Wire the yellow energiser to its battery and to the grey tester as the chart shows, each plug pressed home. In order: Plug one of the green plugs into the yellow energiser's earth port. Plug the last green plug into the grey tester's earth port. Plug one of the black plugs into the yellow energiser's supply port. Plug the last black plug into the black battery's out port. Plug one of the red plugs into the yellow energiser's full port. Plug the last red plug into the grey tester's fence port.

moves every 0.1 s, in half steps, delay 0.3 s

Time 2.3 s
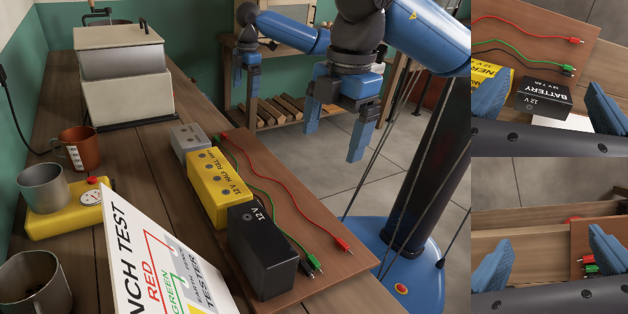C534 R509595490500600500551500414094e587555497 L541568361500600500551500414094e613533386

hold
B502500499
B506499497
B512498494
B517498491
B522498489
B526497487
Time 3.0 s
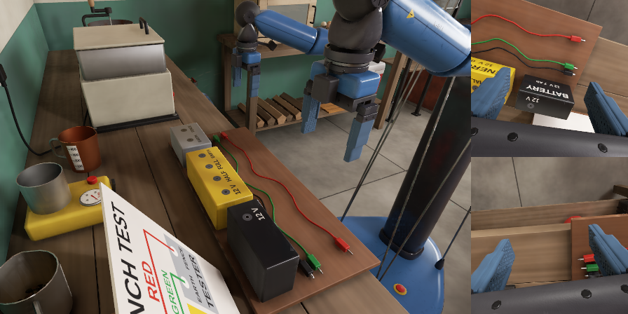C534 R508595491500600500550500413094e584555497 L539567362500600500550500413094e610533385

B529496486
B530496485
B530496485
B528496485
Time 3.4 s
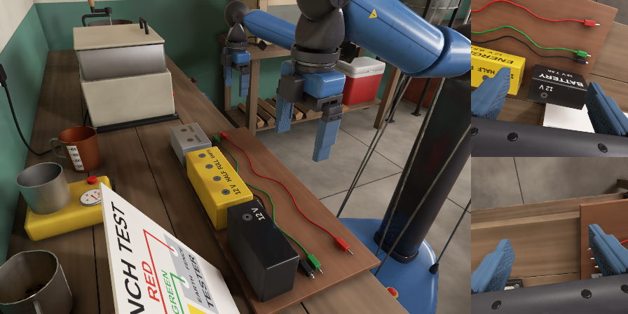C534 R498595492500600500547500412094e576555495 L524568362500600500547500412094e597533383

B526496487
R502498501 L502498501 B523497489
B519498491
B513499493
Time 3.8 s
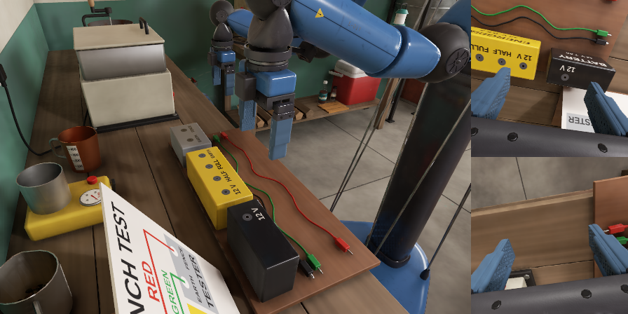C534 R486595495500600500542500409094e565555495 L506568364500600500542500409094e582533381

B507499496
hold
hold
hold
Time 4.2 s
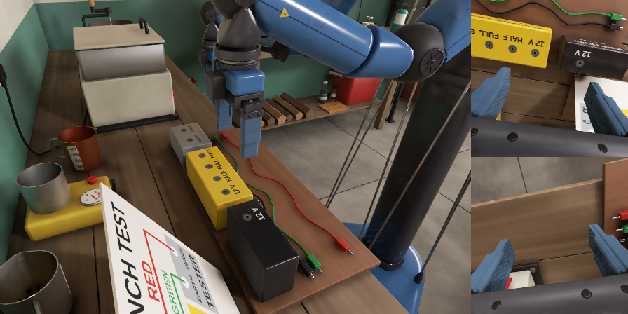C534 R482595496500600500541500409094e560555494 L499568364500600500541500409094e574533381

hold
hold
hold
hold
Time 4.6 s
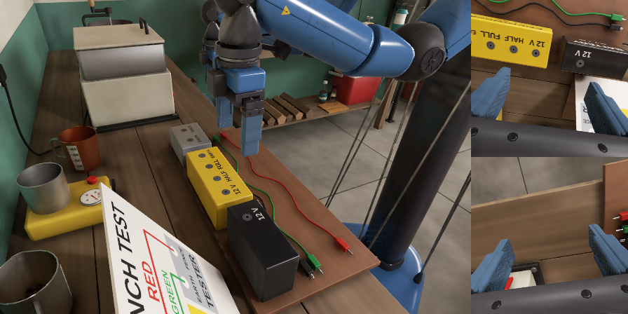C534 R483595497500600500541500409094e561555494 L501567365500600500541500409094e575533381

hold
hold
R503498491499508502460 L506500496497492501460
R502500482501516503460 L509506490497482501460
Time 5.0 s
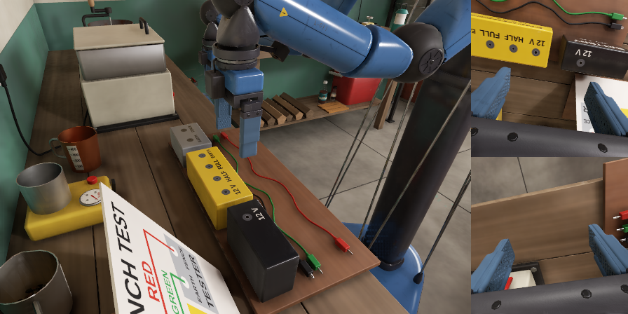C534 R483595496500600500541500409094e560555494 L500568365500600500541500409094e575533381

R502502473501522503460 L515510486497474501460
R504504470501528504460 L516510482496468501500
R504506470501530504460 L519510481496466501460
R506506470501530503460 L520510484495468503460
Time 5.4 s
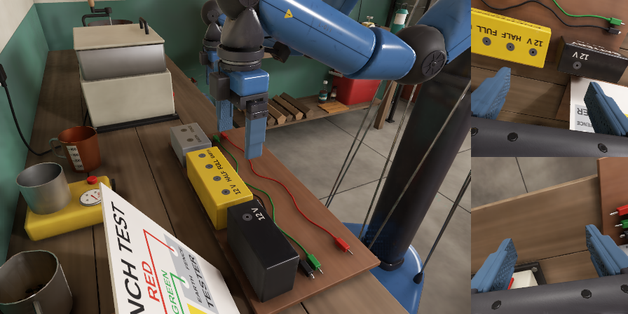C534 R483595492498600501528501404066e562555493 L502569362499600498554499416084e576535381

R504506468503528505463 L521510486495468503460
R504508468503528505500 L520510485495466503470
R505510466501530504500 L520510484495466503500
R506510464501530504500 L520512484495468503500
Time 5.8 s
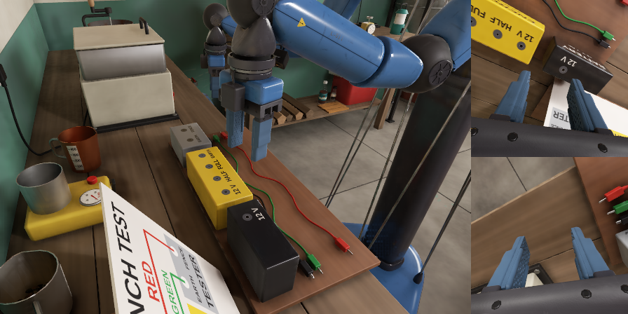C534 R484597485495600503506503400033e564556491 L507571359499600494574497432027e580538380

R504510463501530504500 L520512484495468503500
R503512465501530504500 L521512486495466503500
R505512466501528504500 L521514486497466503500
R505512466501528504500 L521514486496468505500
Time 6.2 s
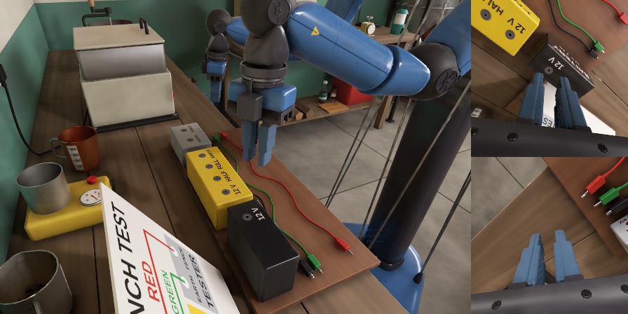C534 R485599478493600505486504401017e566557488 L510574356499600491587496450018e584542380

R503514465501530504500 L523516487494468504500
R503514465501530504500 L523518487495468503500
R503514465501528504500 L523520487495466503500
R504514468501528503500 L523520487497466503500
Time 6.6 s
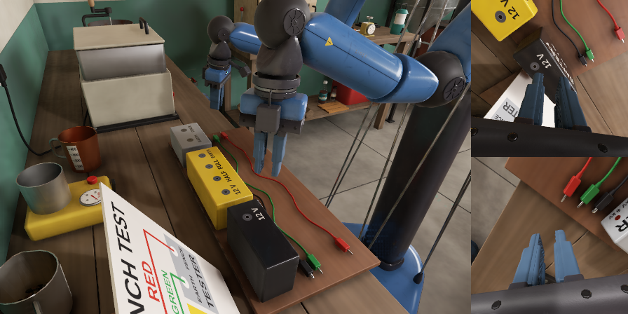C534 R485602470491599508464504407017e567557486 L515577352498599487597498474018e589545381

R504514470501530503500 L523524489496468505500
R503516472501530504500 L523526489494468504500
R505516472503530505500 L525532487495468503500
R504516474503528505500 L527536490497470503500
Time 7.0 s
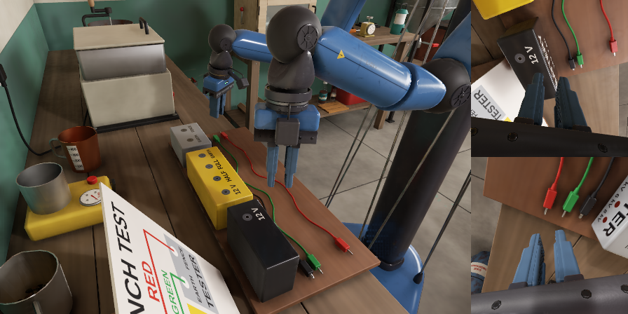C534 R486606462491599511441504419017e566557483 L521583349500599483600501502018e593548381

R501516477501528504500 L528544490497470503500
R502516480501530504500 L528552492496470501500
R502516482501530504500 L529566495496472499500
R503518486501528504500 L532578498498476499500
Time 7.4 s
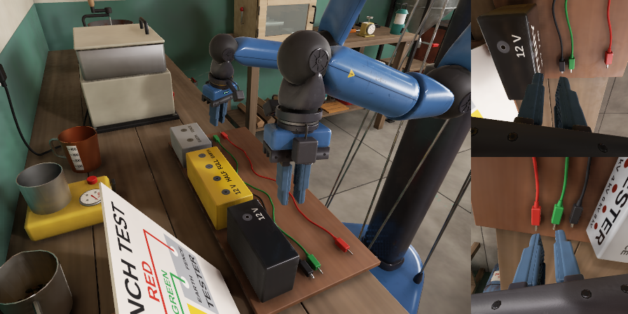C534 R486610457490598515424503434017e566556480 L527592347502598481597503526018e599551382

R501516490501526504500 L531578502501482498500
R503514492501522504500 L528572505501488496500
R501512496501516503500 L521554507
R501510498499512502500 L513536506501498498500
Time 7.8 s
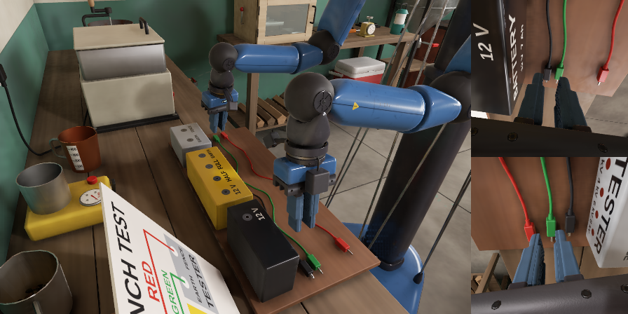C534 R487613454491598518413501450017e564555478 L533606346507598480591502541018e604554383

L505518504
R500500500500502500500
hold
hold
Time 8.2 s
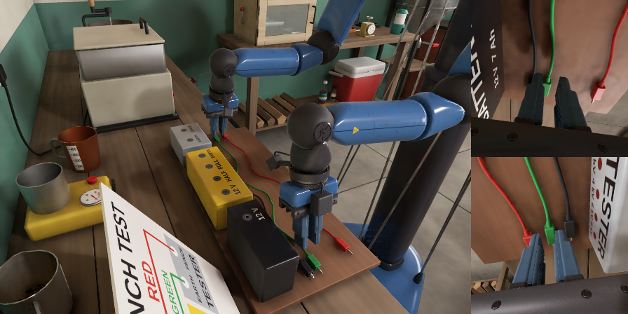C534 R487615454491598519409499458017e564555478 L536615347509598481590500543018e606555384

R499506502 L501506496500502500500
R499512504501500498500 L501512496500504500500
R499516504 L501514498
R499516502 L500514500
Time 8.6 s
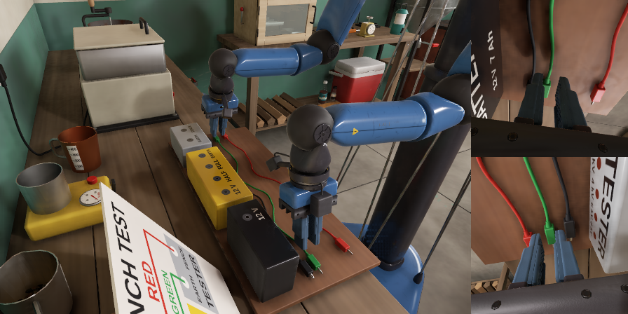C534 R487616454491598519409500459017e564555478 L536616347509598481590500543018e606555384

R500516500 L500514500
R500514500 L501512498
R500510500 L501510498
R502510501 L501506496
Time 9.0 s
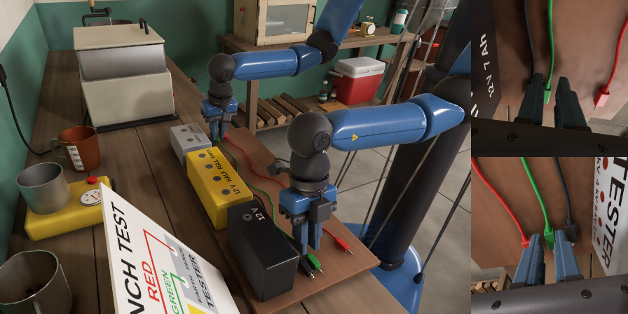C534 R486620454492598519409501459017e563555478 L536619347509598481591500542018e606555384

L503504492
R500504500 L506502487
L509502484
L508502484
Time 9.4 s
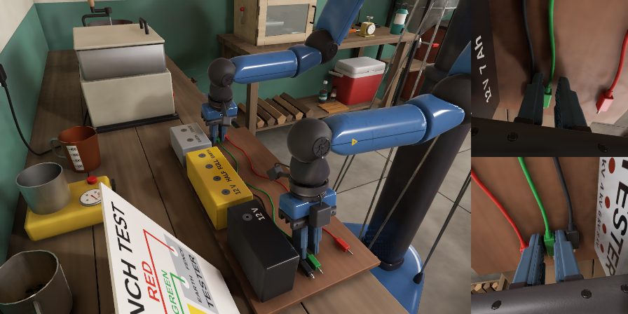C534 R487621454492598519409500459017e563554478 L536621346508598481591500542018e606555383

L505502485
L504502489
L504504493
hold
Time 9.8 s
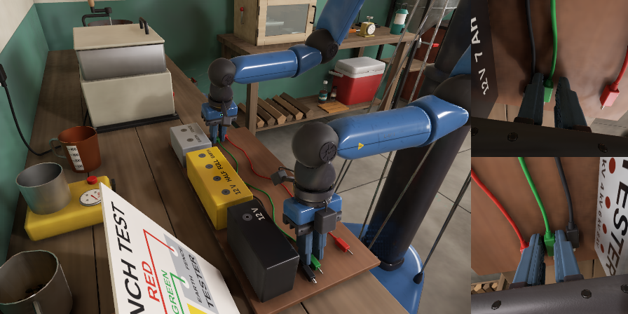C534 R487621454492598519409500459017e563554477 L538621342508598481591500542018e607555382

L500502500
R500504500500500500483 L500502500500500500482
hold
hold
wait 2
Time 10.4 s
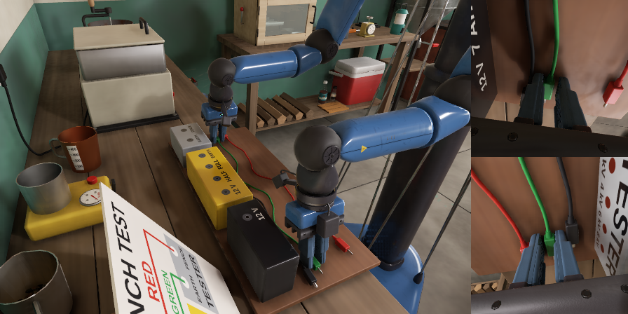C534 R487621454492598519409500459017e563554478 L538621342508598481591500542018e607555382

hold
hold
hold
R501494498492502499500 L496478501504498506500
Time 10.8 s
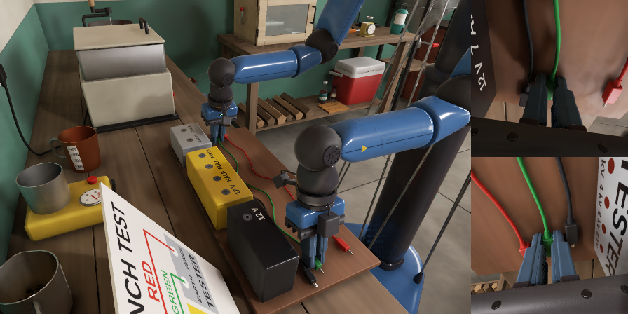C534 R486621454492598519409500459012e563554477 L538621342509598481591500542012e607555382

R499482496484506499500 L492456504510494514500
R496470494475512500500 L487442513516490520500
R494464492468514500500 L482438523520486523500
R494464487466514499500 L473440531522486524500
R492464485466514499500 L467446537523486525500
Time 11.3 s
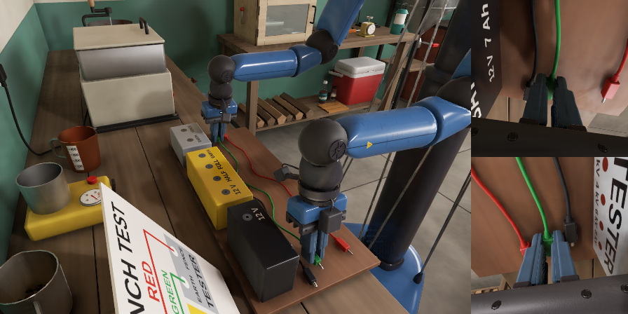C534 R486619453492599511408497462012e564555480 L537615342502599486589504545012e610556382

R487462481466514499500 L461452542523486525500
R486464479466514499500 L455458546521486526500
R485464476468514500500 L449460553521486526500
R485464476468514500500 L447462558523486527500
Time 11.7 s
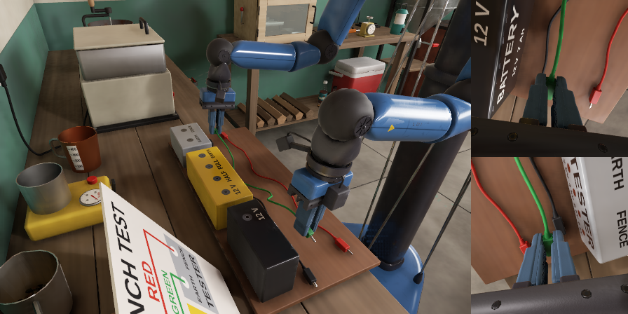C534 R485611451492599486404489474012e565556484 L531602350484599502582512555012e612557382

R485466476466514501500 L444466560523486527500
R485468474466514501500 L444470561521486526500
R484470473466514499500 L441472565521486526500
R482472473466514499500 L439476564521486526500
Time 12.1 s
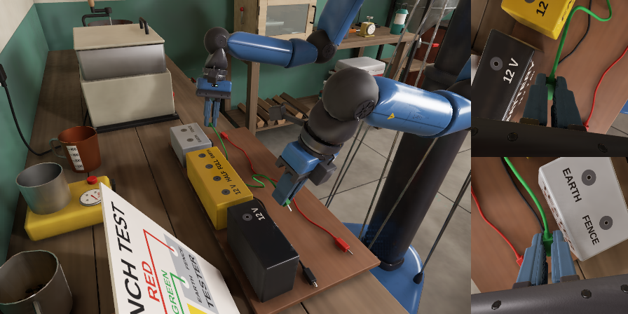C534 R481603445489593464402484488012e565556486 L520594362465592515573517566012e612557383

R482476473466514499500 L439480564523488527500
R484480473466514499500 L441484565522486528500
R485484474466514501500 L443488563520486528500
R485486474466514501500 L444490561521486526500
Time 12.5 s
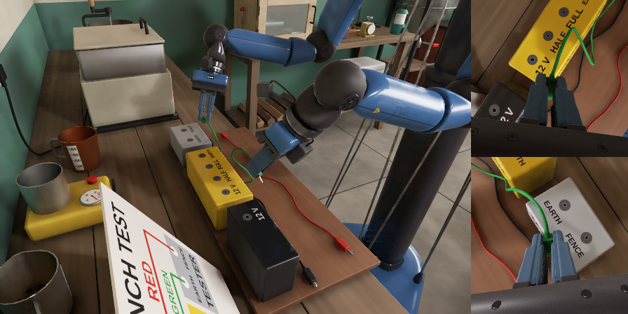C534 R477596439484581443402482503012e565557488 L506588376446581525562518576012e612557386

R485488476466514501500 L445492558521486526500
R484490478466514499500 L449498553521486526500
R485496480466514499500 L455504548522486528500
R489500482466514501500 L458508545522486528500
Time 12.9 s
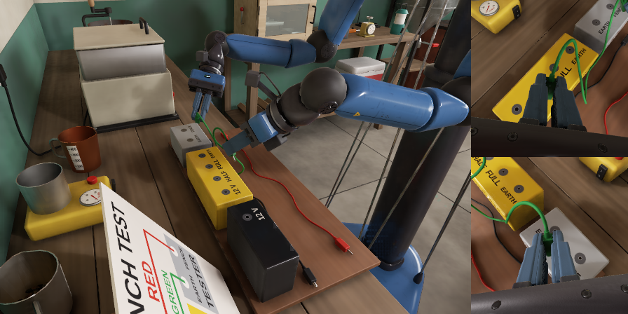C534 R474593434477564426403485518012e566557489 L494585390429564530550515585012e613558389

R490504484466516501500 L464512539521486526500
R492506487468516500500 L472516533519486525500
R495508490471512499500 L480520523519488525500
R497510495475510500500 L487522515516490520500
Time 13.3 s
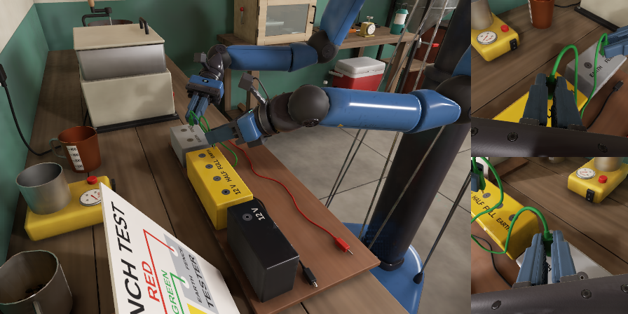C534 R470593429466540415406492533012e568558490 L483587401414541531537508593012e613558392

R497510497481508500500 L493522508512492515500
R499508497487506500500 L497520501507492511500
R501504498493504502500
L500502500
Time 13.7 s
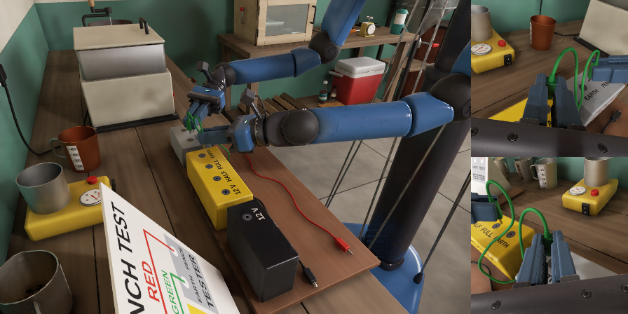C534 R469595428460525412409499541012e569558490 L480591405407525528530502596012e612558393

R502498501 L500500500502500501500
hold
hold
hold
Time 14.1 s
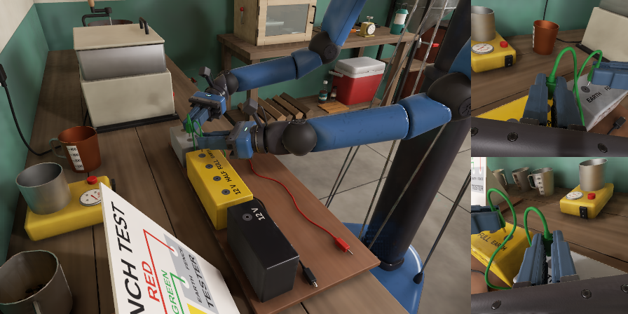C534 R469596427458521412410500543012e569558490 L479593405406521526527500596012e611557393

hold
R501502498 L501504503
R501506496 L501508503
R501508496 L499510502
R501508498 L500510500
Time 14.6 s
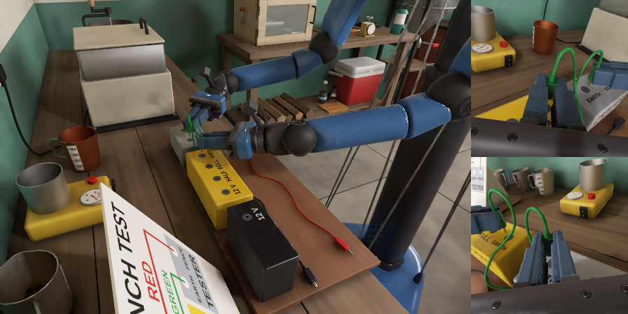C534 R469596427458521412410500543012e569558490 L479593405406520526527500596012e611557394

R500508500 L500510500
R500508500 L500510500
R500510500 L502510501
R502510501 L502510501
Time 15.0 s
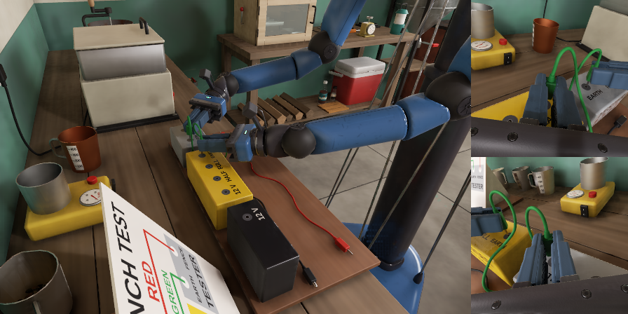C534 R469598427458521412410500543012e568558489 L479595405406520526527500596012e610557394

R502512501 L502512501
R500516500501500498500 L500516500
R500516500 L499518502
R502516501 L499518502
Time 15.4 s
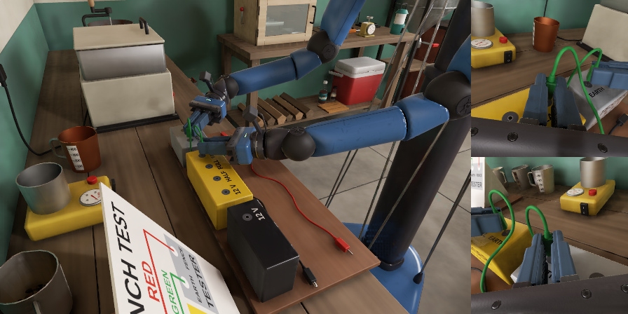C534 R469599427458520412410500543012e567557489 L479597405405520526527500596012e609557393

R500520500 L499522502
R500524500 L500526500
R500524500 L500528500
hold
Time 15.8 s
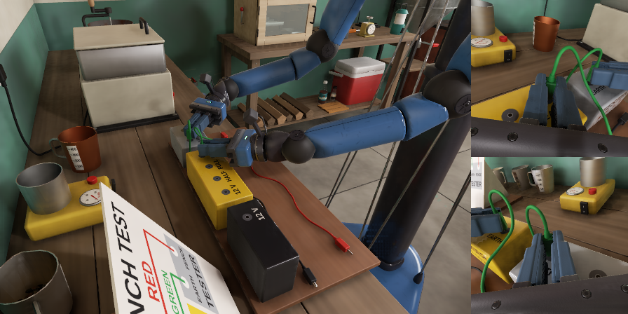C534 R469601427457519412410499543012e566557489 L479598405405519526526500596012e608556393

R500518500
hold
hold
R500508500 L499508502
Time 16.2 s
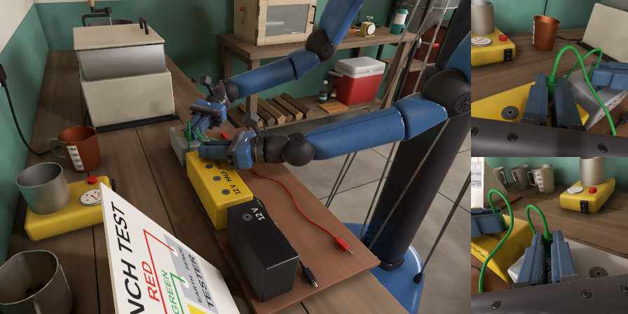C534 R469601427457519412410500543012e565557489 L479599405405518526527500596012e607556393

R500498500 L499498502
R500496500 L500496500
L502496501
hold
hold
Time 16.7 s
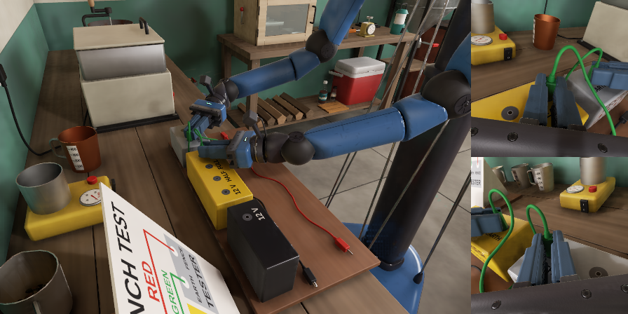C534 R469601427458521412410500543012e567557489 L479599405406521526527500596012e609557393

R502496501500500500515 L502496501500500500515
R502496501500500500513 L502496501500500500513
hold
hold
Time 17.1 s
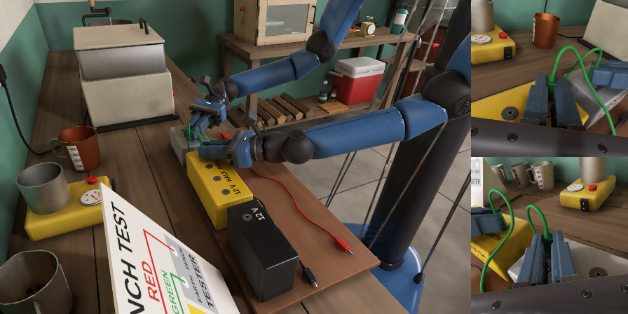C534 R469601427458521412410500543012e567557489 L479599405406521526527500596012e609557393

hold
hold
R503498509502500501500 L512496496
R512488527504498501500 L535484490499502497500
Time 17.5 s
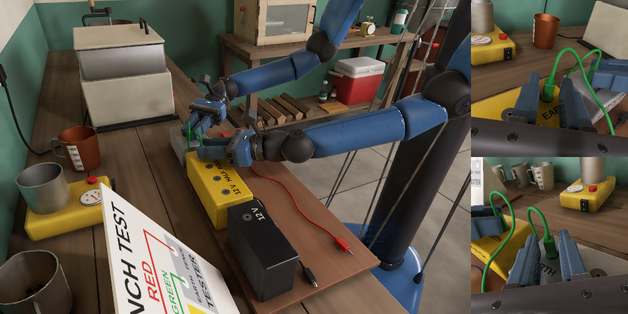C534 R469601427458521412410500543025e567557489 L480598405406521526527500596025e609557394

R517482533510494501500 L553476486494504494500
R515484526516494501500 L556472483490506491500
R511486516519492500500 L556472478489506488500
R510488516521490501500 L555476474486508485500
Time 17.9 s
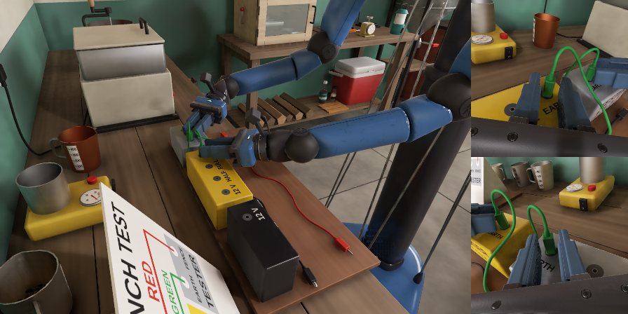C534 R471600430459523412409499542025e570558491 L484596404406523527528500596025e617559393

R508488520527490501500 L560480465481510481500
R510486520533488502494 L566484454478512476520
R512484521535486503500 L568490449477514475500
R512484521534486501500 L565496444475514475500
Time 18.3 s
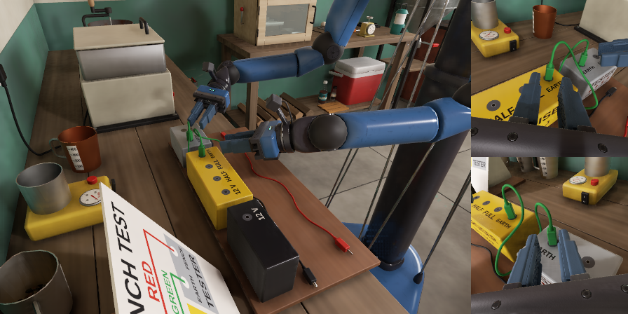C534 R473596435464537414407492535025e573559492 L497591399411535529533507594025e629561393

R511486518534486501504 L559502442475514473500
R511488518534486501500 L554508438477514473500
R509492518534488501500 L547514435477516473500
R510494516535488501500 L543518434477516473500
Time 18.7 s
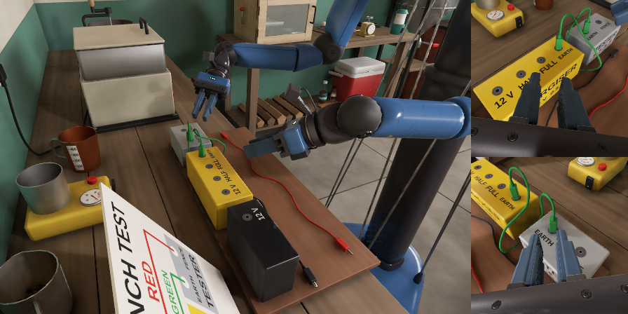C534 R476593439472558423404484523019e572559491 L511589387422556529544517588032e633562393

R510496514535486501500 L539522433475516475500
R510498516534486501500 L539526433475514473500
R510502516533486502500 L535528434477514473500
R508506515533486502500 L532528435477516473500
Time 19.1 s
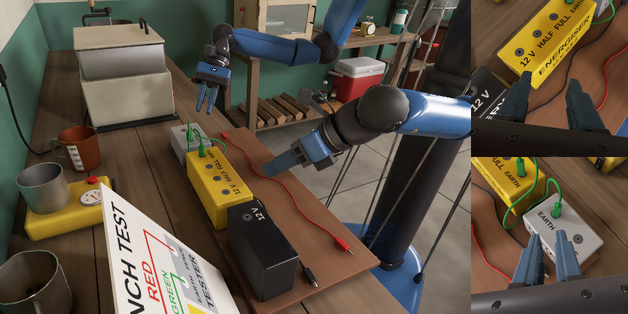C534 R478591443478576439403479509019e569558490 L522592372437574525557522579045e630561390

R508510513534486501500 L530530436475516473500
R507516511535488501500 L526532439475514475500
R507520511535488501500 L524534441475514475500
R505524510534486501500 L523532444475514473500
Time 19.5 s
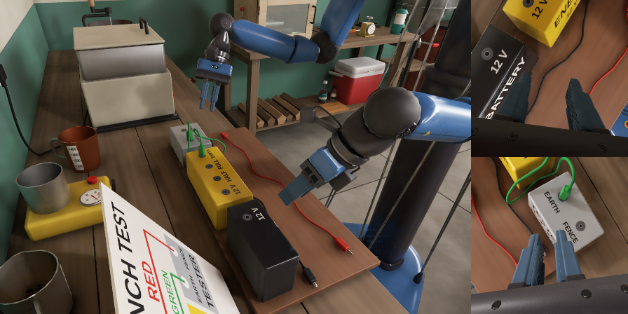C534 R480593447483590460403478491019e567557487 L530599356458590514571523567045e623560386

R506532508534486501500 L521530450477514473500
R504536508534486501500 L516530457477514475500
R502542507535488503500 L513528462475514475500
R501546504533488502500 L511528468477512475500
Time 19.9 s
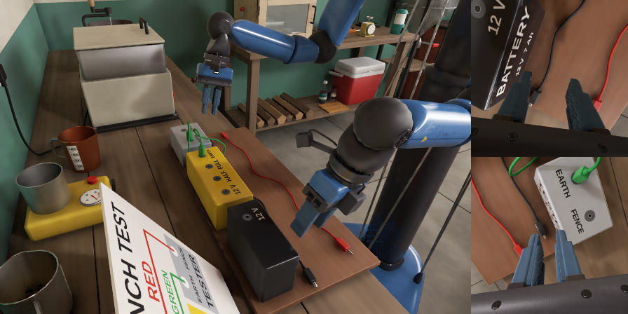C534 R482598449485598483405482476019e565556483 L535606343477597501581519555045e618558382

R501548503529488501500 L508524477478512478500
R499544502525490502500 L505518485481510481500
R497540501518494502500 L503512492487508487500
R497530501510496501500 L501510496492504491500
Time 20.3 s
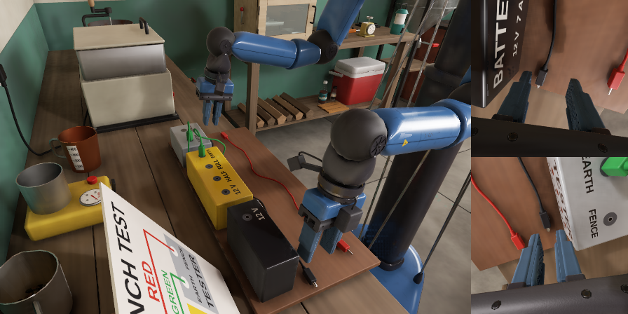C534 R482607450485599504407488464019e563555479 L537612337492599487589513545045e612557381

R500516500504498499500 L503506499496502494500
hold
hold
R504500493499500502500 L497504501499504502500
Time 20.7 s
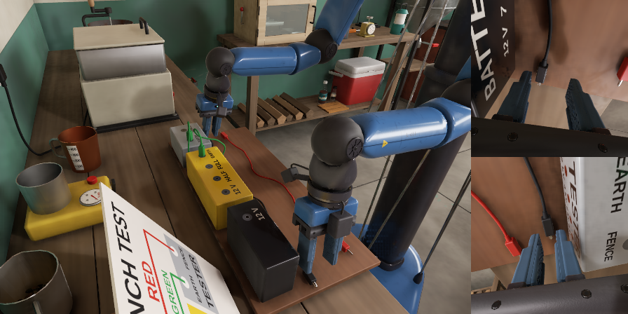C534 R481615450484598515409492459019e562554477 L538615335501598478592508539045e610556381

R506502487 L496508501499508502500
R504504489501500503500 L496506499
R502506494 L498504499500504500500
R501510496 L500508500
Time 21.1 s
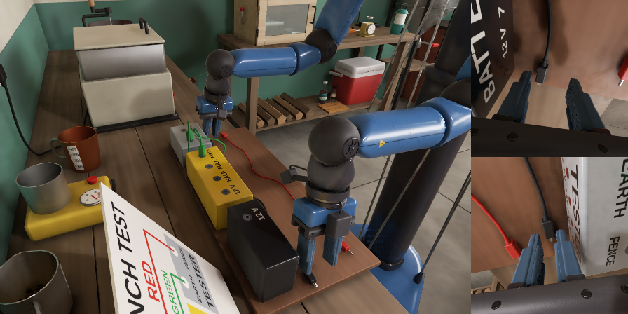C534 R482615449484598515409491459019e563554476 L537616335500597477593509536045e610556381

R501514498 L500514500
R500514500 L500514500
R500514500 L500514500
R500512500 L500512500
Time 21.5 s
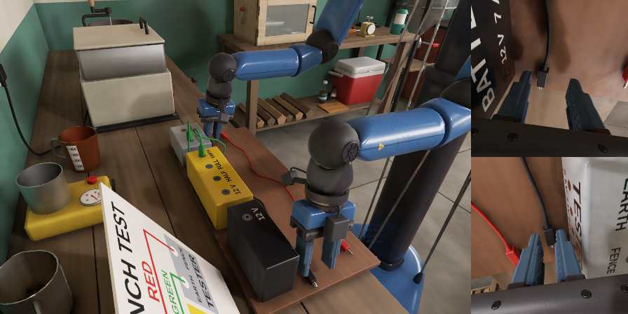C534 R482618448483597516409491459019e563554476 L537618335499597477594509534045e610556381

R500508500 L500508500
R500506500 L500506500
R500504500
hold
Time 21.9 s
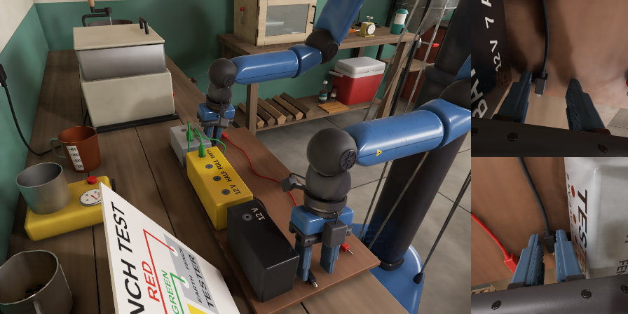C534 R482620448483597516409491459019e562554476 L537620335499597477593509534045e610556381

hold
R500502500500500500481 L500504500502500501460
L500504500500500500460
L500502500500500500460
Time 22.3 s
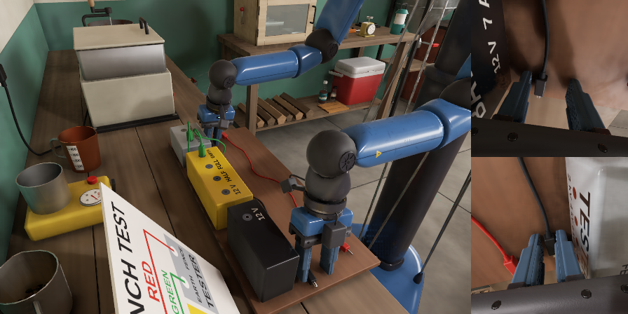C534 R482621448483597516409491459019e562554476 L537621335499597477593509534045e610556381

hold
hold
L500502500500500500471
hold
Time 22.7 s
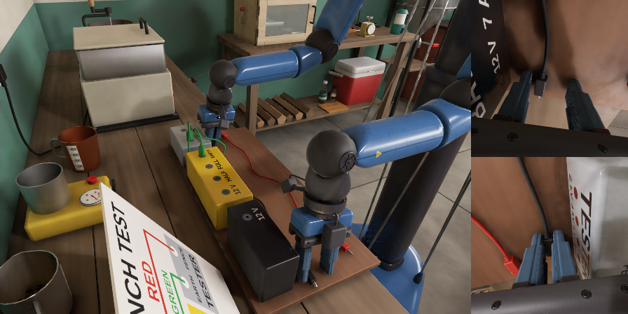C534 R482621448483597516409491459012e562554476 L537621335499597478594509534029e610556381

hold
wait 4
R504488501492502499500 L501478503504496506500
R510476501482506498500 L501456504511494512500
R519466500475510498500 L496442505517490518500
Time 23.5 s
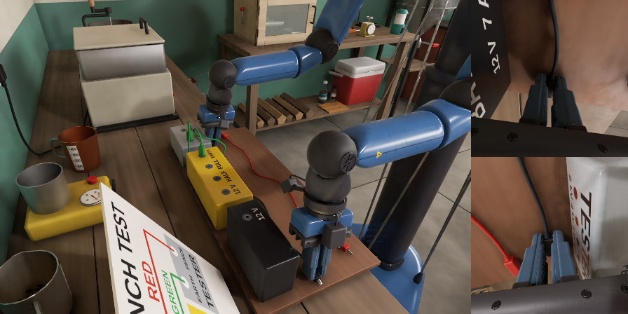C534 R482621448483597516409491459012e562554476 L537621335499597478594509534012e610556381

R528460499471512499500 L496440507522486522500
R538458494466512499500 L491442508524486523500
R542456487466512499500 L487448508524488523500
R545456479467512498500 L480454508523486525500
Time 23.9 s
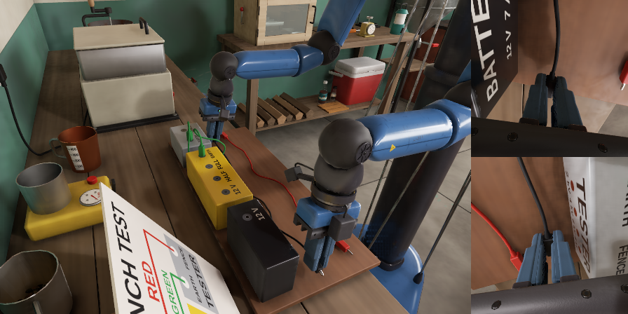C534 R486614448484599499407485467012e568557481 L536610336488599489589516543012e614557381

R545454471467512498500 L476460509523486525500
R545454460467512498500 L473464512523486525500
R544454451465512497500 L471466511523486525500
R540454442465512497500 L470468513524486523500
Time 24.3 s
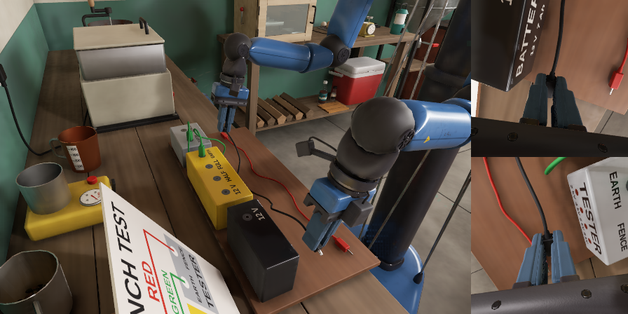C534 R496604443483596476404478480012e579560487 L532599338471595504580522555012e615557379

R537456434467512498500 L468472513524488523500
R531458426467512498500 L467476512523486525500
R523460417466512499500 L467478512523486525500
R514464412466512499500 L468482515523486525500
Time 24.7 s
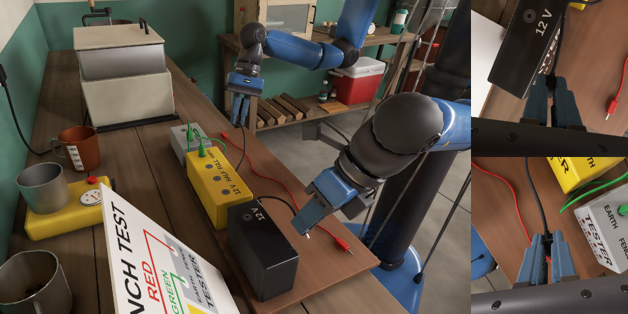C534 R503595433482588457403477494012e586561489 L527593341455588516571524566012e616557377

R509470408465512497500 L468484513523486525500
R502474406465512497500 L467486512523486525500
R493480405466514499500 L467490512523486525500
R485488405466514499500 L469492511523486525500
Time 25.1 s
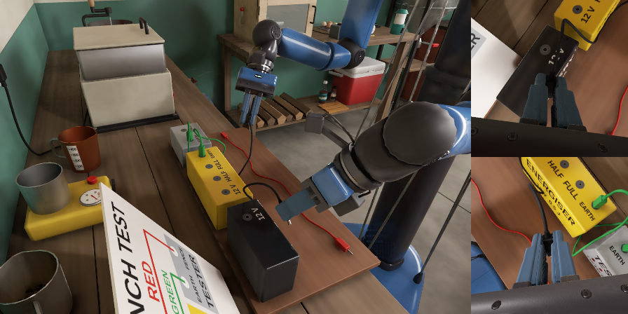C534 R508587414478576438403478508012e588562489 L519589344438575525559523577012e618558378

R480496407466512499500 L472494510523488525500
R474504413466512499500 L475496511523488525500
R470510418464512501500 L478500510523486525500
R471518429466512501500 L480502508522486524500
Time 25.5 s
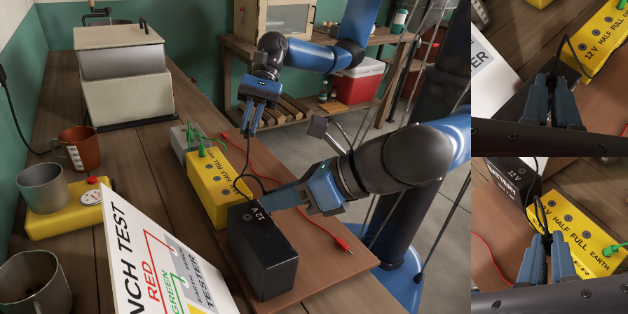C534 R505583391471556422404484524012e585561485 L511586346422555530546517587012e619558378

R471524440466514499500 L483504507522486524500
R475530456471512499500 L488508504520488521500
R480534470475510500500 L492510504519488519500
R489530484481508500500 L495508503514492515500
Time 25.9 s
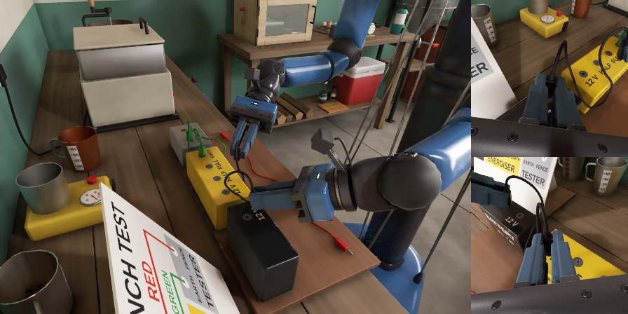C534 R499587374464534413407493536012e579559479 L507587348411534529534508594012e621559380

R491526495487506500500 L497508501510494509500
R496516501494504500500
L502500501
hold
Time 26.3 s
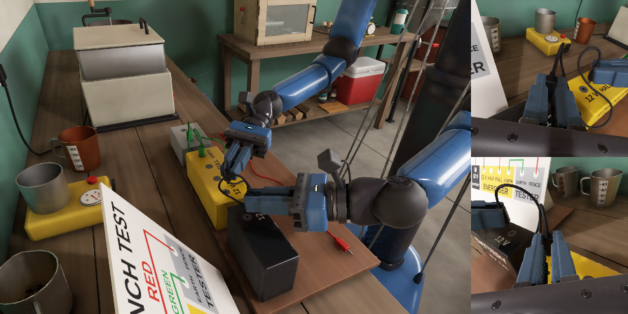C534 R496592370459522411409499542012e576558475 L505589349406522527528501596012e622559381

hold
L500500500
R500504500 L500504500
R500506500 L500508500
R498508499 L500510500
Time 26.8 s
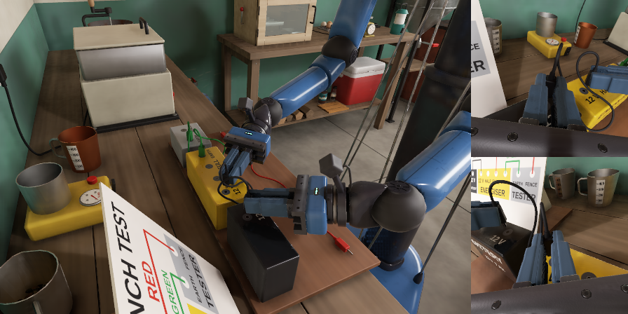C534 R496594370458521412410499543012e576558475 L506589349406521526527500596012e622559381

R498508499 L501510498
R500508500 L501510498
R502508501 L502510501
R502510501 L501510503
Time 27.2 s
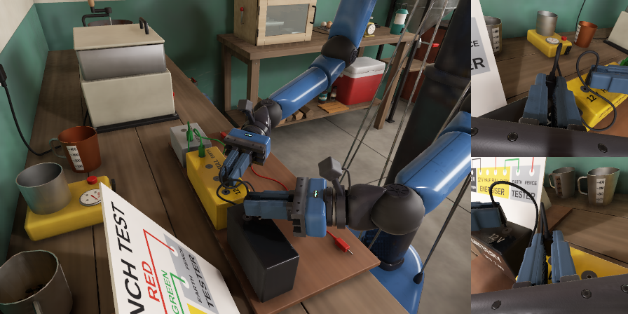C534 R495596370458521412410500543012e575558474 L505591348406521526527500596012e622559381

R502512501 L500510500
R502514501 L500512500
R500516500 L500516500
R500520500 L500520500
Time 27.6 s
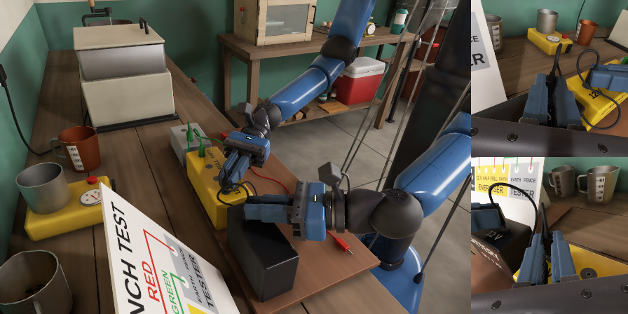C534 R495597370458520412410499543012e575557473 L506593348406520526526500596012e621559380

R500522500 L500522500
R500526500 L500526500
R500526500 L499522502
hold
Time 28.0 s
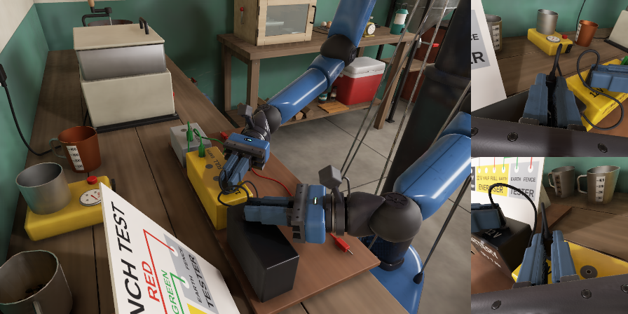C534 R495598370458519411410499543012e574557473 L506594348405519526526501596012e621559380

hold
R501510498 L500510500
R501500498 L500500500
R501496498 L500496500
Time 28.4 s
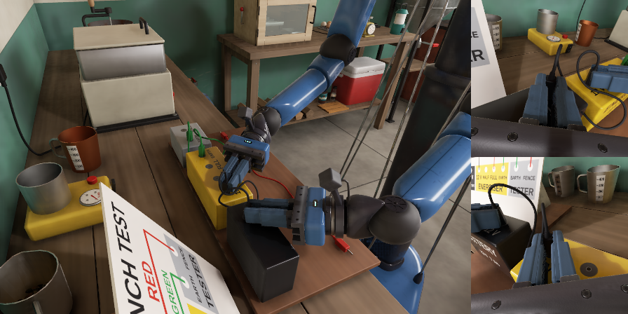C534 R495599370458518411410499543012e573557472 L506595348405518526526501596012e620559380

hold
hold
hold
hold
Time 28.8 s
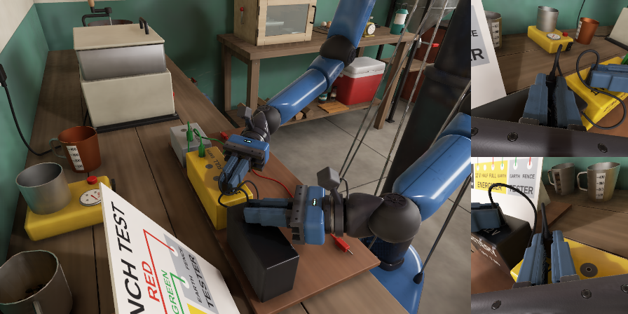C534 R495599370458521412410500543012e574557473 L506595348406521526527500596012e621559380

R502496501500500500514 L502496501499500502515
R502496501500500500513 L502496501499500502513
hold
hold
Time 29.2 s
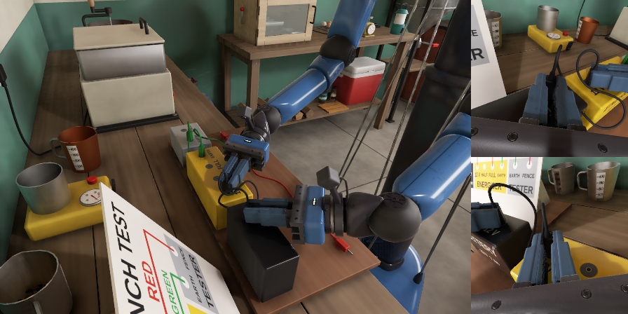C534 R495599370458521412410500543012e575557473 L506595348406521526527500596012e621559380

hold
hold
R503498509502498501500 L509498499501500498500
R512490527504496499500 L527490494497502495500
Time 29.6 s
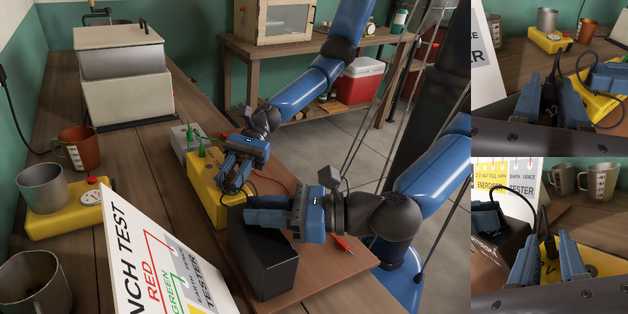C534 R496598370458521412410499543025e575557473 L506594348406520526527501596025e621559380

R515484537513494500500 L536486493492506491500
R513486538520490502500 L533488496488508485500
R508490539527488502500 L530492499484510478500
R501496547531486502500 L530496499481512475500
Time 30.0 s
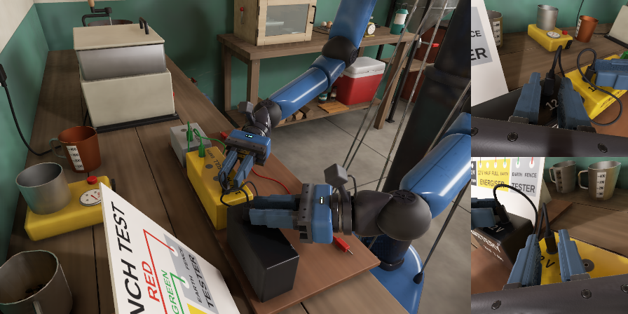C534 R497597375460525412409498540025e578559478 L510592347407525527529502596025e624560382

R498498552534484501497 L532500498479512474497
R497502560535484501507 L534504501480512472507
R496502568535484503500 L537504502480512472500
R496502575535484501500 L540506505480512472500
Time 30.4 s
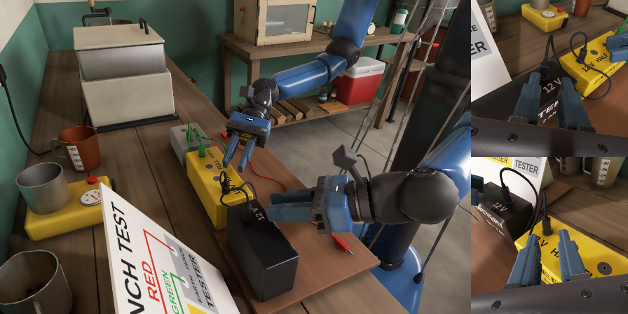C534 R499595385469544416405489529025e580560482 L517591347415544530537509592025e626560383

R498504577535484501500 L542508506480512472500
R495506578535482501500 L542510506480514472500
R493508580535482501500 L542512506480514472500
R490508581535482503500 L540514507480512472500
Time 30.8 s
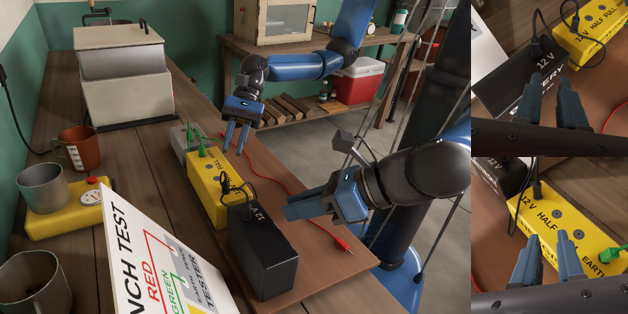C534 R498596403479567429402481512022e580560484 L527593348431568527549515586022e627561384

R491510584535482503500 L540516507480512472500
R491512584535482501500 L542518508482512471500
R492514582535482501500 L541518509482512473500
R491516579535482501500 L540520507480514472500
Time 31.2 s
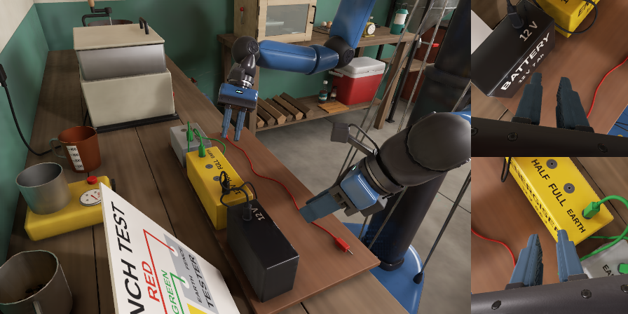C534 R496598419485582444402479496022e578560485 L535596349447582522559517579022e628561385

R491516577535484501500 L538522506480514472500
R491518573535482503500 L536522506480512472500
R492522569535482503500 L534524507480512472500
R493524561535482501500 L530526506480512472500
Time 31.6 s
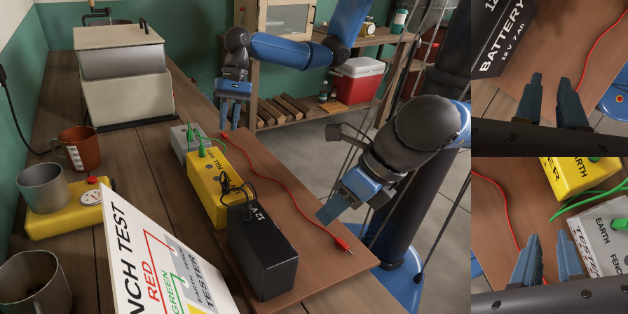C534 R495601439490595469404482477022e575559485 L545601350470595511571514569022e628561387

R493526554535482501500 L528528505480512472500
R495528547534482501500 L524530504480512472500
R496530539533484502500 L520532504480512472500
R496528530531486502500 L514530503483512475500
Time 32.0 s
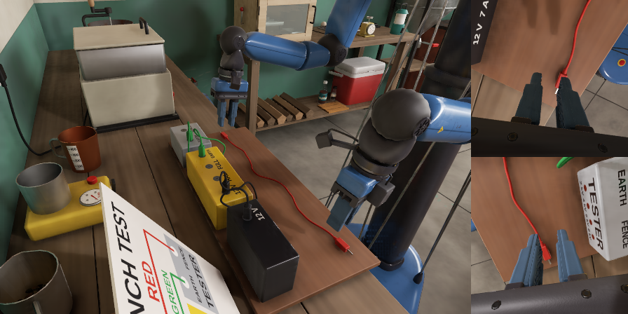C534 R493606451491599490408488463022e572559485 L551606351488599499578510561022e628561388

R498526520527488502500 L508528501485510480500
R499524510520490502500 L506526502488508485500
R500520506515494501500 L504520501493504489500
L500510500497502495500
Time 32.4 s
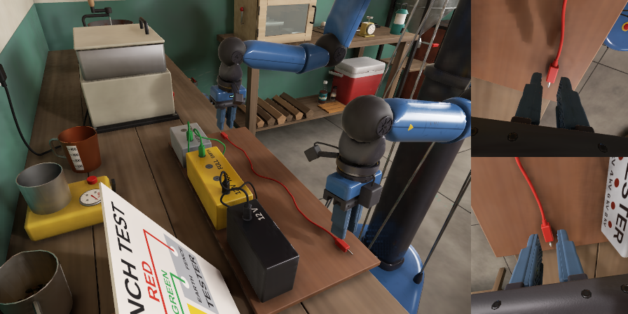C534 R492613458490599512413497451022e571558483 L554613352506599486584502553022e625561389

R500502500
hold
L502498501
R500500500 L502500501
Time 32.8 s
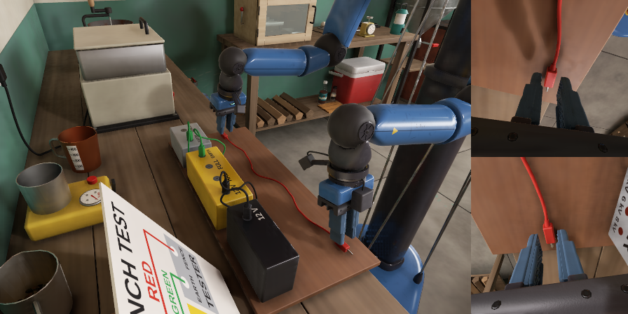C534 R492615459490598518414500449022e571558482 L554616352510598483586500551022e624560389

R501506498 L502504501498498499500
R501510498500502500500 L502510501
R501514498 L502514501
R500516500 L502514501
R500514500 L500514500
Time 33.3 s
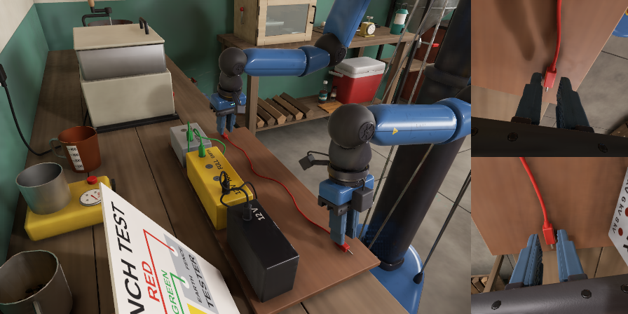C534 R492616459490598518414500449022e571558482 L555616352511598482585500552022e624561389

R500512500 L500514500
R502512501 L500510500
R500510500 L500508500
R500506500 L500506500
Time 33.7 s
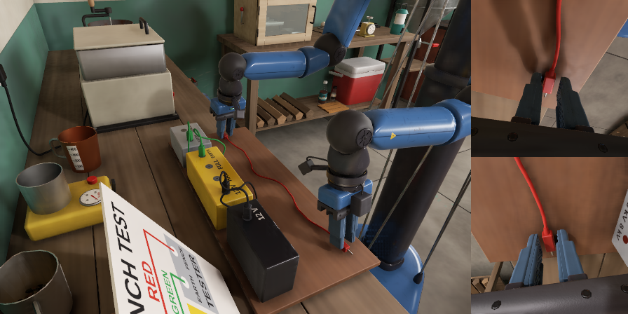C534 R492620459490598518414500450022e571558482 L555620352511598482585500552022e624561389

R500502500 L500504500
R502502501500500500478 L500502500500500500478
hold
hold
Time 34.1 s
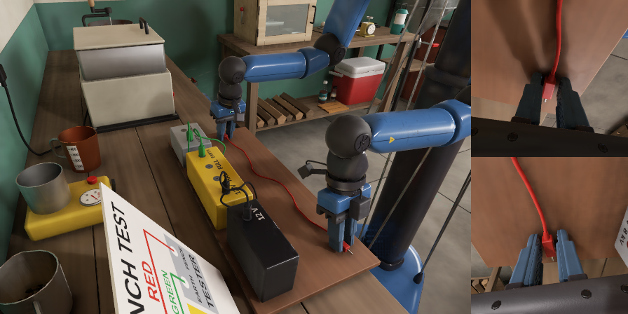C534 R492621458490598518414500450022e570558482 L555621352511598482585500552022e624560389

hold
hold
hold
hold
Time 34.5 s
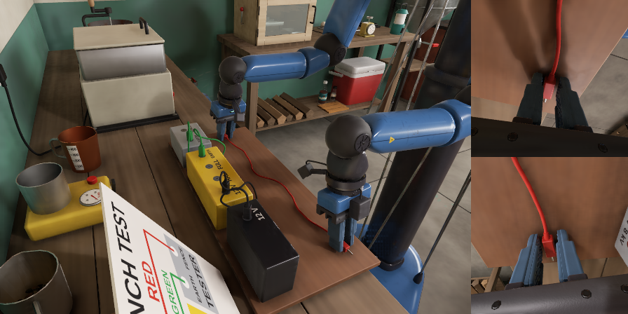C534 R492621459490598518413500450012e571558482 L555621352511598482585500552012e624561389

hold
R498492499492504499500 L496492501504498506500
R497482497482508498500 L492482504510494514500
R493472496473512499500 L484472510516490522500
R492468493468514500500 L476468515519488525500
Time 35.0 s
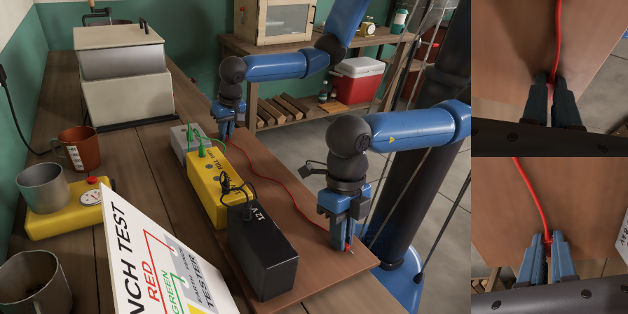C534 R493621458490598517413500450012e571558482 L555621352510598482585500552012e624561389

R488468492467516498500 L470466522519488525500
R484468491467516498500 L460464525519488525500
R479466487467516498500 L451464528520488528500
R478464484467514498500 L443464532520488528500
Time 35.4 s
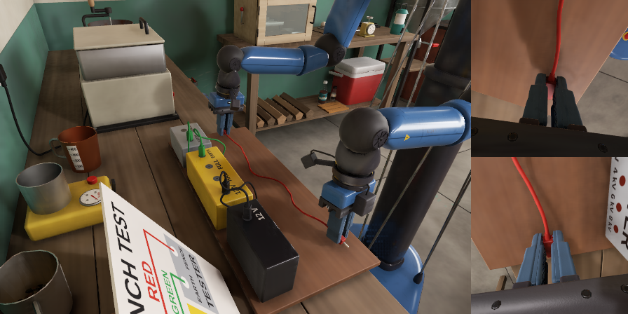C534 R490614457491599494408490461012e571558485 L550614355493600496579508560012e627561389

R475464486466514499500 L440464535520488528500
R473464485466516499500 L437462536520488528500
R472464482466516499500 L434462539518490527500
R470466482466516499500 L431464543518490527500
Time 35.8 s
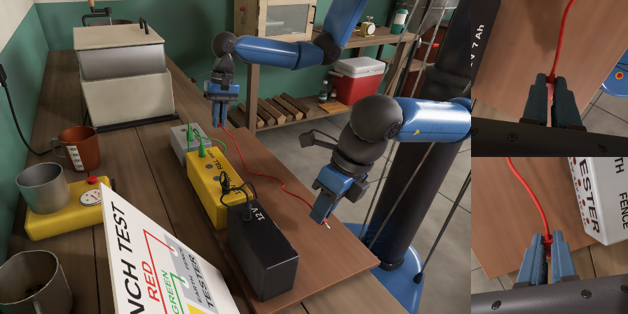C534 R486608454491596474405484474012e569558488 L540607361475596508572513568012e626561389

R470468482465516497500 L429466542520488528500
R470470482465516497500 L427466541520488528500
R470470482466514499500 L427466541520488528500
R470472482466516499500 L429470542520488528500
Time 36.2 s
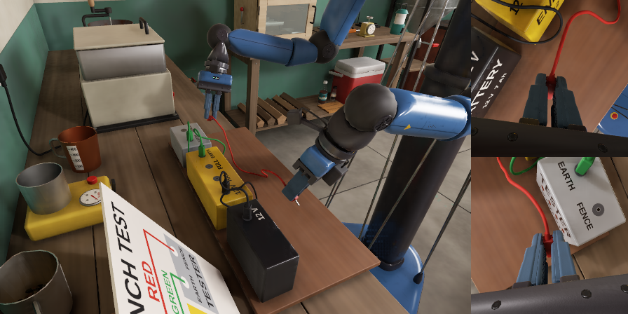C534 R479599450486585449402480493012e566557490 L523598371453586520562516577012e624561389

R472476484467516498500 L432472541520488528500
R472478484466516499500 L434476541520488528500
R473482485466516499500 L437480538518488527500
R475486486466516499500 L440484535518488527500
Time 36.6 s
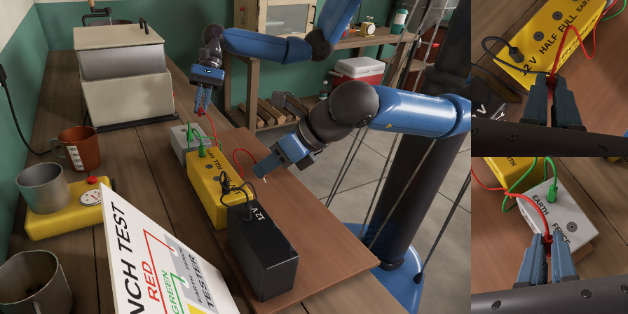C534 R472593446480570431402482509012e564556491 L507592381435571527551515585012e621560389

R477490486466516499500 L445490532520488528500
R479496487467516498500 L450496530520488528500
R482502490467516498500 L458500526518488527500
R486508491466514499500 L466506520518488527500
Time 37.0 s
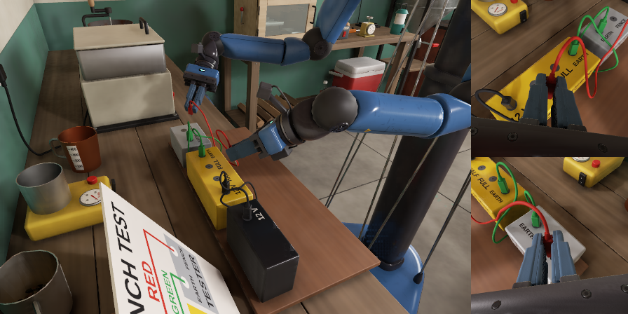C534 R467590443471550419404486525012e563556493 L494588389420552530541510591012e619559390

R490514492470514501500 L476514515517490525500
R493516496475512500500 L484520510514490521500
R497518497482508498500 L492520506511492516500
R498516499486506497500 L497518501507494511500
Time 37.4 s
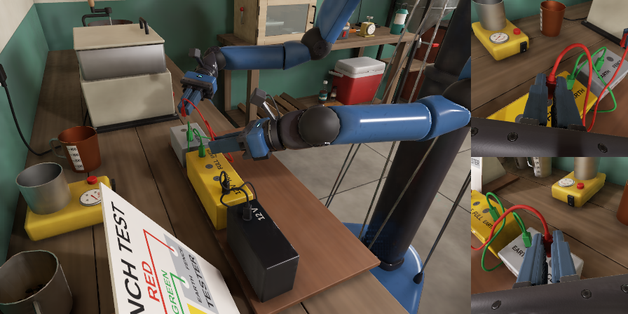C534 R463592441462530412408495538012e563556493 L486589393409531529531504595012e617559391

R500510500494504500500 L499510497
L500502500502500501500
R503500499500500500500
hold
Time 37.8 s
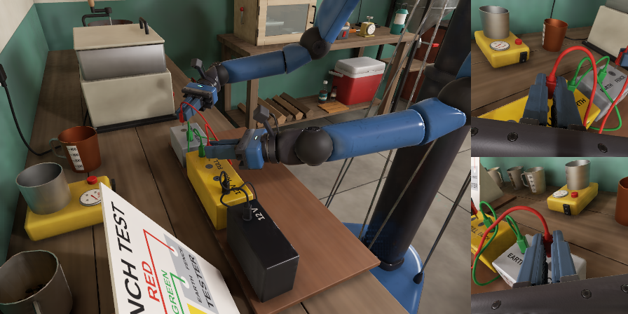C534 R462595441458521411410500543012e562556493 L485593394406521526527501596012e616559391

hold
hold
hold
hold
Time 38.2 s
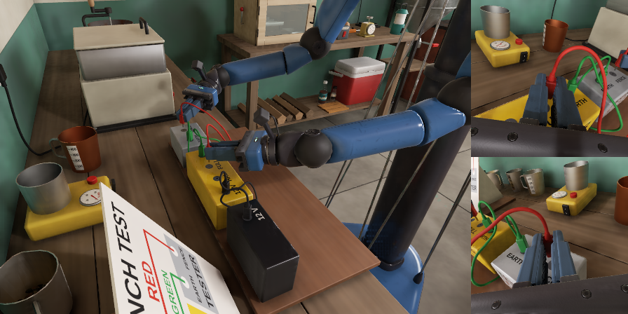C534 R463595441458521412410500543012e562556493 L485593394406521526527500596012e616559391

hold
L500500500
R502502501 L501506498
R502506501 L501510498
R502508501 L501510498
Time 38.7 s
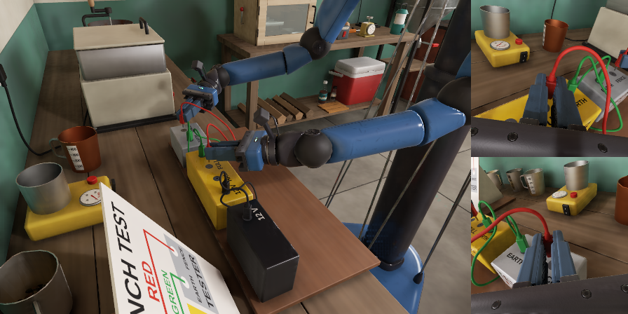C534 R463595441458521412410500543012e562556493 L484593394406521526527500596012e616559391

R502506501 L500508500
R500506500 L500508500
R500508500 L500508500
R501510498 L500510500
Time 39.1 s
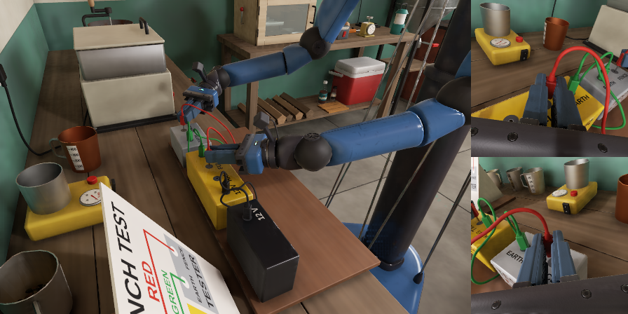C534 R463597441458521412410500543012e562556493 L485595394406521526527500596012e615559391

R503512499 L502512501
R500514500 L500514500
R500514500 L500516500
R500514500 L500516500
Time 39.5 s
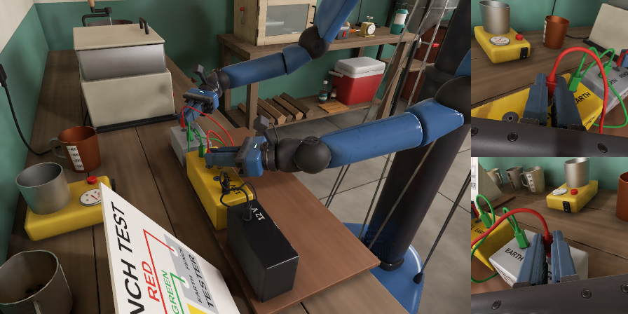C534 R463599440458520412410500543012e561555493 L485597394406520526527500596012e614558391

R500516500 L500518500
R500520500 L500522500
R500524500 L500526500
R500526500 L500528500
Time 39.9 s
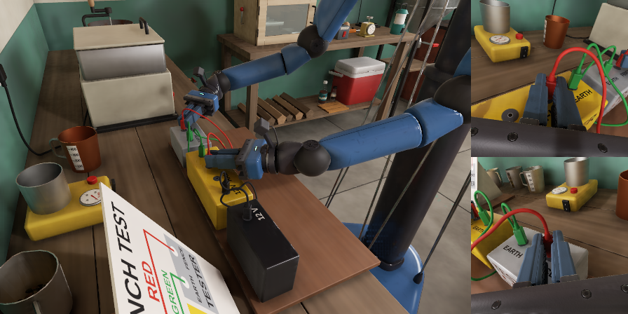C534 R463600441458519411410499543012e560554493 L485598394405519526527500596012e613558391

hold
hold
hold
R500508500 L500510500
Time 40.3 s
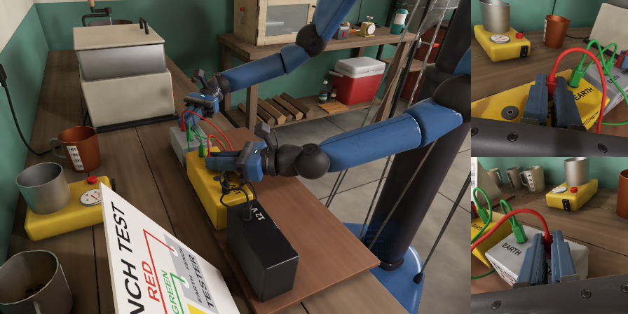C534 R463601441458518411410499543012e558554493 L485599394405519526527500596012e612558390

R500498500 L500500500
R500496500 L500498500
hold
hold
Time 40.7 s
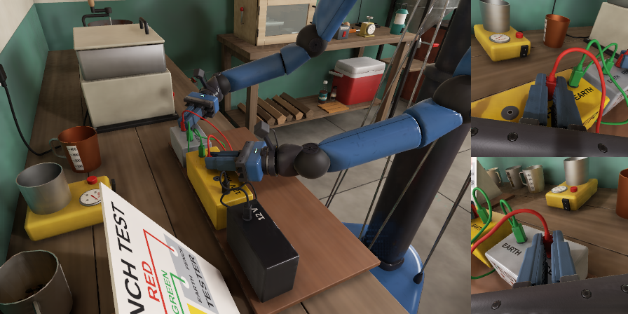C534 R463601440458520412410500543012e560555493 L485599394406521526527500596012e613558391

L500496500
hold
hold
R502496501499500502514 L502496501499500502514
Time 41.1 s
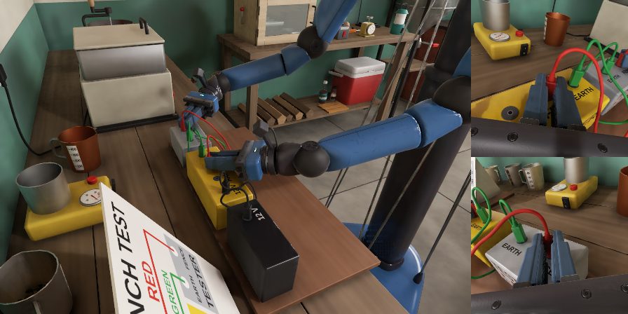C534 R463601440458521412410500543012e560555493 L484599394406521526527500596012e614558391

R502496501499500502513 L502496501499500502513
hold
hold
hold
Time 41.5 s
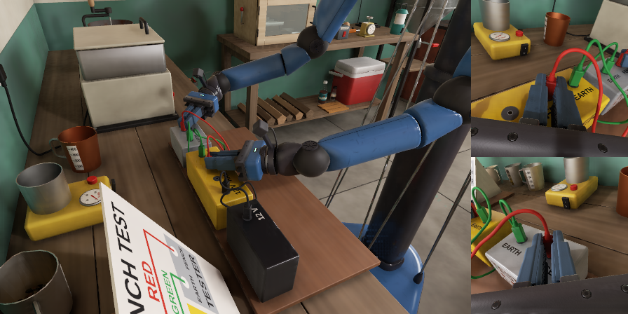C534 R463601440458521412410500543012e560555493 L484599394406521526527500596019e614558391

hold
R505498510 L511496497
R512490527 L530486491
R520472542 L545468492
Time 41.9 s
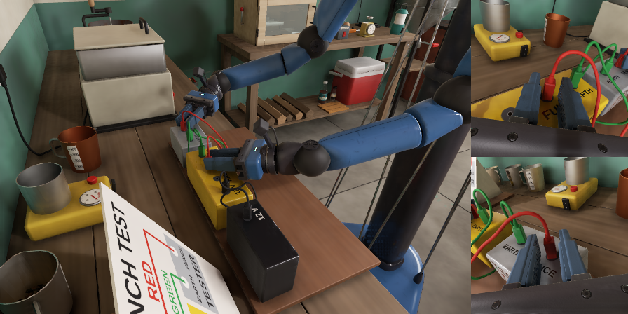C534 R463600441458521412410500543025e560555493 L485598394406521526527500596025e614558391

R525452551 L551442498
R527440551500500500525 L549422504500500500525
R524434548 L539414509
R518440540 L528424509
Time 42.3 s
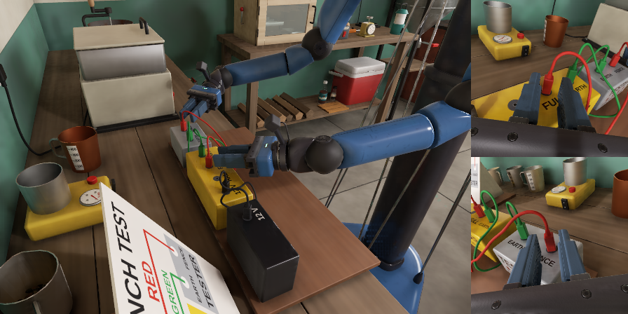C534 R467595449458521412410500543025e567558495 L493592392406521526527500596025e625561392

R511456531 L521444507
R506474519 L514466502
R502488507 L506486502
hold
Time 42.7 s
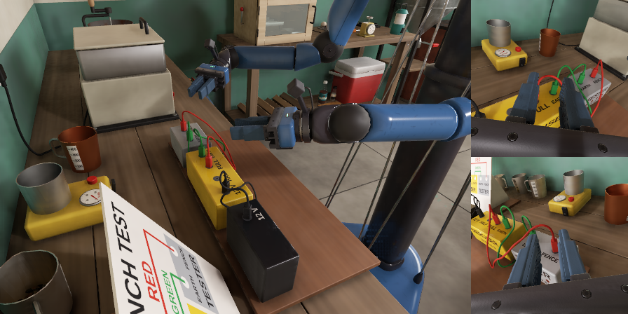C534 R471582458458521412410500543046e574559497 L501575394406521526527501596049e634562394

hold
hold
hold
hold
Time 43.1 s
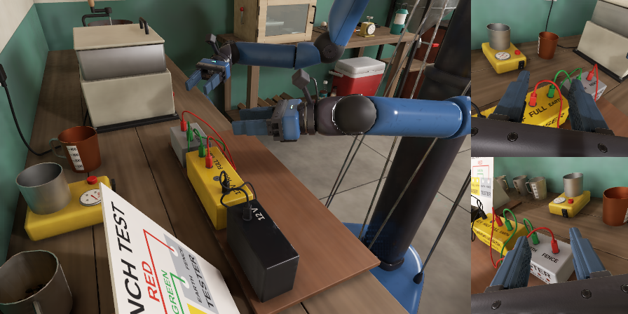C534 R472581459458521412410500543050e575560497 L501574394406521526527500596050e635562394

hold
hold
hold
hold
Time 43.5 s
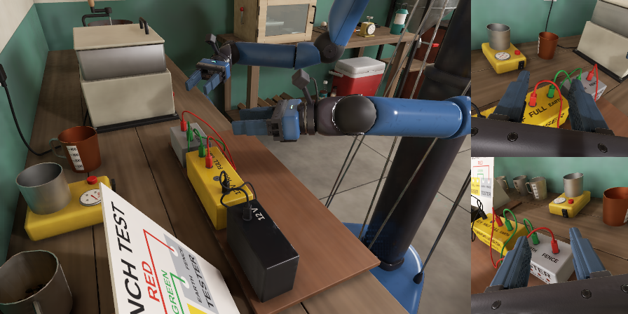C534 R471581459458521412410500543050e575560497 L501574394406521526527500596050e635562394

hold
hold
hold
hold
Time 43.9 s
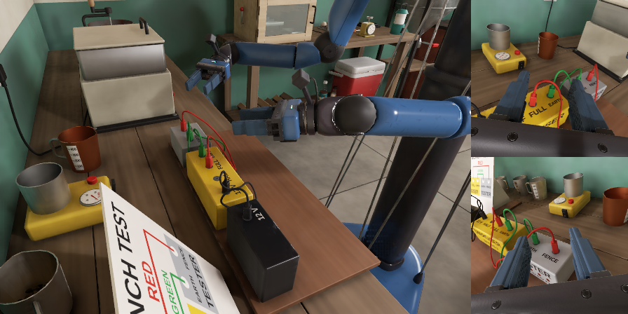C534 R471581459458521412410500543050e575560497 L501574394406521526527500596050e635562394

done
